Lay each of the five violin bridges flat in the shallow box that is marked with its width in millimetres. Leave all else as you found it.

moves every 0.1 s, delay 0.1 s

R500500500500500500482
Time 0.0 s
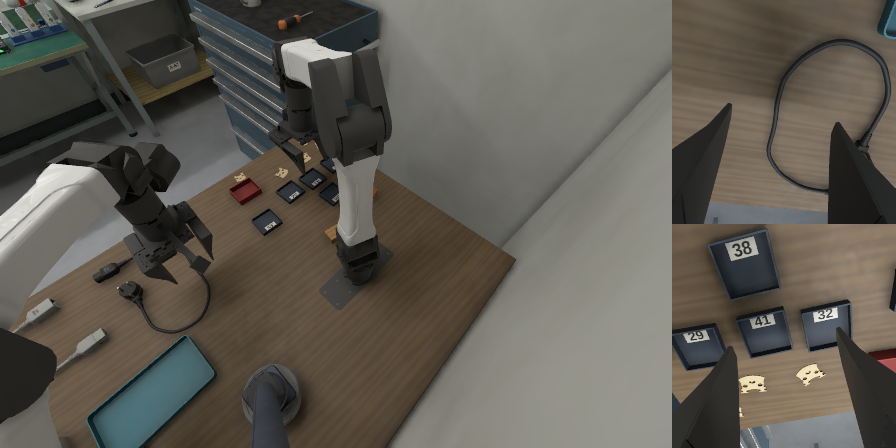C555 R490633384496600497431495428075 L433633311499600499426498432075

R498503508501502499500
R494507520502505499500
R489511535504508498500
R485513547505509498500
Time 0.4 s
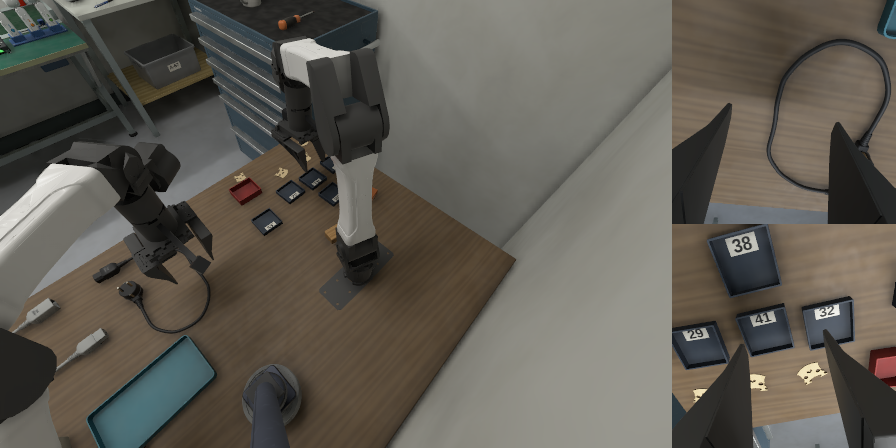C555 R489634387497600496430495429057 L433633311499600499426498432075

R482515555506509498500
R482517559507508499500
R482519559507507499500
R483520559508507500500
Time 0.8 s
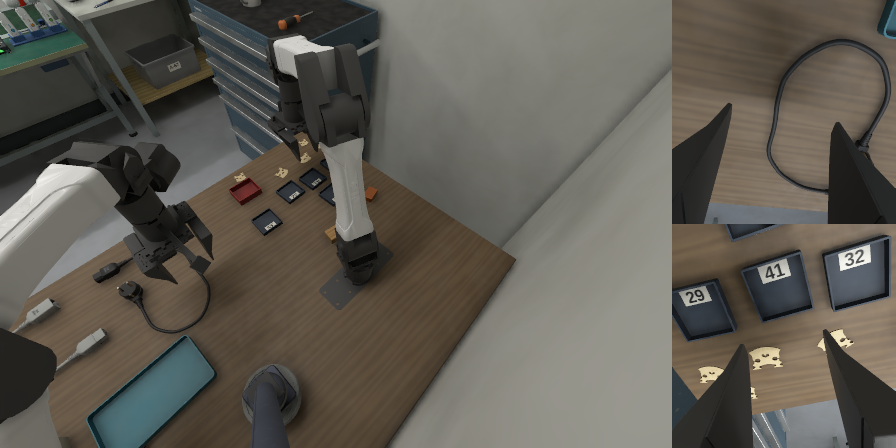C555 R484638401498600500425499434057 L433633311499600499426498432075

R484521555507507500500
R485521549507507500500
R488521538505506500500
R491522527502506499500
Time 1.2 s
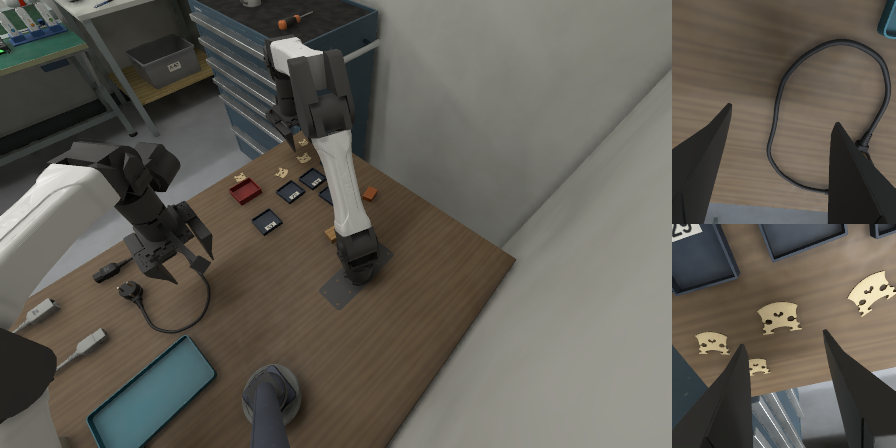C555 R479645417498600507422502438057 L433633311499600499426498432075

R495519516
R498515509499504499500
R500509503
hold
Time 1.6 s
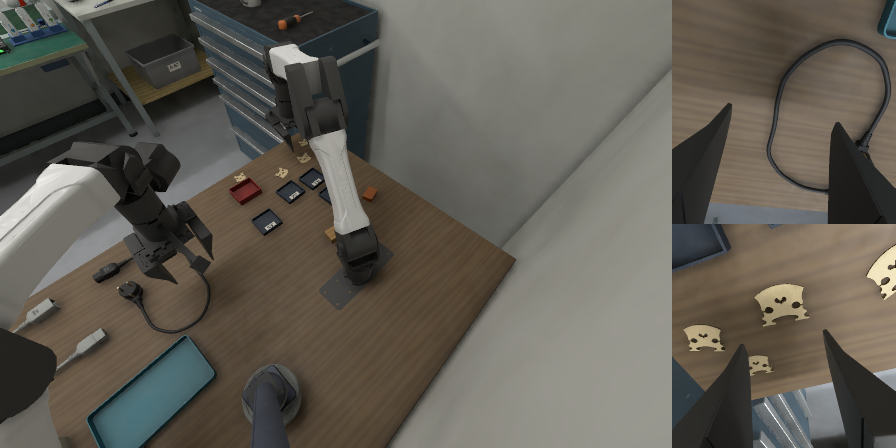C555 R477650422498600507420503440057 L433633311499600499426498432075

hold
R500503501500501499500
R500508500499500499500
R499513499497500498500
R500518499496500498500
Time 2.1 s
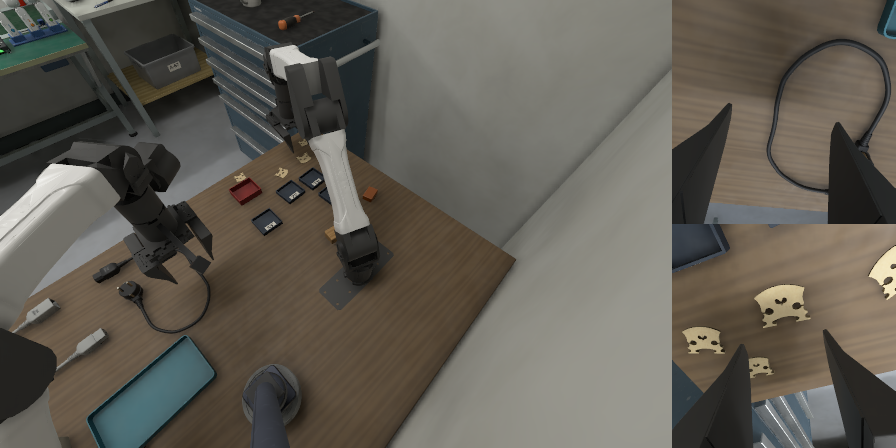C555 R477651422499600506420503441057 L433633311499600499426498432075

R500520499496500497500
R500518499496500497500
R500515499497500498500
R500512499498500498500
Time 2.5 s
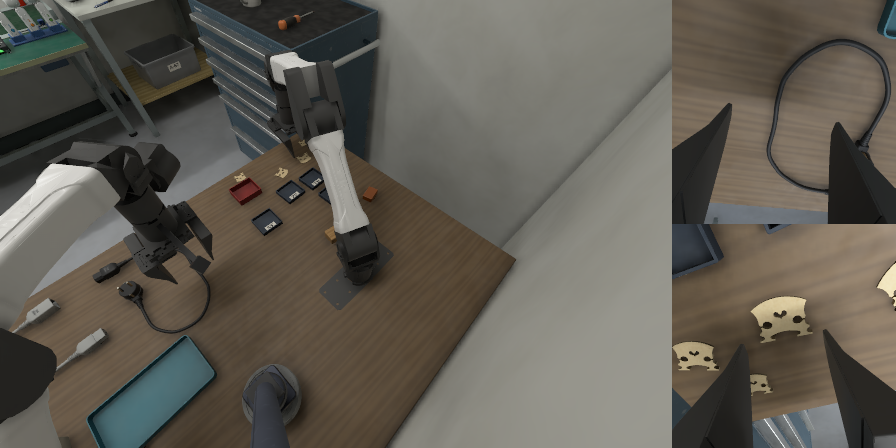C555 R477656422500600502420502441057 L433633311499600499426498432075

R501509498
R500507499499500499500
hold
hold
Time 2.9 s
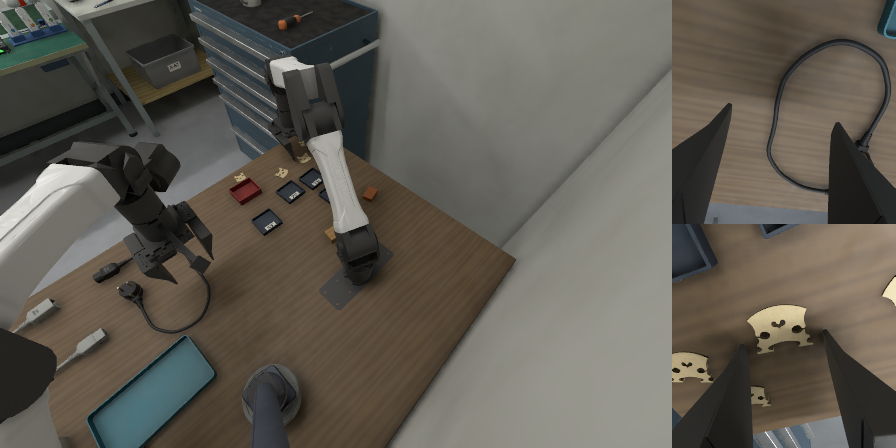C555 R477659422501600500420501440057 L433633311499600499426498432075

R500503501500500499478
hold
hold
hold
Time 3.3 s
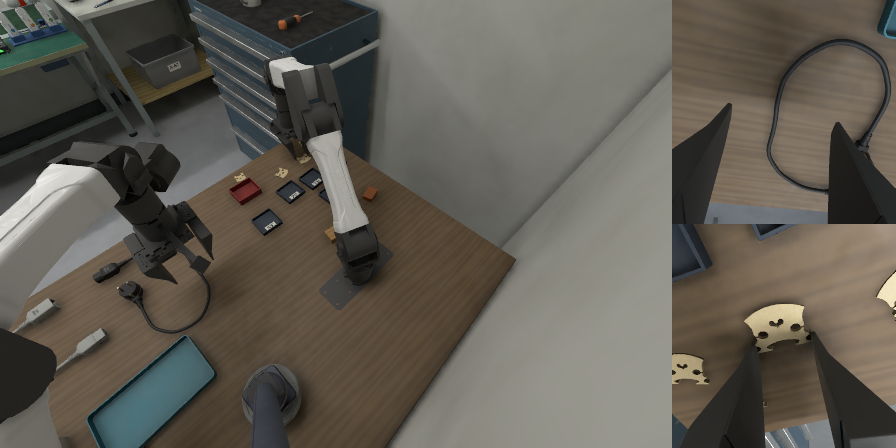C555 R477659421501600499420500440040 L433633311499600499426498432075

hold
hold
R502503502500500499490
hold
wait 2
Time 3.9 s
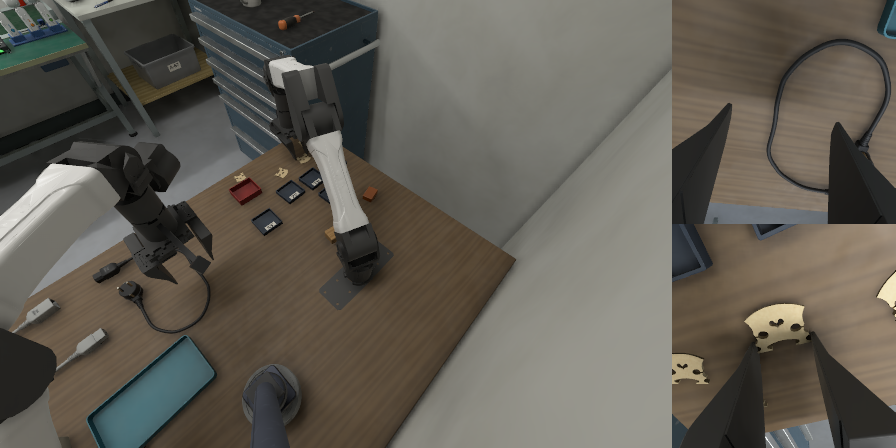C555 R477659421501600499420500440040 L433633311499600499426498432075

R501501502501500499500
R501491503504498500500
R502479502508495502500
R505469495510492503500
R507465487511488503500
R510475477509487502500
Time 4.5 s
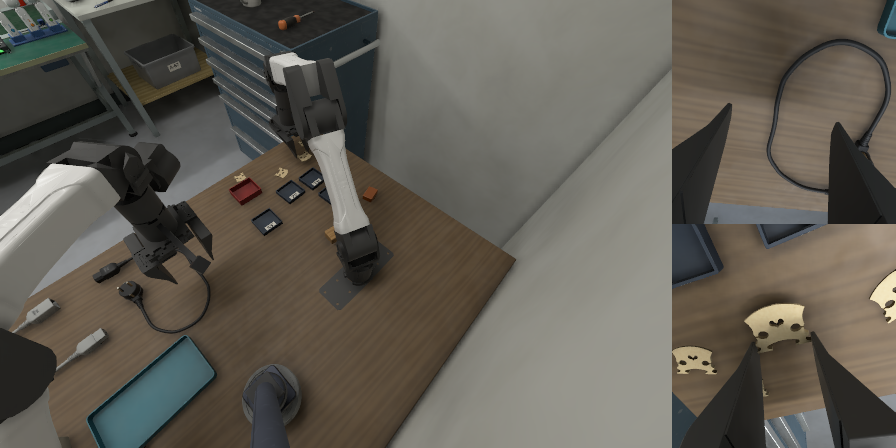C555 R478653419499600504422502438040 L433633311499600499426498432075

R513488468507487501500
R514497463505488500500
R515502462504488500500
R513505470503489499500
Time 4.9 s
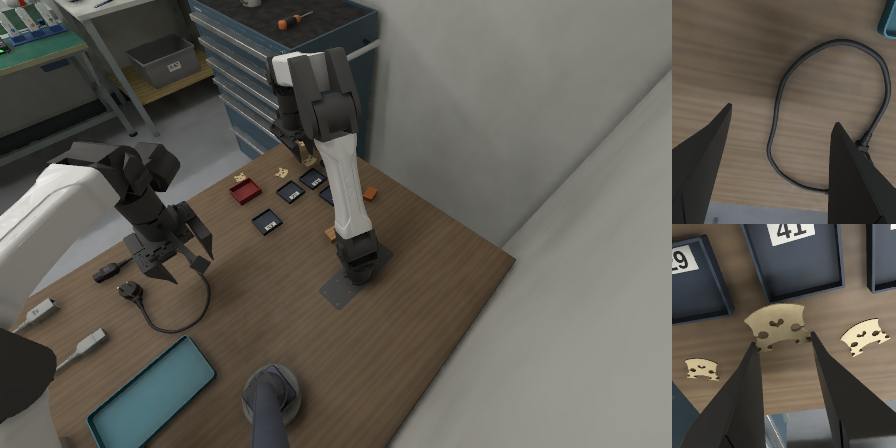C555 R482649407498600507429504430040 L433633311499600499426498432075

R510509478501491499500
R506511489500493498500
R504512496499495498500
R502508500499497498500
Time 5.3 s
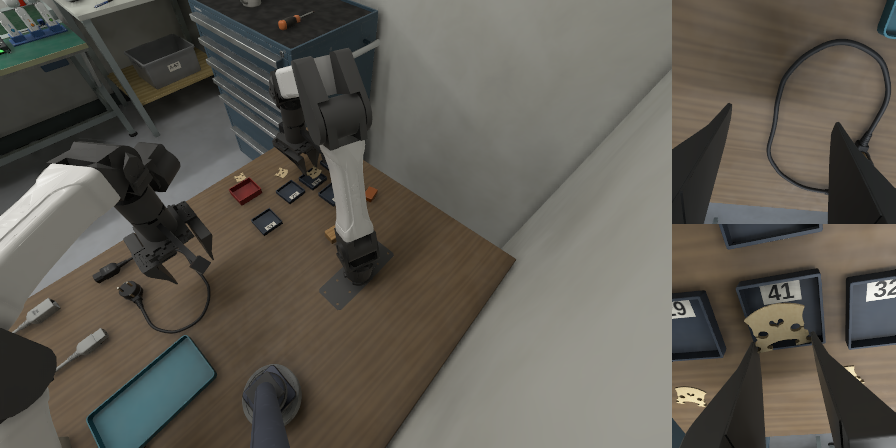C555 R486652398499600506434503425040 L433633311499600499426498432075

R501506502
hold
hold
R498503504
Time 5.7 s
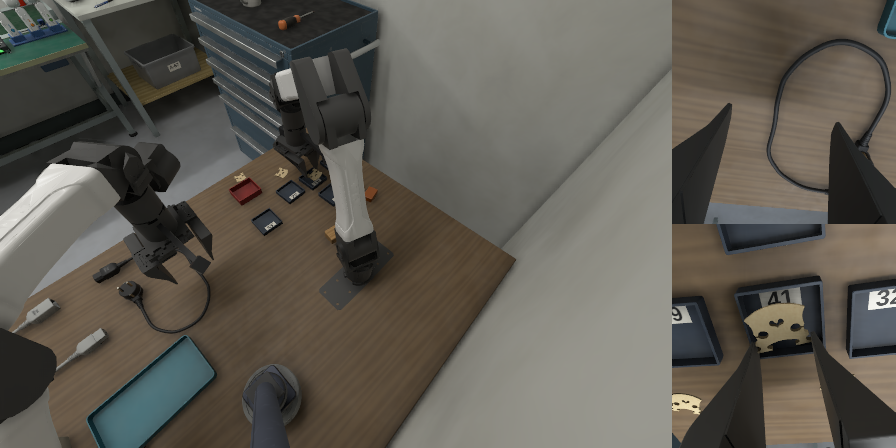C555 R486653398499600505435503424040 L433633311499600499426498432075

R497506505499499499500
R497510504498499498500
R498513503497499498500
R499513501497499498500
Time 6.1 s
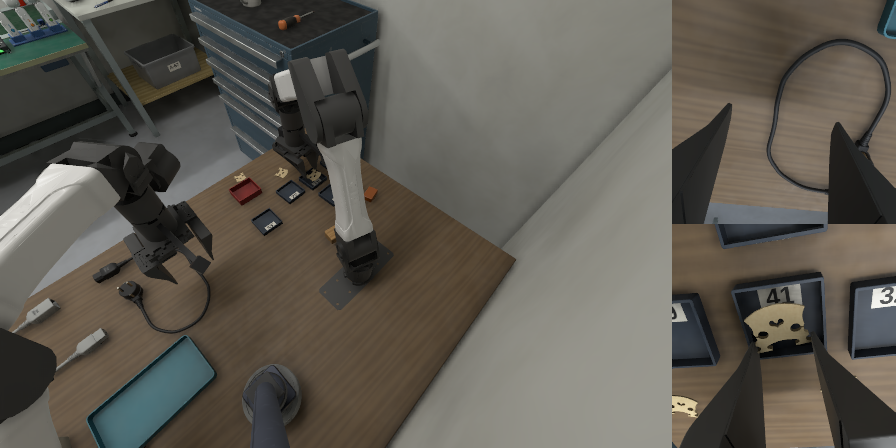C555 R485655399500600503436502424040 L433633311499600499426498432075

R500511501498499498500
hold
R500504502
hold
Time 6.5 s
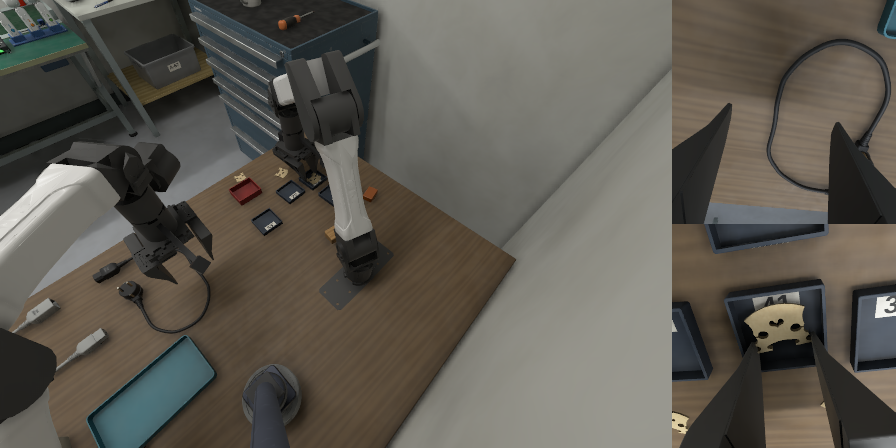C555 R485658398501600500436501423040 L433633311499600499427498432075

hold
R500501502500499500510
R500501502500499500505
hold
hold
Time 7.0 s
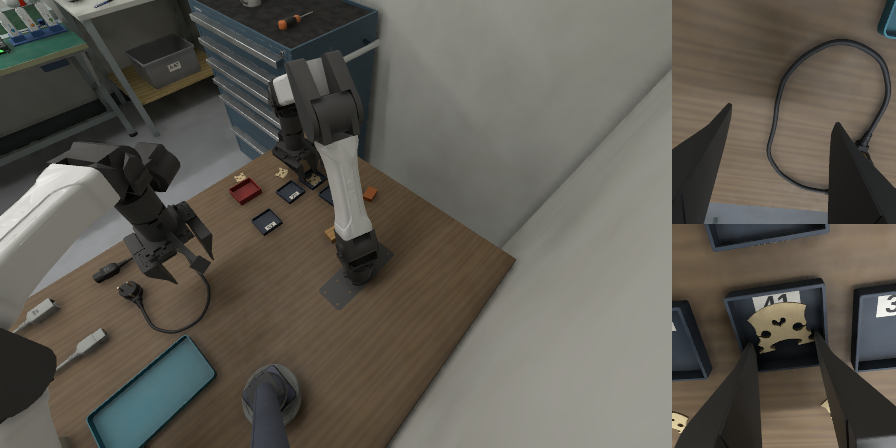C555 R485658399501600500436501423045 L433633311499600499427498432075

R500497501502499500500
R499490500504499501500
R498480504506500504500
R496470512509501507500
R494471524510503509500
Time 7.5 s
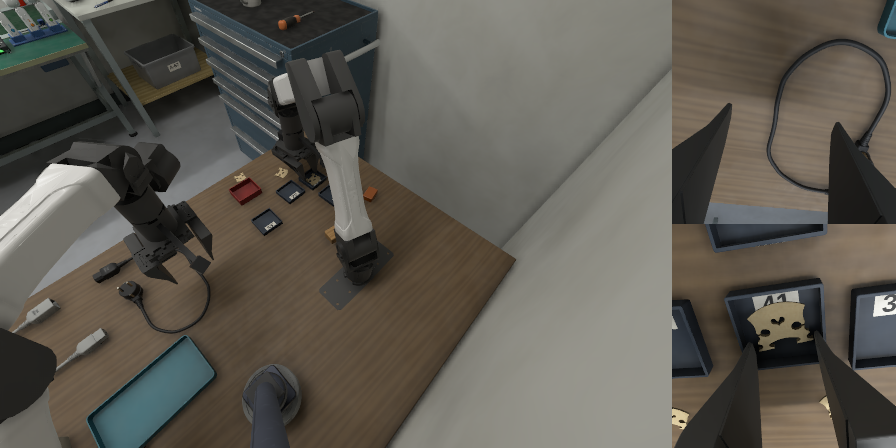C555 R485656398500600502436502423045 L433633311499600499427498432075

R489478535507504510500
R487488545505505510500
R486496552503505509500
R487501553503506509500
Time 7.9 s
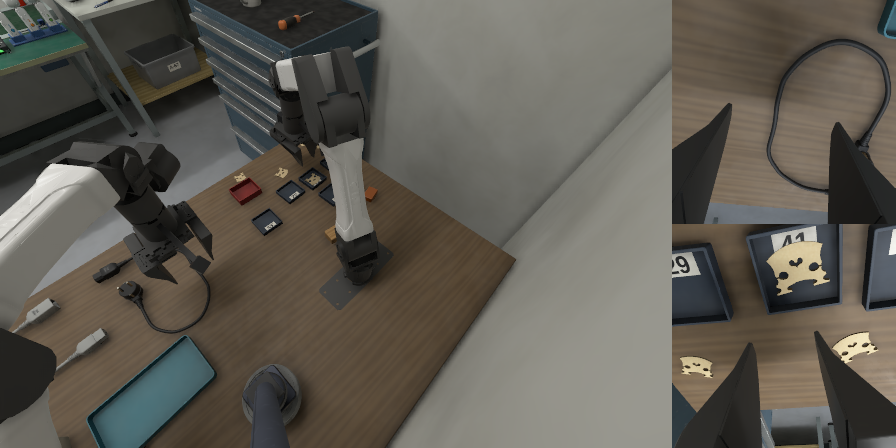C555 R482648408493599513433505426045 L433633311499600499426498432075

R486502552503507509500
R487503549503507508500
R488505545503508508500
R491509538502508507500
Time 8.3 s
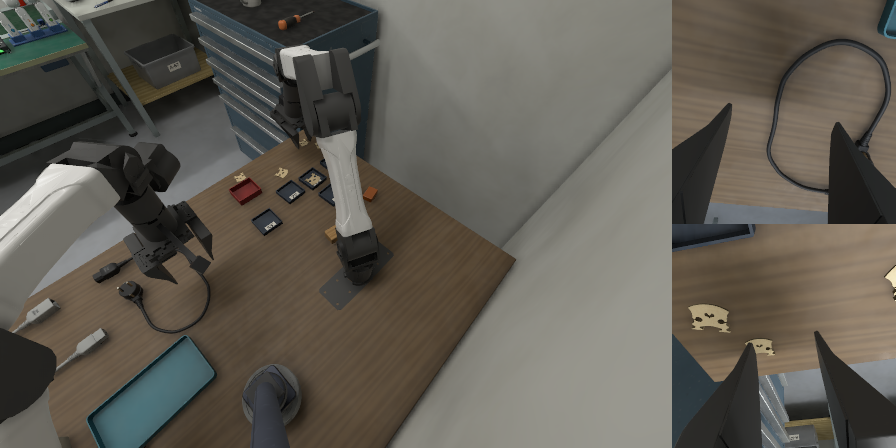C555 R479648426486597519429503430045 L433633311499600499427498432075

R494515528500507506500
R495516518498506504500
R496514509
R497510504
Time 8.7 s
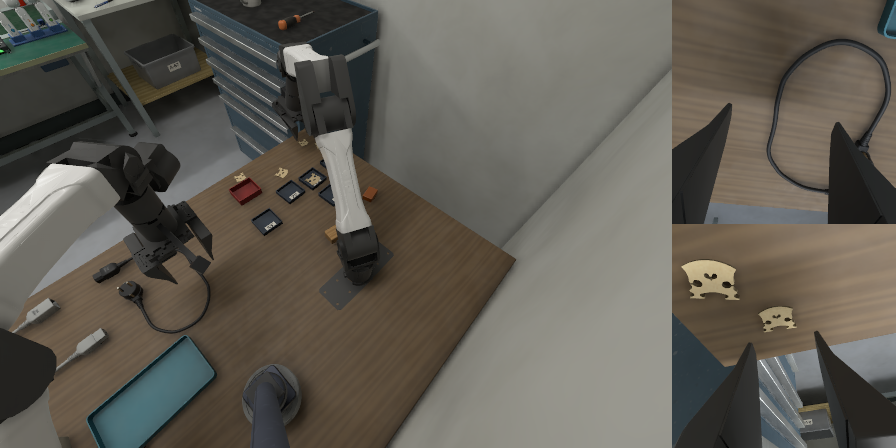C555 R477652438482596523424501435045 L433633311499600499427498432075

hold
R499504499498501500500
hold
hold
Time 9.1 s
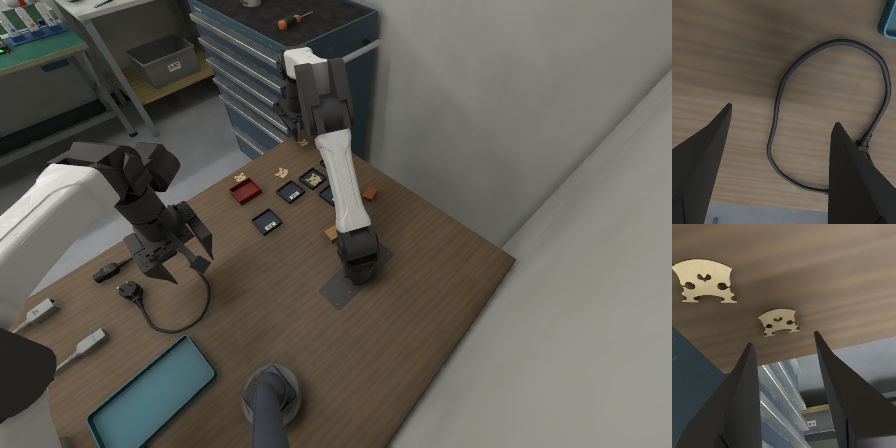C555 R477654438482596522423500436045 L433633311499600499427498432075

hold
R500506498498501500500
R499511500497501500500
R499515501
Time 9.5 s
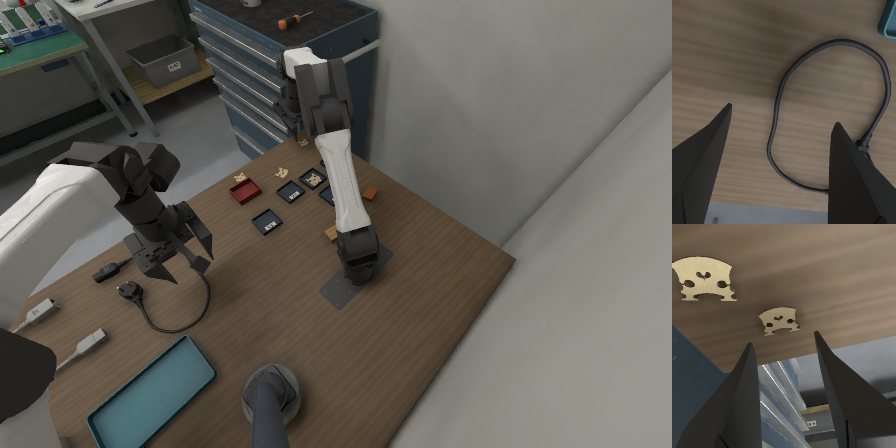C555 R477654439482596522423500436045 L433633311499600499427498432075

R499515501496501500500
R499513500
R499509500497501500500
hold
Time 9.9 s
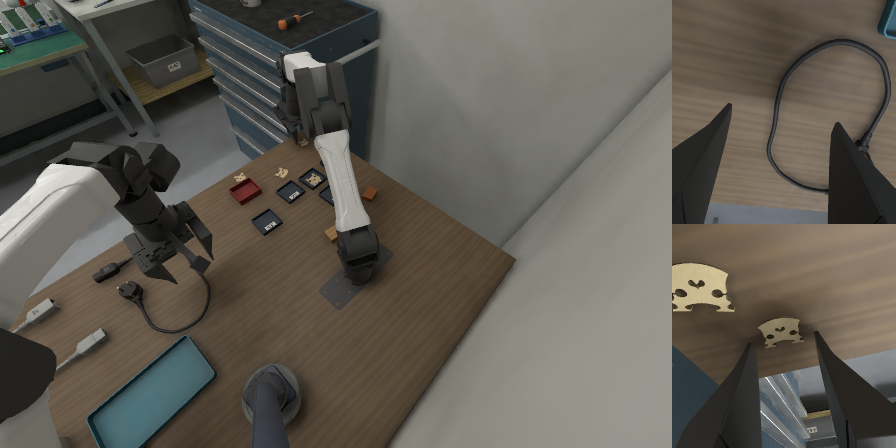C555 R476658440483596520423499436045 L433633311499600499427498432075

hold
R500504497498501500479
hold
R499504497
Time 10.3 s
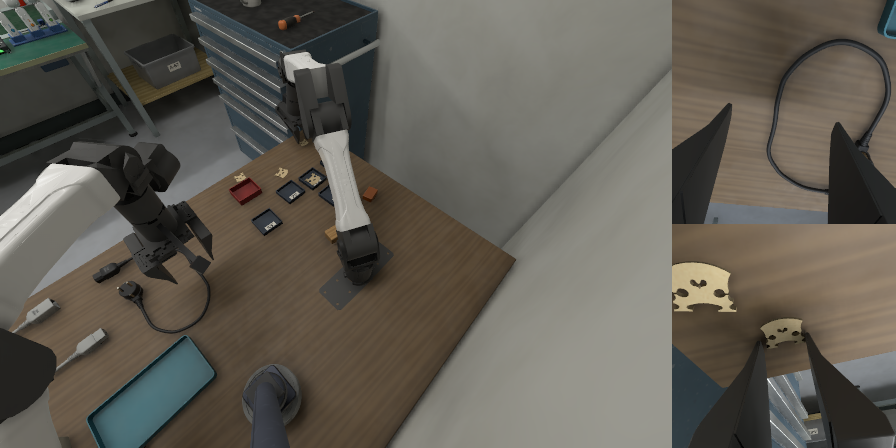C555 R477658440483597520423500436028 L433633311499600499427498432075

hold
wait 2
R499504497498501501490
hold
R499501497499501501500
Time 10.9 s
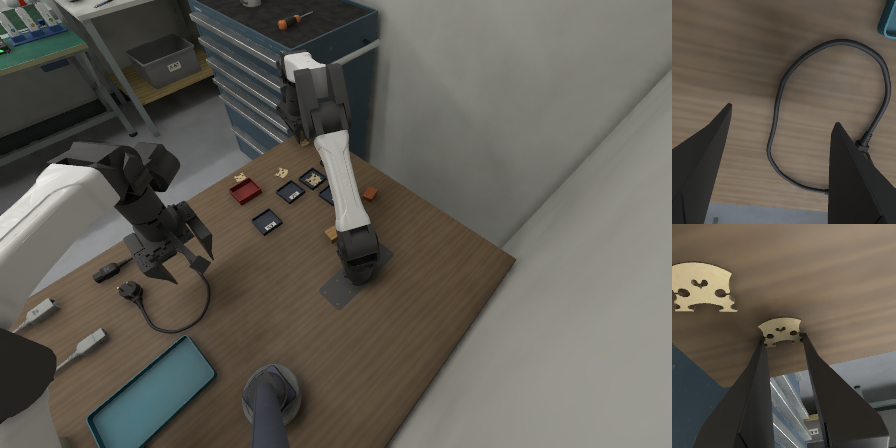C555 R477658440483597520423500436028 L433633311499600499427498432075

R500487499503500503500
R503472500508499504500
R513463490510497505500
R524462481511495504500
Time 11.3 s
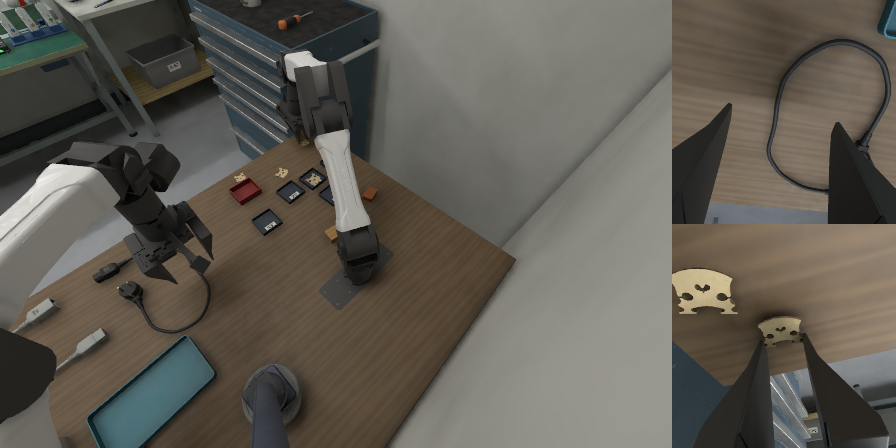C555 R478654438482596522423500436028 L433633311499600499427498432075

R536474468509493502500
R542488460507493500500
R543497459506493500500
R541502462506493499500
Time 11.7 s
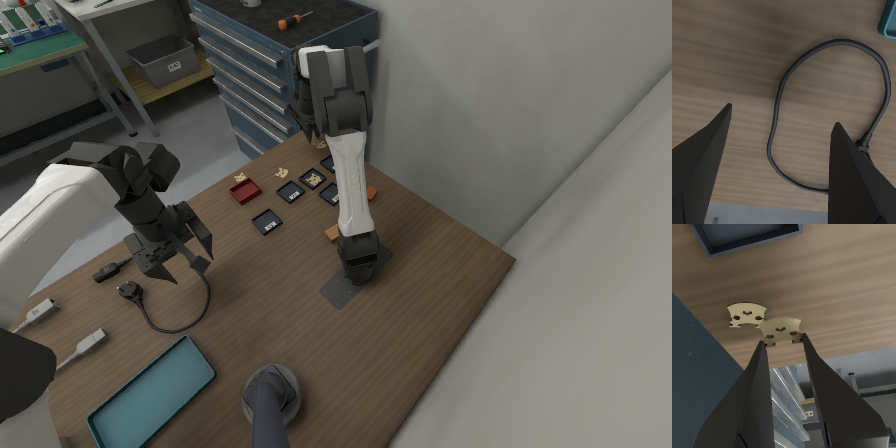C555 R490648424480595526425502434028 L433633311498600499427498432075

R533507470505493499500
R525510478503494499500
R514513488500495499500
R506513495499496500500
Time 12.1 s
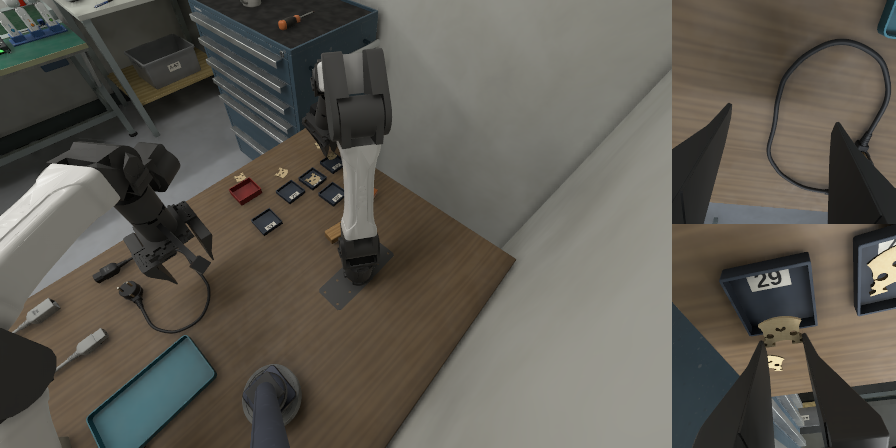C555 R500650414481595526426504432028 L433633311498600499427498432075

R501509500499497500500
hold
hold
hold
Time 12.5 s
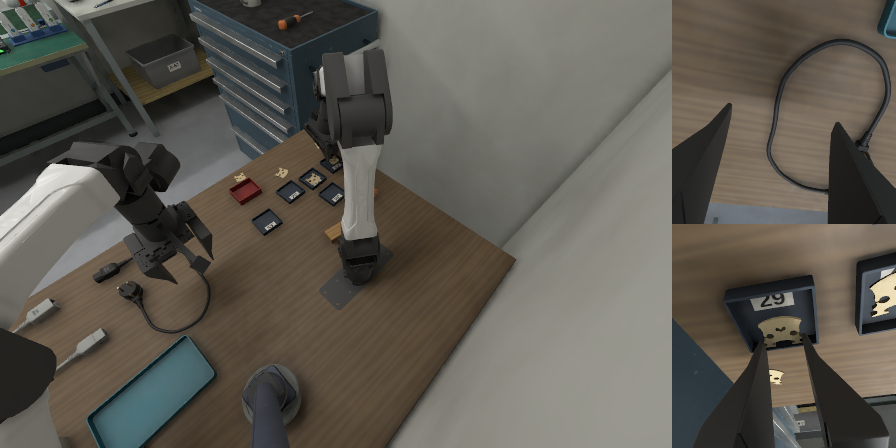C555 R501653413481595524428503431028 L433633311499600499427498432075

R500503505500499501500
R500505508
R501509509499499501500
R501512507498499500500
R501513505497499500500
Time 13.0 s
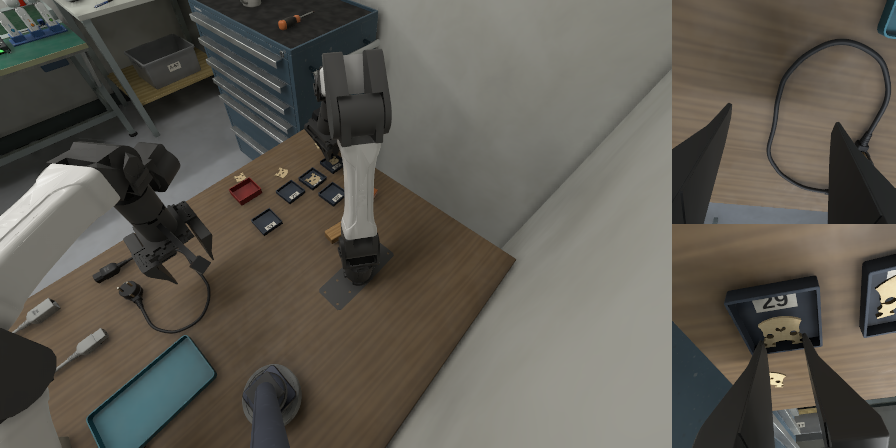C555 R501654414481595523428502431028 L433633311499600499427498432075

R500512503
hold
R499504502
hold
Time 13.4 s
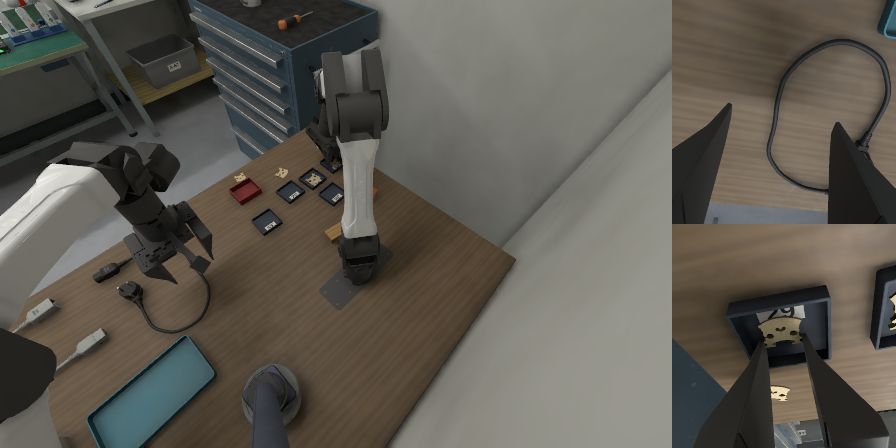C555 R501658415481596520428501431028 L433633311499600499427498432075

hold
R499501503500499501513
hold
hold
hold
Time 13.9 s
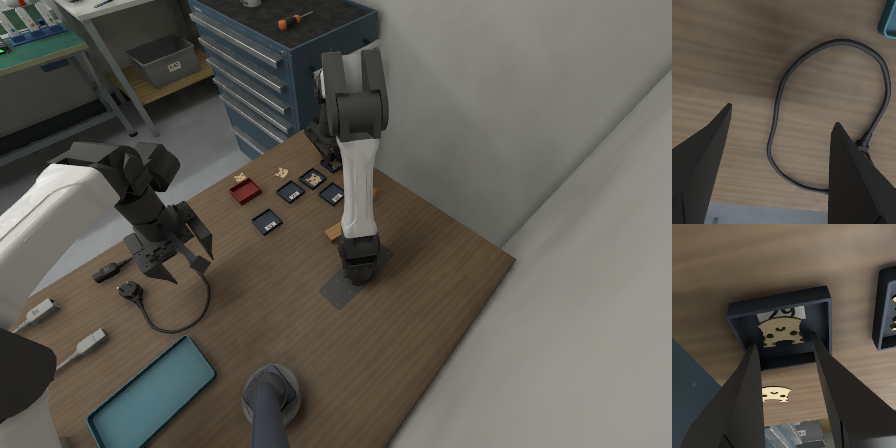C555 R501658415481596520428500431041 L433633311499600499427498432075

R499497500501499500500
R500490498503499500500
R500480498503501500500
R499470500503505498500
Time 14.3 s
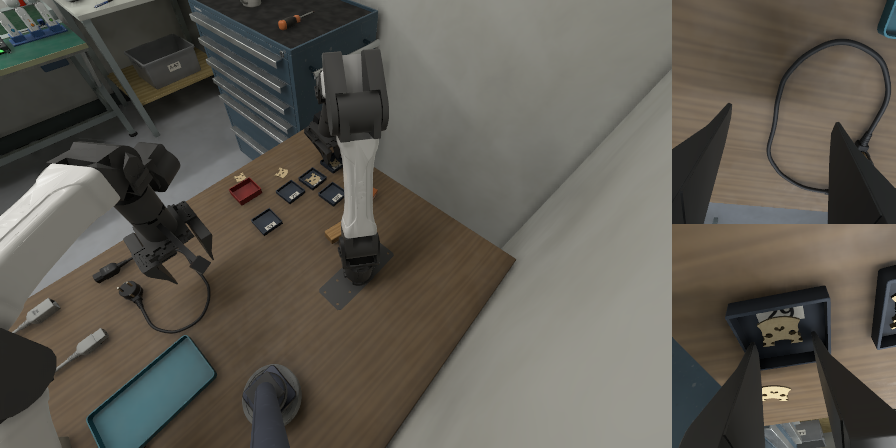C555 R501656415481596521428501431041 L433633311499600499427498432075

R494471509499510496510
R489479521493516495500
R483491531490521494500
R480502535489524495500
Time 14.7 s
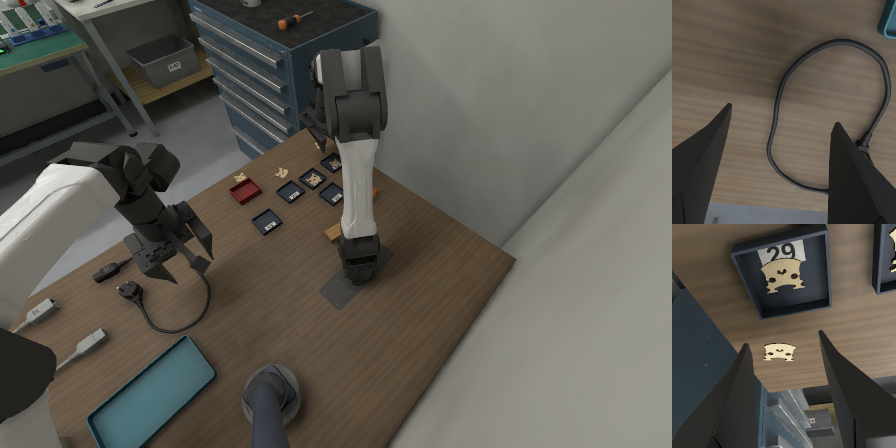C555 R498648424485596525422504437051 L433633311499600499427498432075

R480509531490524496500
R484514524492522497500
R490517515493518498500
R495515507495512499500
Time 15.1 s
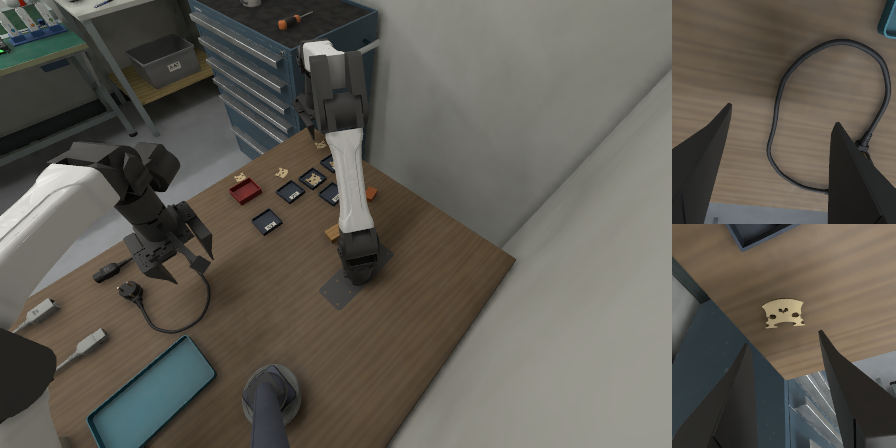C555 R492650436491597521413503450051 L433633311499600499427498432075

R499511502
hold
hold
hold
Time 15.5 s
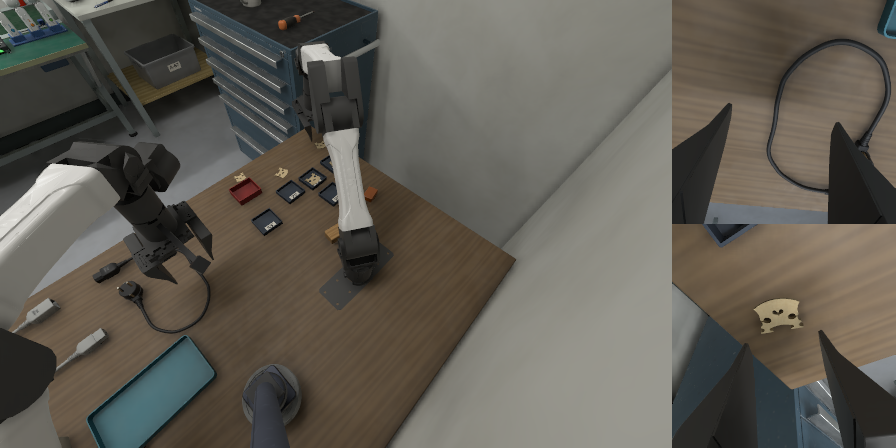C555 R491653437492598519410501456051 L433633311499600499427498432075

hold
R503507500498502499500
R505512502497503499500
R505516501496502499500
R505517500496502499500
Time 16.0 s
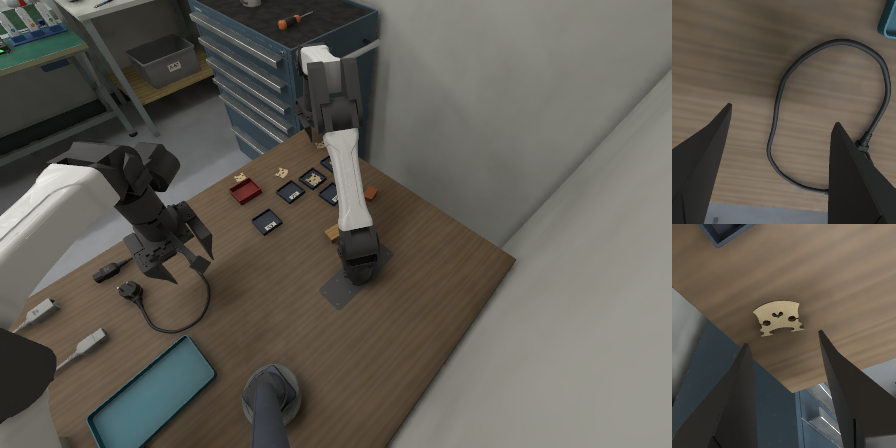C555 R491655437493598518410501457051 L433633311499600499427498432075

R504514498
R502511498497501499500
hold
hold
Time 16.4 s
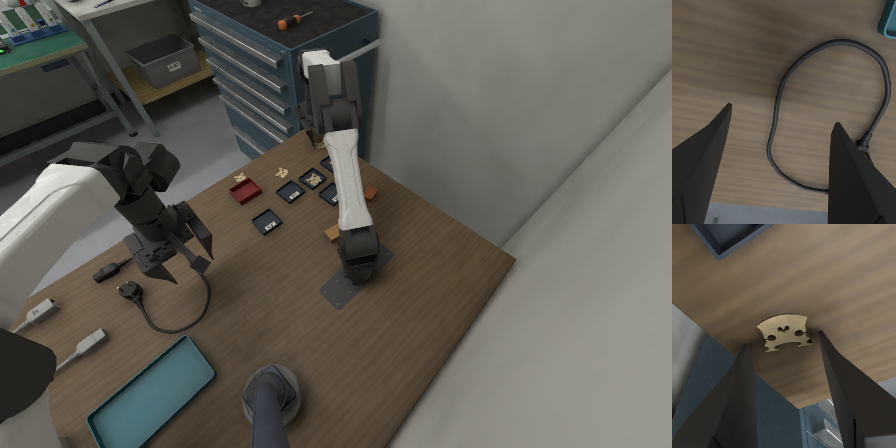C555 R492658437494599515409500458051 L433633311499600499427498432075

R501504500
hold
R501504500499501500478
hold
hold
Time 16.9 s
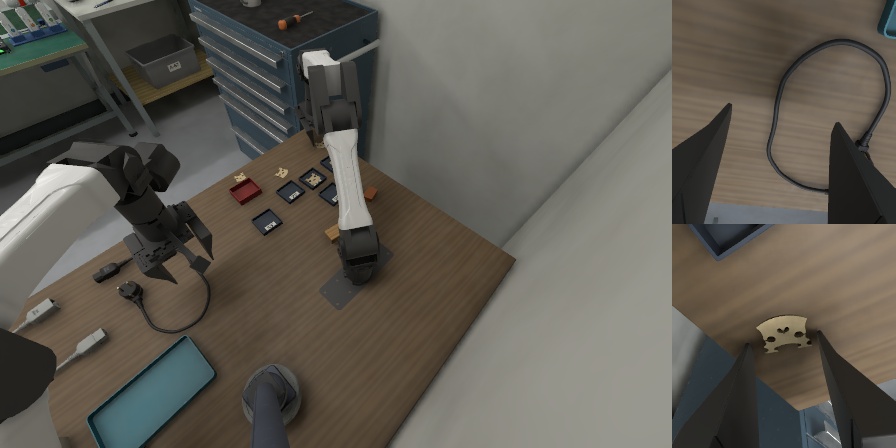C555 R492658437493599514409500458038 L433633311499600499427498432075

hold
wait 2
R501504500500501499490
hold
R501501500
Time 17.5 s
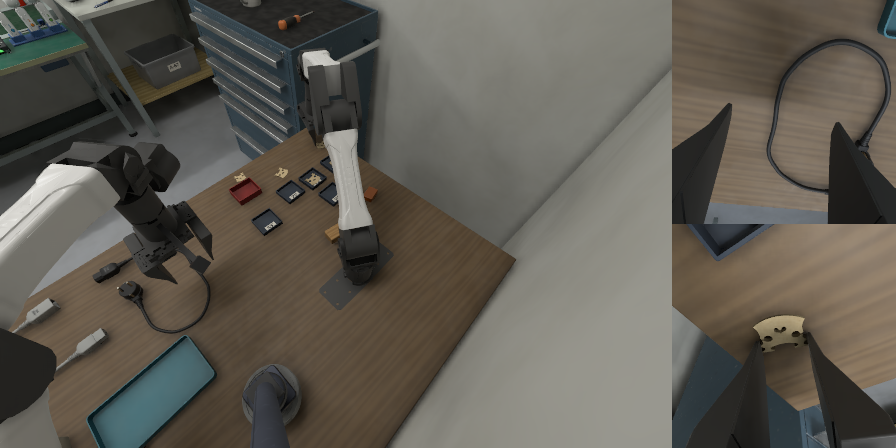C555 R492658437493599514409500458034 L433633311499600499427498432075

R501489501504500500500
R499475499508498500500
R494466488509497500500
R487463478509496500500
R479475465506495500500
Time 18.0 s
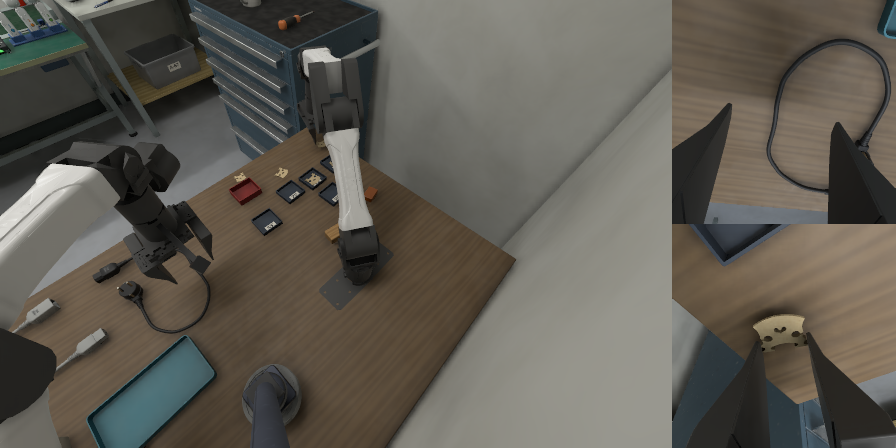C555 R492654435493598517409501458034 L433633311498600499427498432075

R473488454502495499500
R472496448501495499500
R471500446501496500500
R472500444502496501500
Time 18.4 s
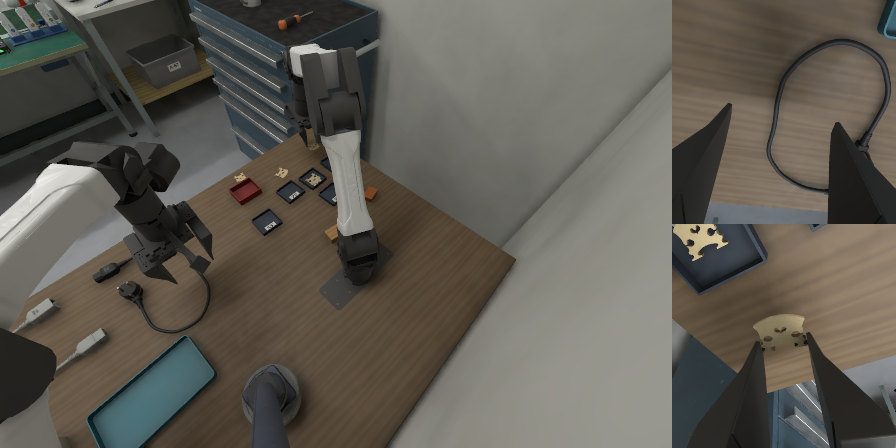C555 R485648422493598519413503451034 L433633311499600499427498432075

R472500443503496502500
R471499442504496502500
R469499442505497503500
R466499443506497505500
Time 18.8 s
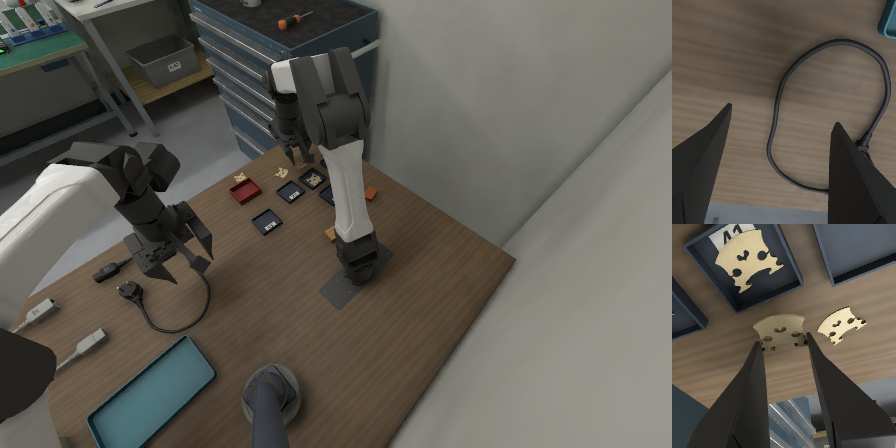C555 R476648402492598517417503444034 L433633311499600499427498432075

R464500443506498506500
R464500443506498508500
R464500443505498509500
R467500446504498509500
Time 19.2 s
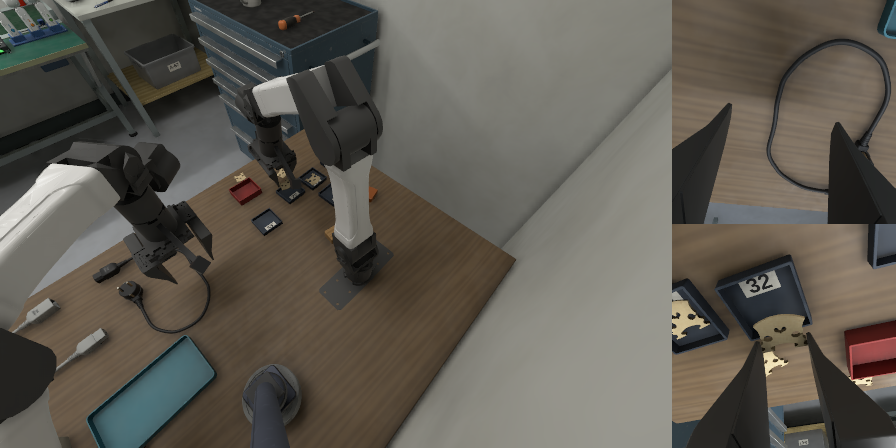C555 R467648382488597519422502437034 L433633311499600499427498432075

R470501451503499509500
R477507461501499505500
R483512471499500502500
R487512484499501500500
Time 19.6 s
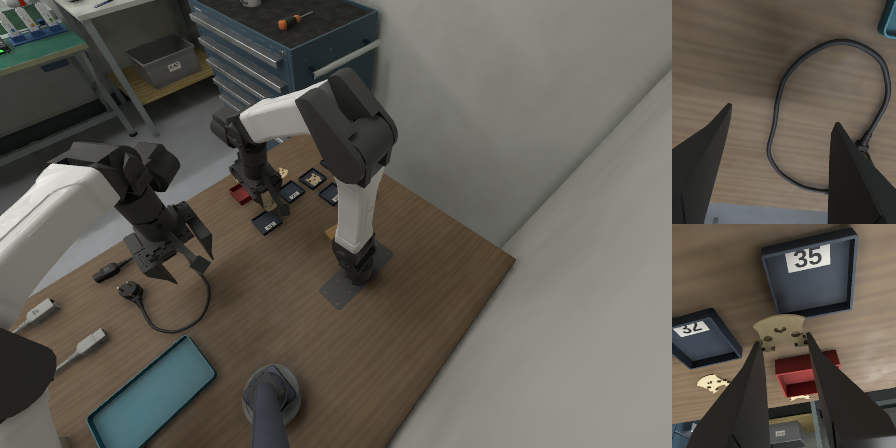C555 R458649365481596520426499433034 L433633311499600499427498432075

R490508493499502499500
R493504499
R495501502501502500500
hold
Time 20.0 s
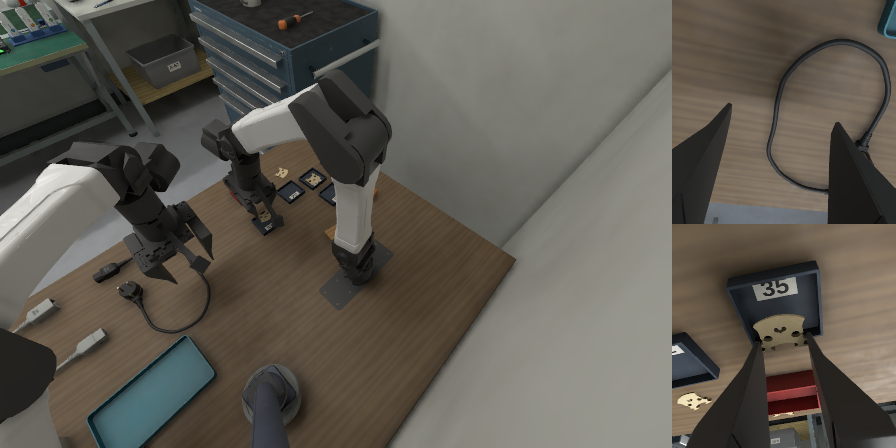C555 R456652361482597518426499432034 L433633311499600499427498432075

hold
R504507498500501498500
R507513495498500496500
R506517495497500494500
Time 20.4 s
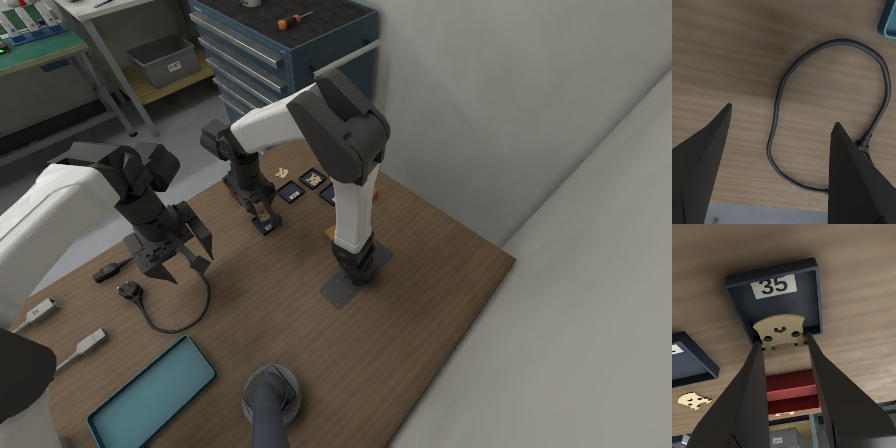C555 R456652361483597518426499433034 L433633311498600499427498432075

R502517497497500494500
R499514500
R498510501499501497500
R498506502500501498500
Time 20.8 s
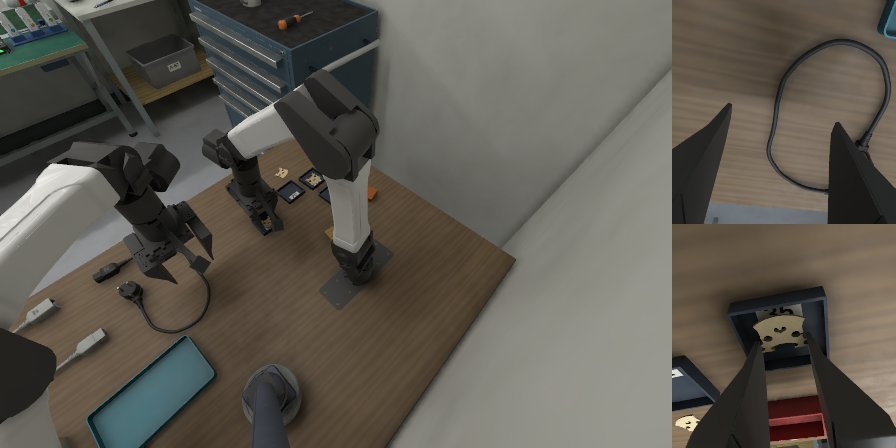C555 R457657359489598514426501432034 L433633311499600499427498432075

hold
hold
R497502502501501500510
hold
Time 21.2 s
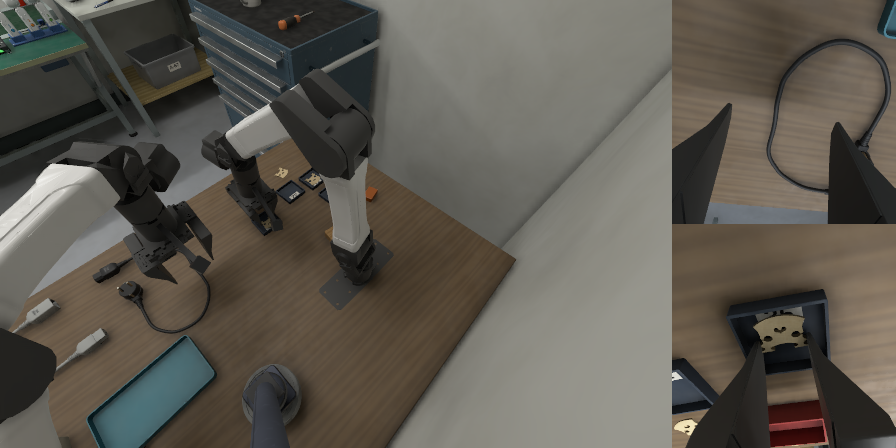C555 R457658359490599513426502432038 L433633311498600499427498432075

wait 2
R497498501501501503500
R499491500503501505500
R500480501504502508500
R500469504505502510500
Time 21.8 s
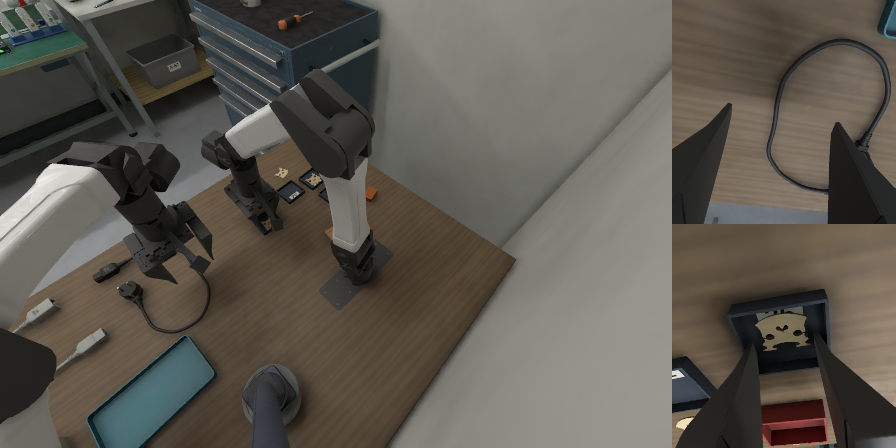C555 R458658360490599514426503432044 L433633311499600499427498432075

R496467513504502508504
R491473523501500502500
R483481535499500497500
R477489543497499494500
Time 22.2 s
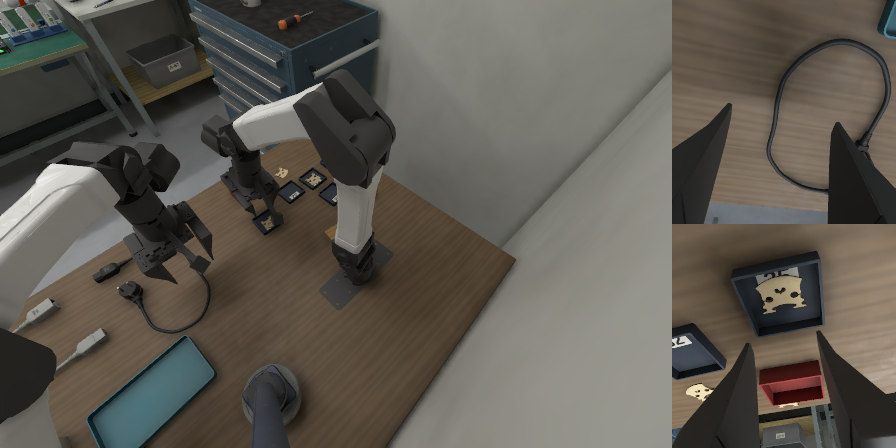C555 R456648363482596520425500434048 L433633311498600499427498432075

R475495547496499494500
R473499548495500494500
R472501548496500496500
R472502548496500497500
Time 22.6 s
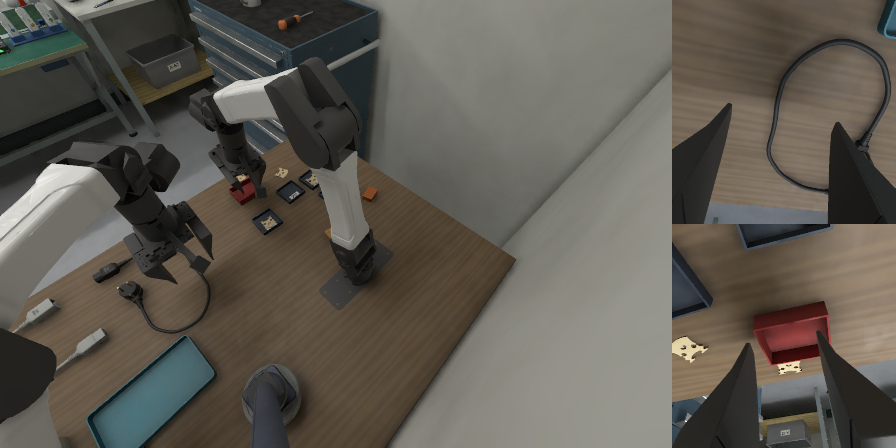C555 R446645379484597520423501436048 L433633311499600499427498432075

R473505545497500498500
R475510540497500498500
R479516530496501498500
R485521520495501497500
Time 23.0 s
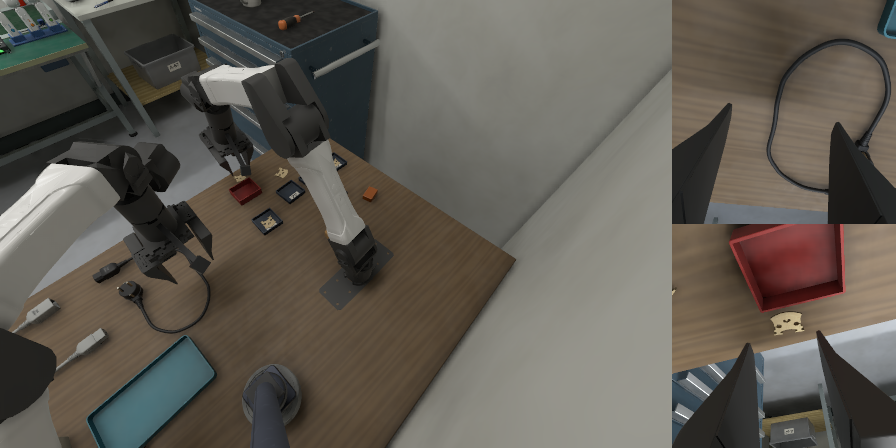C555 R436646395484597520422500437048 L433633311499600499427498432075

R492521510494501497500
R497517503495501497500
R500512499
hold
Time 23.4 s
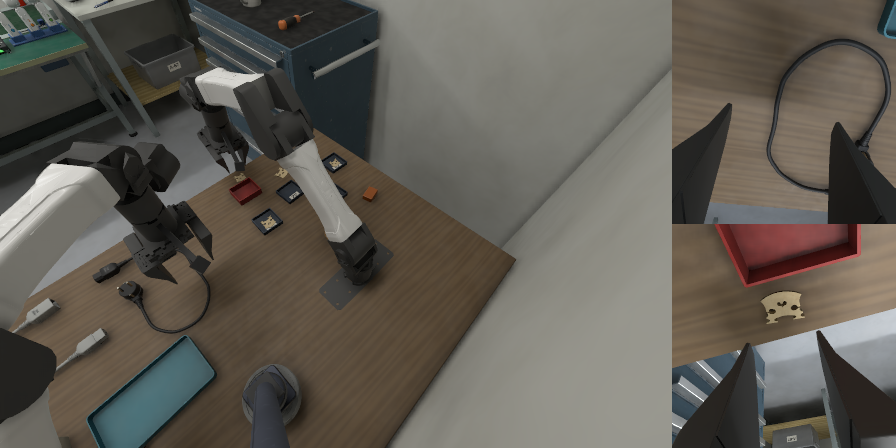C555 R432652401486598517421500438048 L433633311499600499427498432075

hold
hold
hold
R497507496498500499500
R495513494497499498500
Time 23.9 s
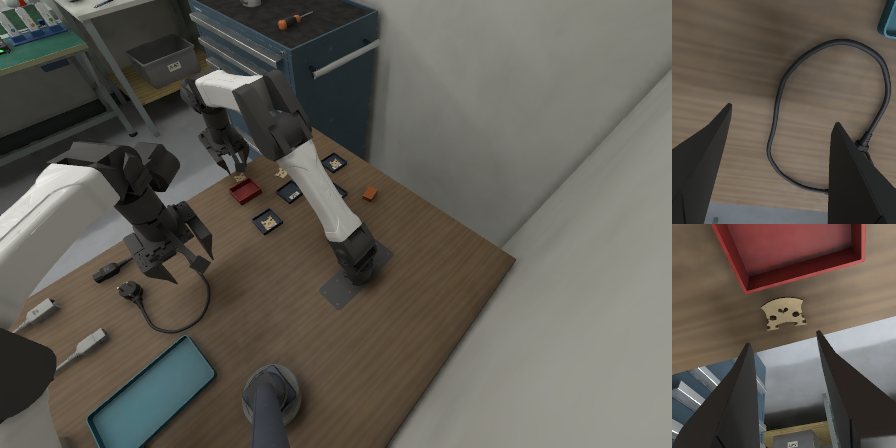C555 R432653401488598516421500438048 L433633311498600499427498432075

R495517494
R497518495496499497500
R499515496497500498500
R499512498
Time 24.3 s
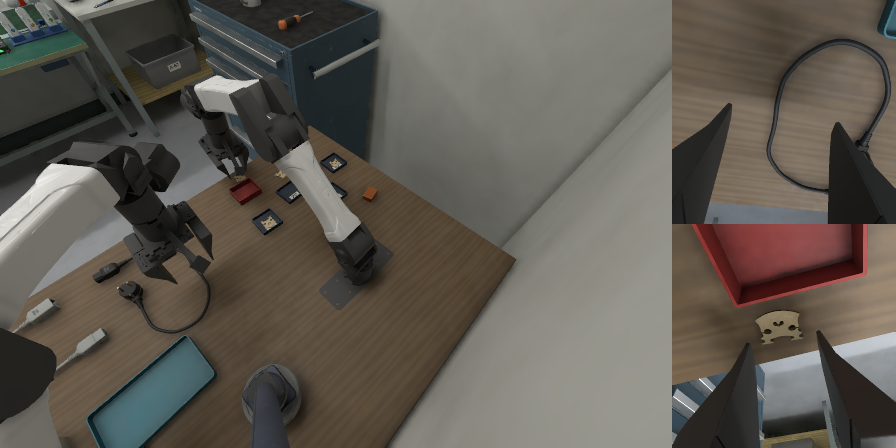C555 R431657401490598514422501437048 L433633311499600499427498432075

hold
hold
R500505498499500500478
hold
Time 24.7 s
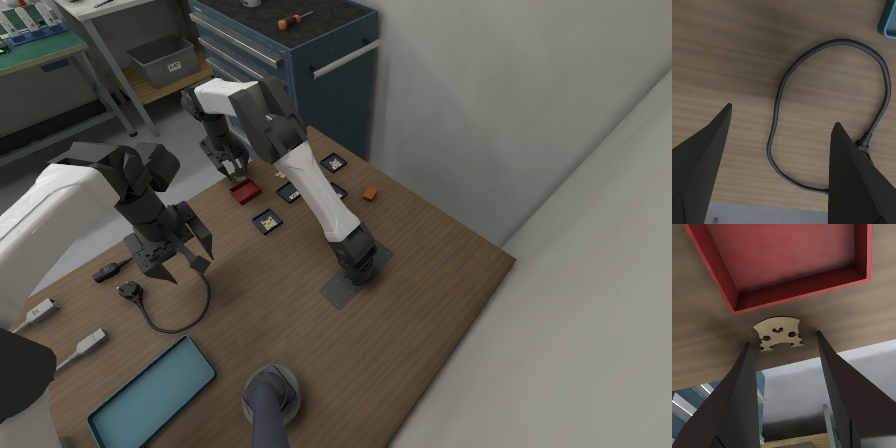C555 R431658401490599513422501437046 L433633311498600499427498432075

R500504499499500499500
hold
R500502499499500500500
R500487501502499503500
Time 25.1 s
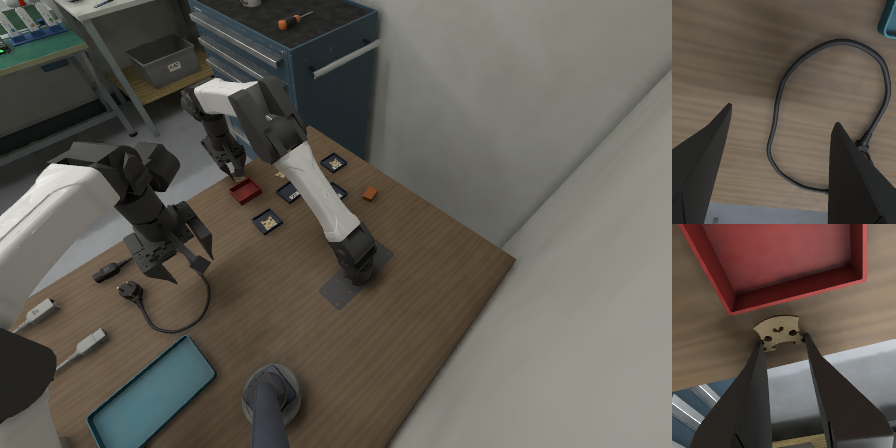C555 R431658400490599513422500437031 L433633311498600499427498432075

R501471501506498507490
R512458497508496509500
R524453494509494510500
R539466489507492507500
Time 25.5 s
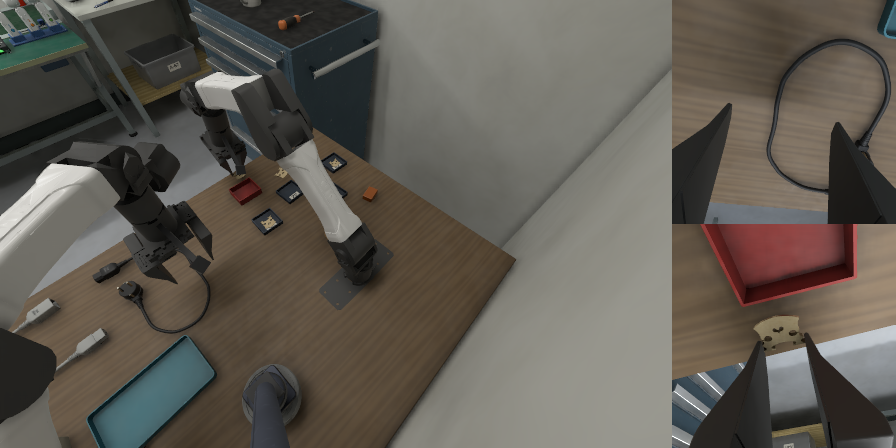C555 R433651399486598516423499437031 L433633311498600499427498432075

R552481485505492504500
R559493482505491502500
R563499481505491502500
R561502482506491502500
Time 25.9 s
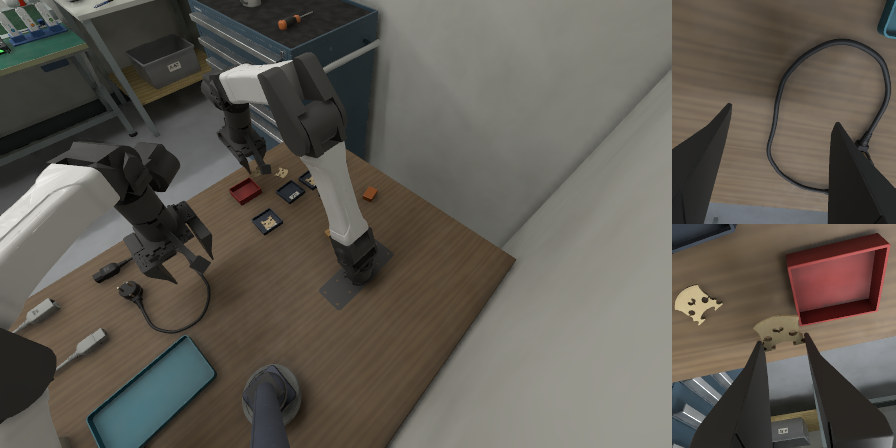C555 R450645392482597519426500433031 L433633311498600499427498432075

R555506483506490502500
R542515487503491500500
R529522491499491498500
R514521497498493497500
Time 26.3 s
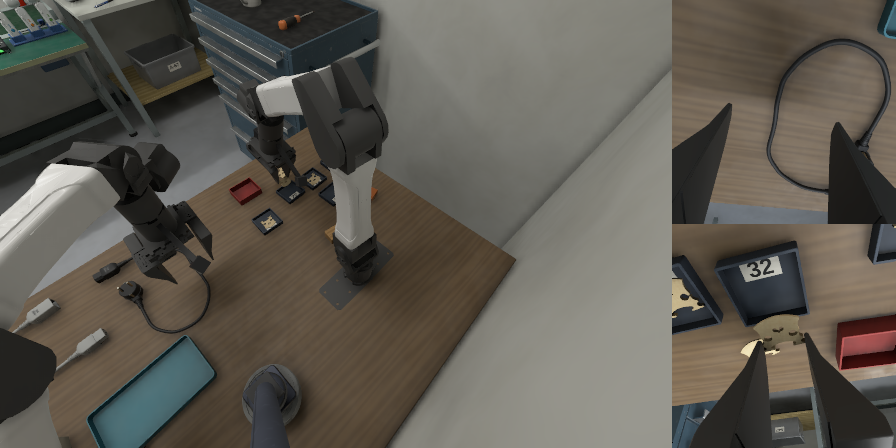C555 R469649385482596520430502429031 L433633311498600499427498432075

R504514502498495498500
hold
hold
hold
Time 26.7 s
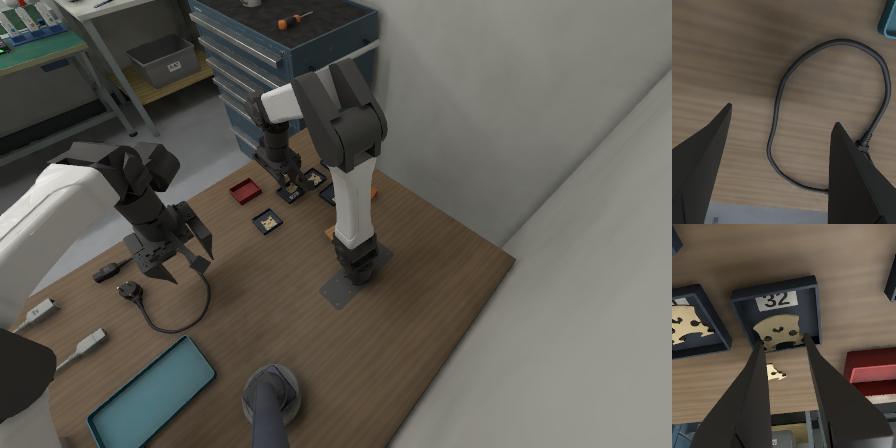C555 R471652384484597517432502426031 L433633311499600499427498432075

hold
R496505504499499500500
R495509505498499499500
R495514505497499498500
R496516503496499498500
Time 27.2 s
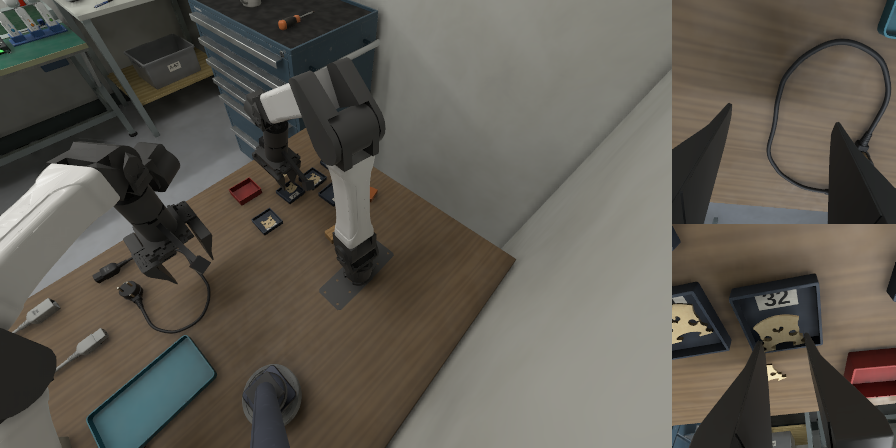C555 R470653385484597516432501426031 L433633311499600499427498432075

R497515502496499498500
R498512502
R497507502
R497504502499499500500
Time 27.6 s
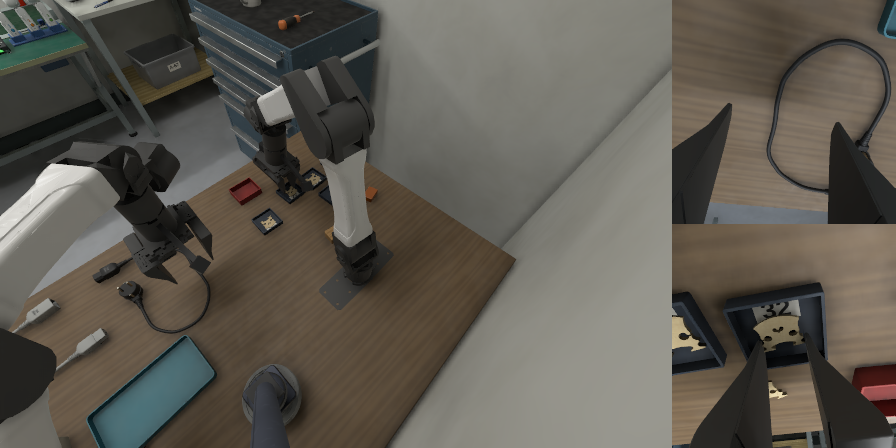C555 R470657385488599512433500426031 L433633311499600499427498432075

hold
hold
R498502502500499501513
hold
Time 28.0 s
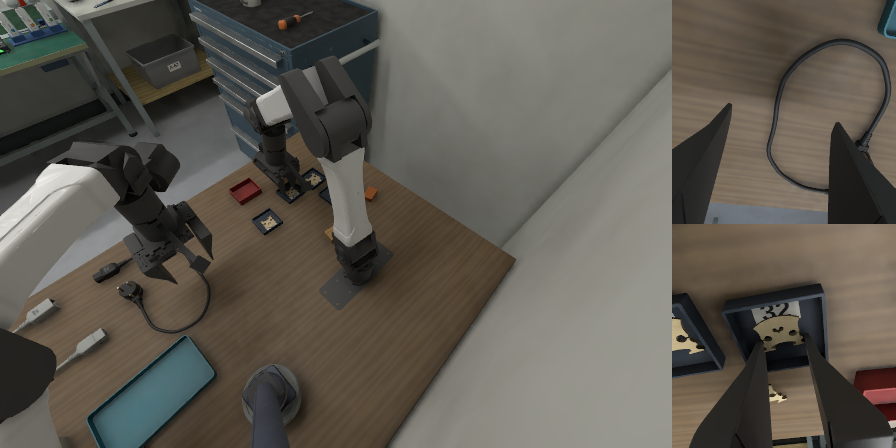C555 R470658386488599511433500426031 L433633311498600499427498432075

hold
hold
R499500502501499501500
R500494501503499502500
R501485500504498503500
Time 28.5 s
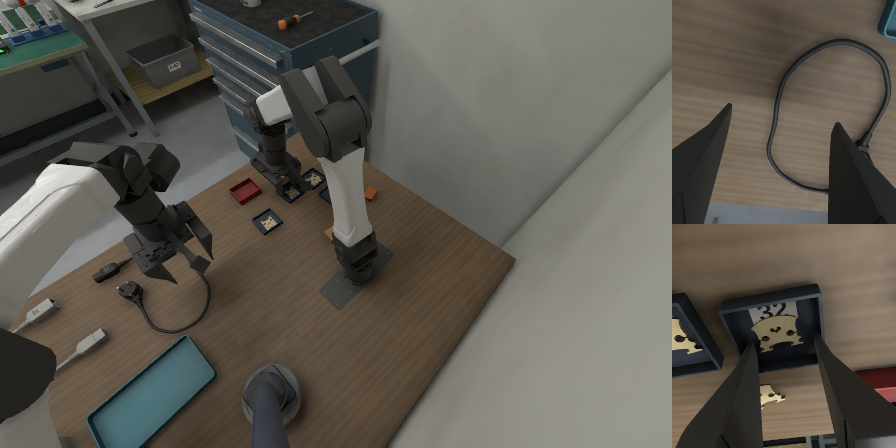C555 R470658386488599510433499426043 L433633311499600499427498432075

R502476500504496502500
R501471501503493500510
R499475507500489495500
R497481515497484490500
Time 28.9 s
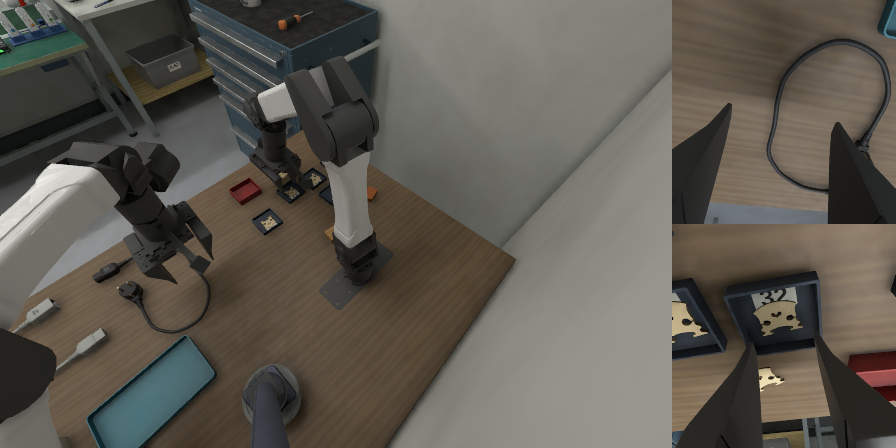C555 R469653386485598515434501425050 L433633311498600499427498432075

R494489525495481486500
R493495530494478484500
R492501531493477485500
R493506528493476486500
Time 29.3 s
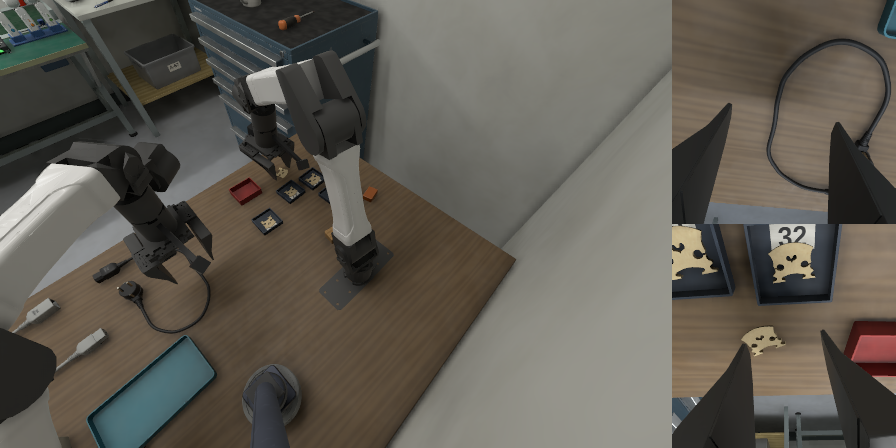C555 R464648396490599512447504415054 L433633311499600499427498432075

R495511521493478488500
R497514515494480489500
R499513508495485492500
R500510504497490495500
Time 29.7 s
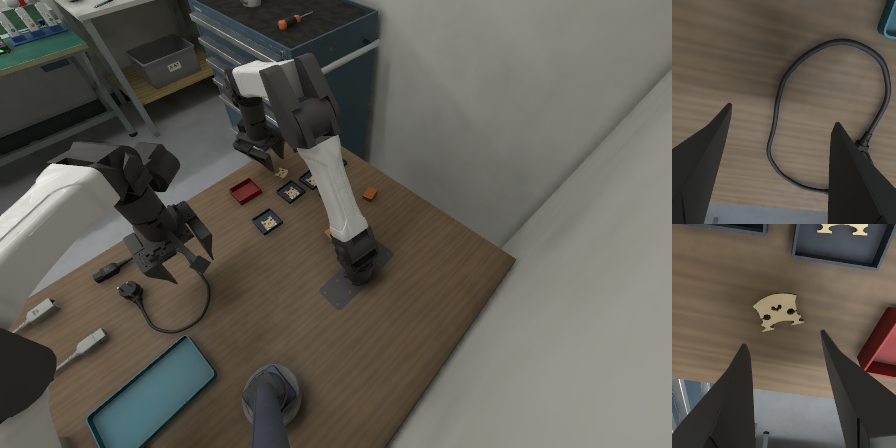C555 R461650403495600506462504408054 L433633311499600499427498432075

hold
R502503501
hold
hold
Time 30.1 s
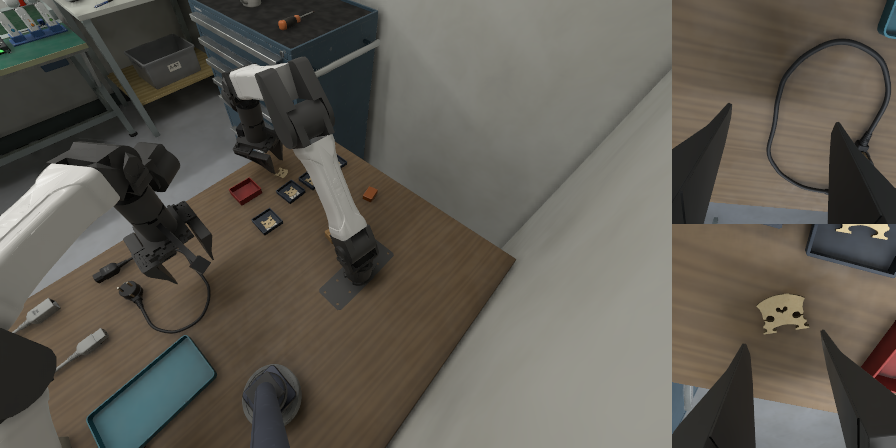C555 R461653404498600504469503405054 L433633311498600499427498432075

R501507499499499498500
R501512498498499497500
R501517498497499496500
R501518499497499496500
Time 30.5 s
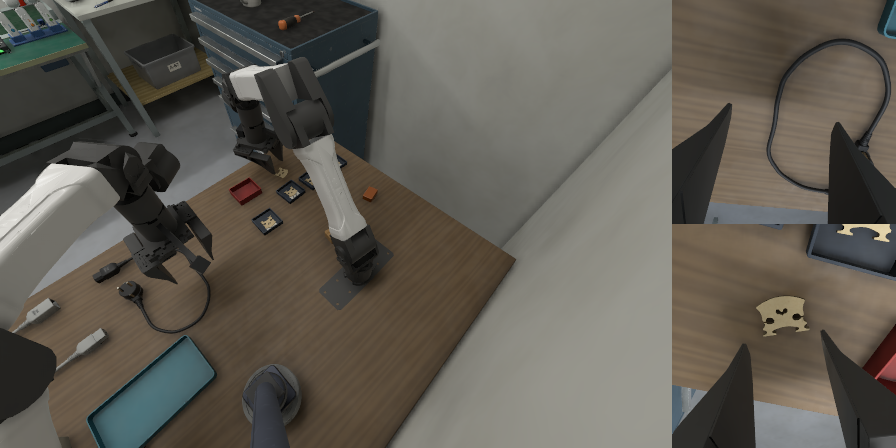C555 R461654404499600503470502405054 L433633311498600499427498432075

R501515501497499497500
R500510503
R500506503
hold
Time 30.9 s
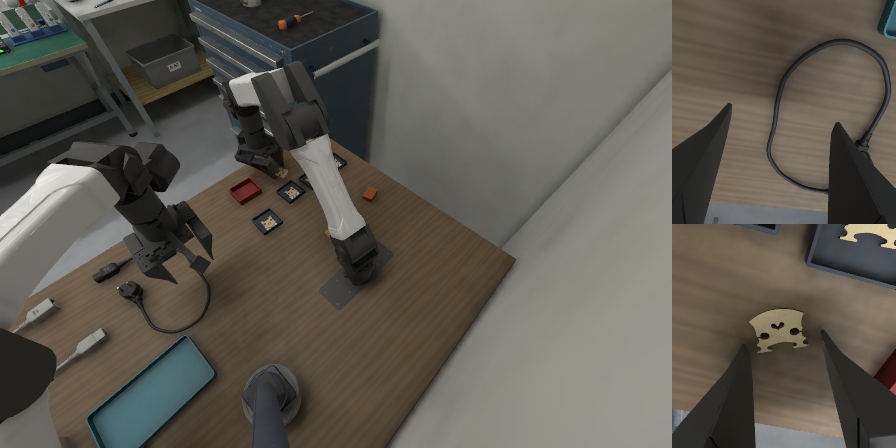C555 R461659404501600500470500405054 L433633311498600499427498432075

R500503501500499499500
hold
R501503501500499499478
hold
hold
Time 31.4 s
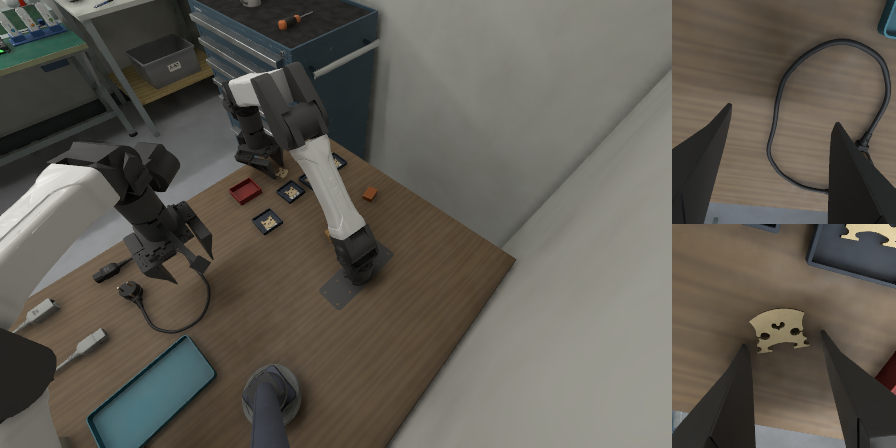C555 R461659404502600499470500405049 L433633311498600499427498432075

R500503501
hold
hold
R500503501500500500490
hold
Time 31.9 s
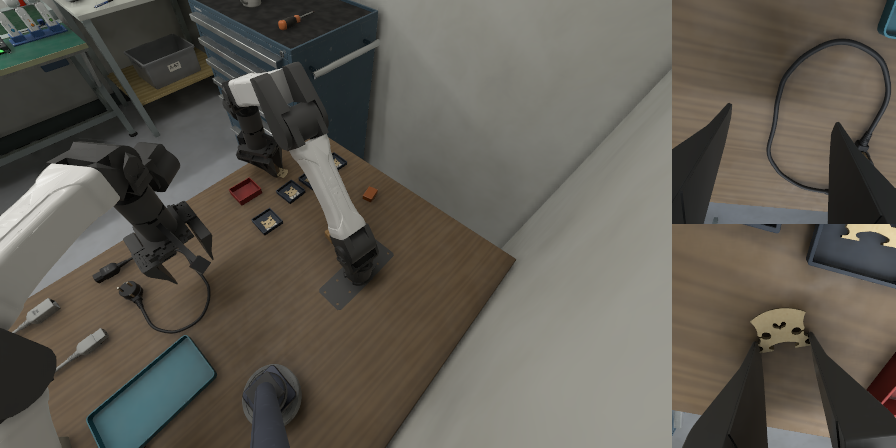C555 R461659404502600499470500404037 L433633311498600499427498432075

R501500501501500500500
R502489501504502503500
R505476500507506506500
R516466494509510508500
R527464487510513508500
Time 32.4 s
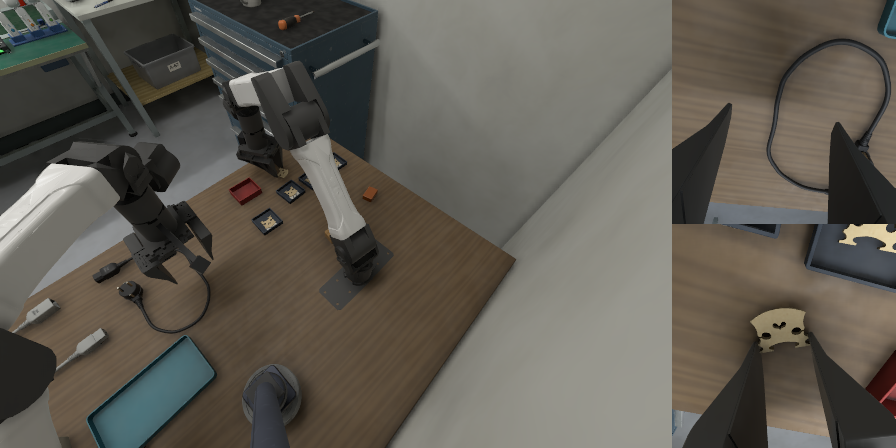C555 R461657403501600501470501405037 L433633311498600499427498432075

R540476479507515506500
R549490474505516504500
R554498473504516503500
R556502473504516503500
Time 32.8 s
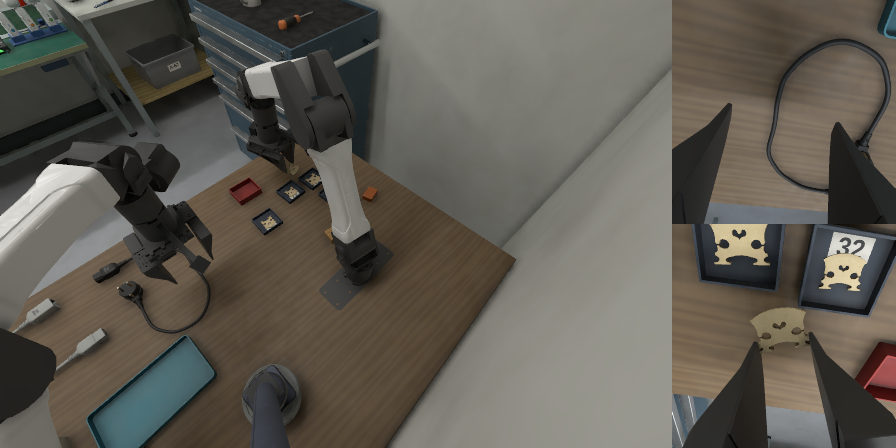C555 R472648397496600508458505409037 L433633311498600499427498432075

R554501476505515503500
R550502478506514503500
R541506482504513502500
R531511486501511501500
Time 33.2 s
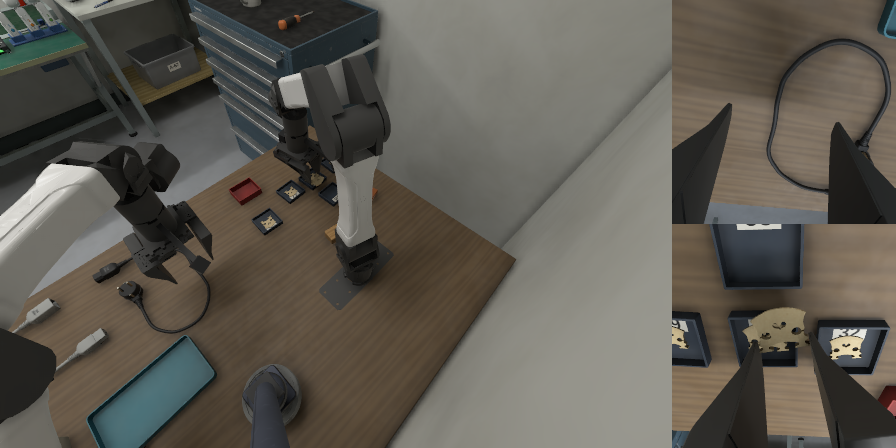C555 R490649387497599510444506417037 L433633311498600499427498432075

R519513493499508500500
R508512498498505500500
R501508502498503500500
hold
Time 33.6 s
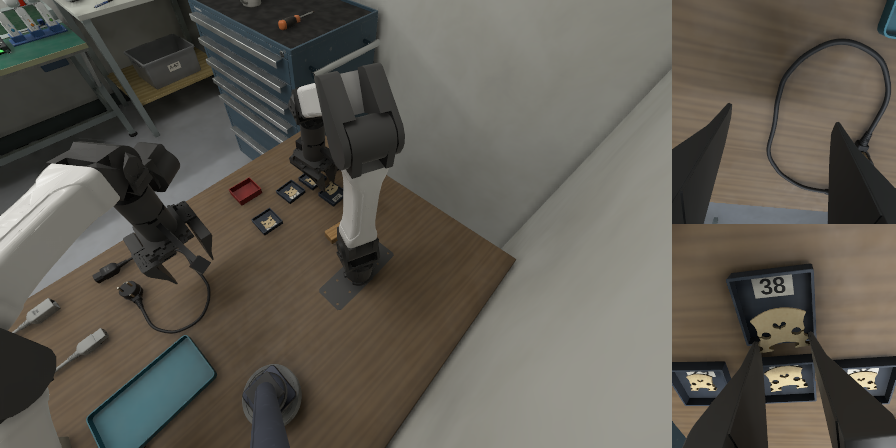C555 R498651383498600509437506422037 L433633311498600499427498432075

R498503502
hold
R499501501
R503505499499502500500
R506509498497504499500
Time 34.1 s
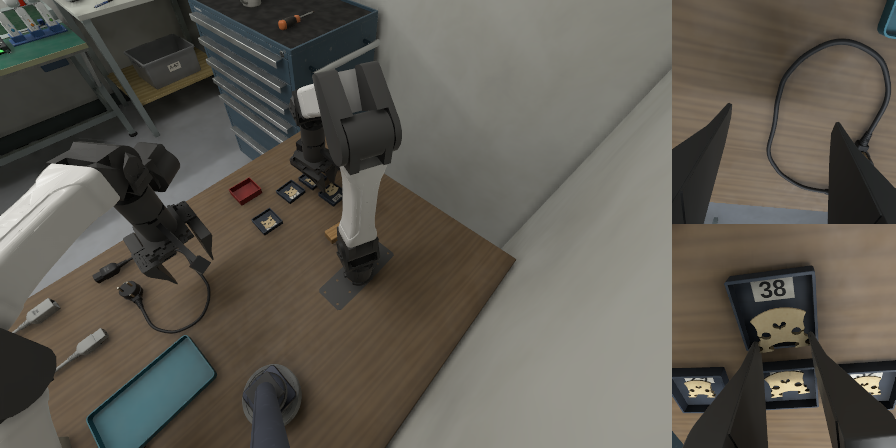C555 R498653383498600507437505423037 L433633311498600499427498432075

R505513500495504498500
R503514503495503498500
R500512505495502499500
R499510504
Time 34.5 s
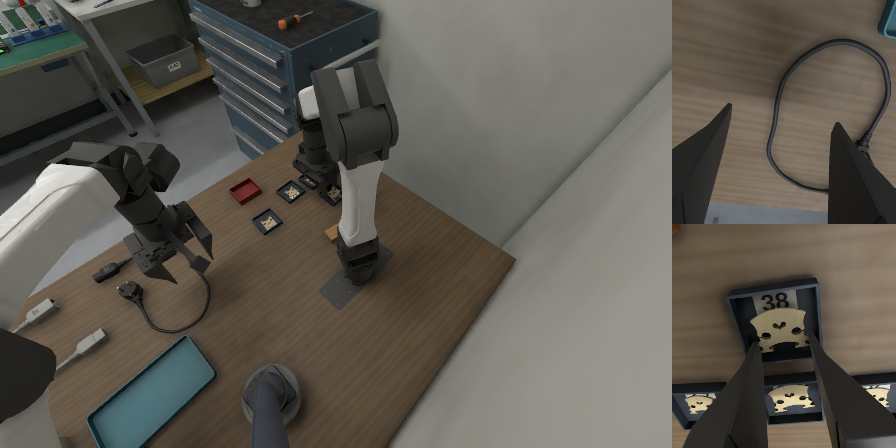C555 R500656383500600503435503424037 L433633311498600499427498432075

R499506503498501500500
hold
hold
hold
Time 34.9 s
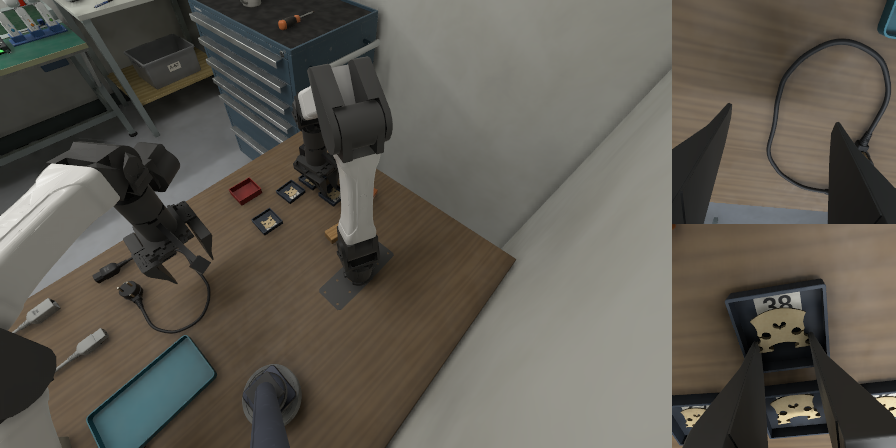C555 R500658384501600500435501424037 L433633311498600499427498432075

R499501501500501500510
R499501501500501500507
hold
hold
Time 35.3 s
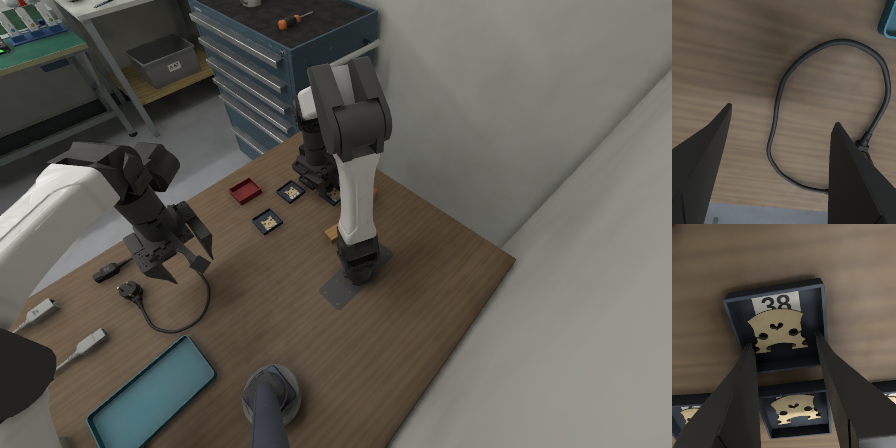C555 R500658384501600500435501424044 L433633311498600499427498432075

R499499501
R499493501503500502500
R498486500506500503500
R499478499510500504500
R500473498513500505531
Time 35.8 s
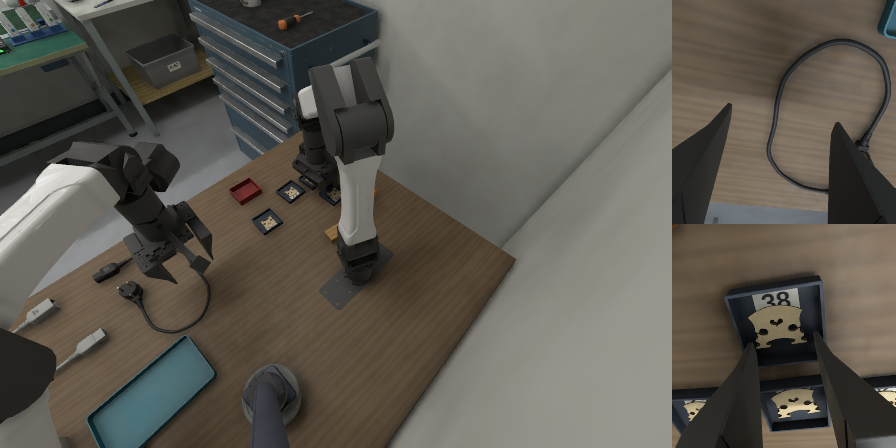C555 R500656384500600503435502424044 L433633311498600499427498432075

R501466498517501507500
R501460498520500508500
R501459496521500509500
R500463494520499508500
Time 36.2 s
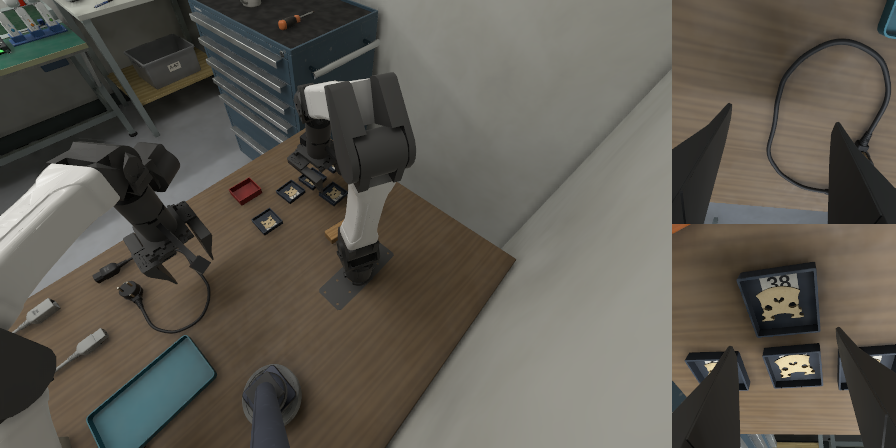C555 R500644383493597523434513426075 L433633311498600499427498432075

R501475489515499506500
R502487487510499504500
R503495488506499503500
R502499492
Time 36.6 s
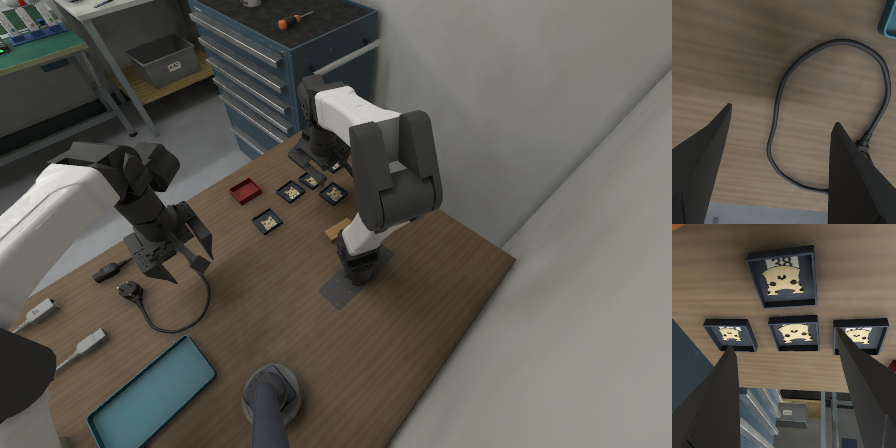C555 R501638379488593535434519428075 L433633311498600499427498432075

R501500496
hold
hold
hold
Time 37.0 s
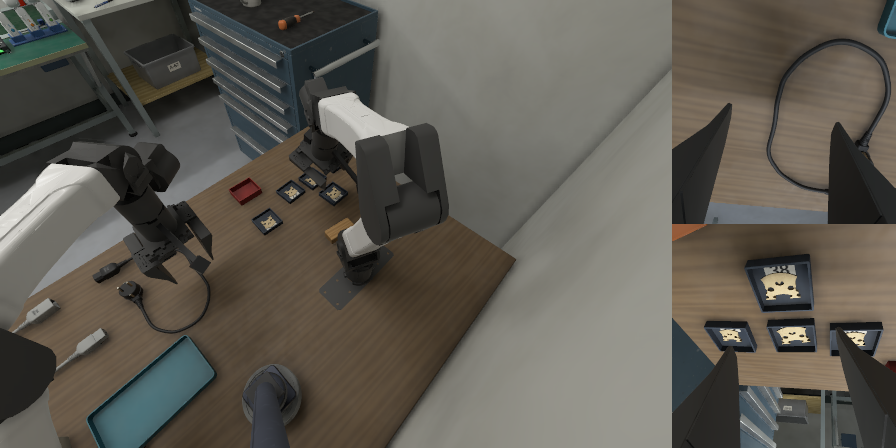C555 R502638377488592536434520428075 L433633311498600499427498432075

hold
hold
hold
hold
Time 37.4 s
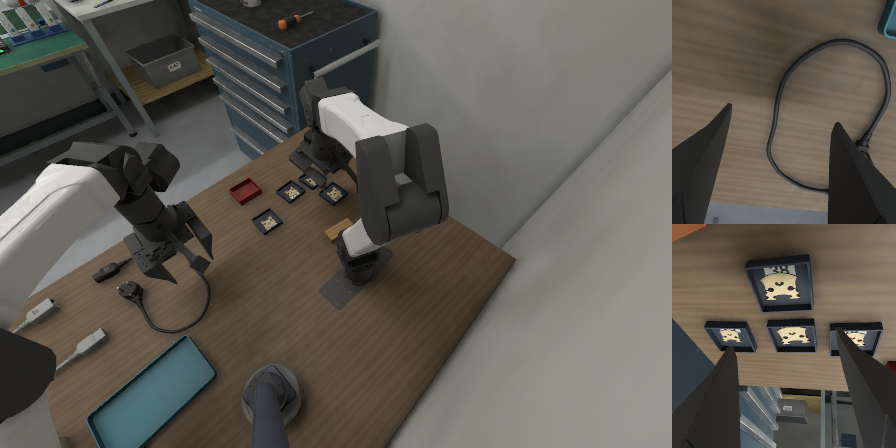C555 R502638377488592536434520428075 L433633311498600499427498432075

hold
hold
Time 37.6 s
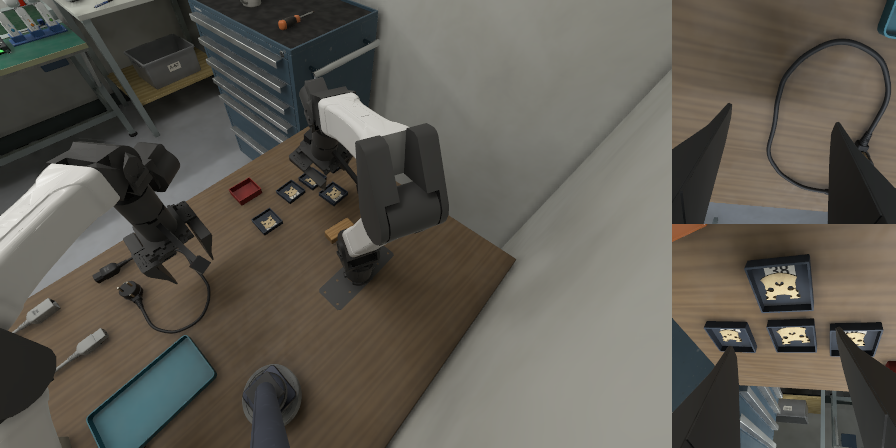C555 R502638377488592536434520428075 L433633311498600499427498432075

hold
hold
hold
hold
hold
hold
hold
hold
hold
hold
hold
hold
hold
hold
hold
hold
hold
hold
hold
hold
hold
hold
hold
hold
hold
hold
hold
hold
hold
hold
hold
hold
hold
hold
hold
hold
hold
hold
hold
R498499501
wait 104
done
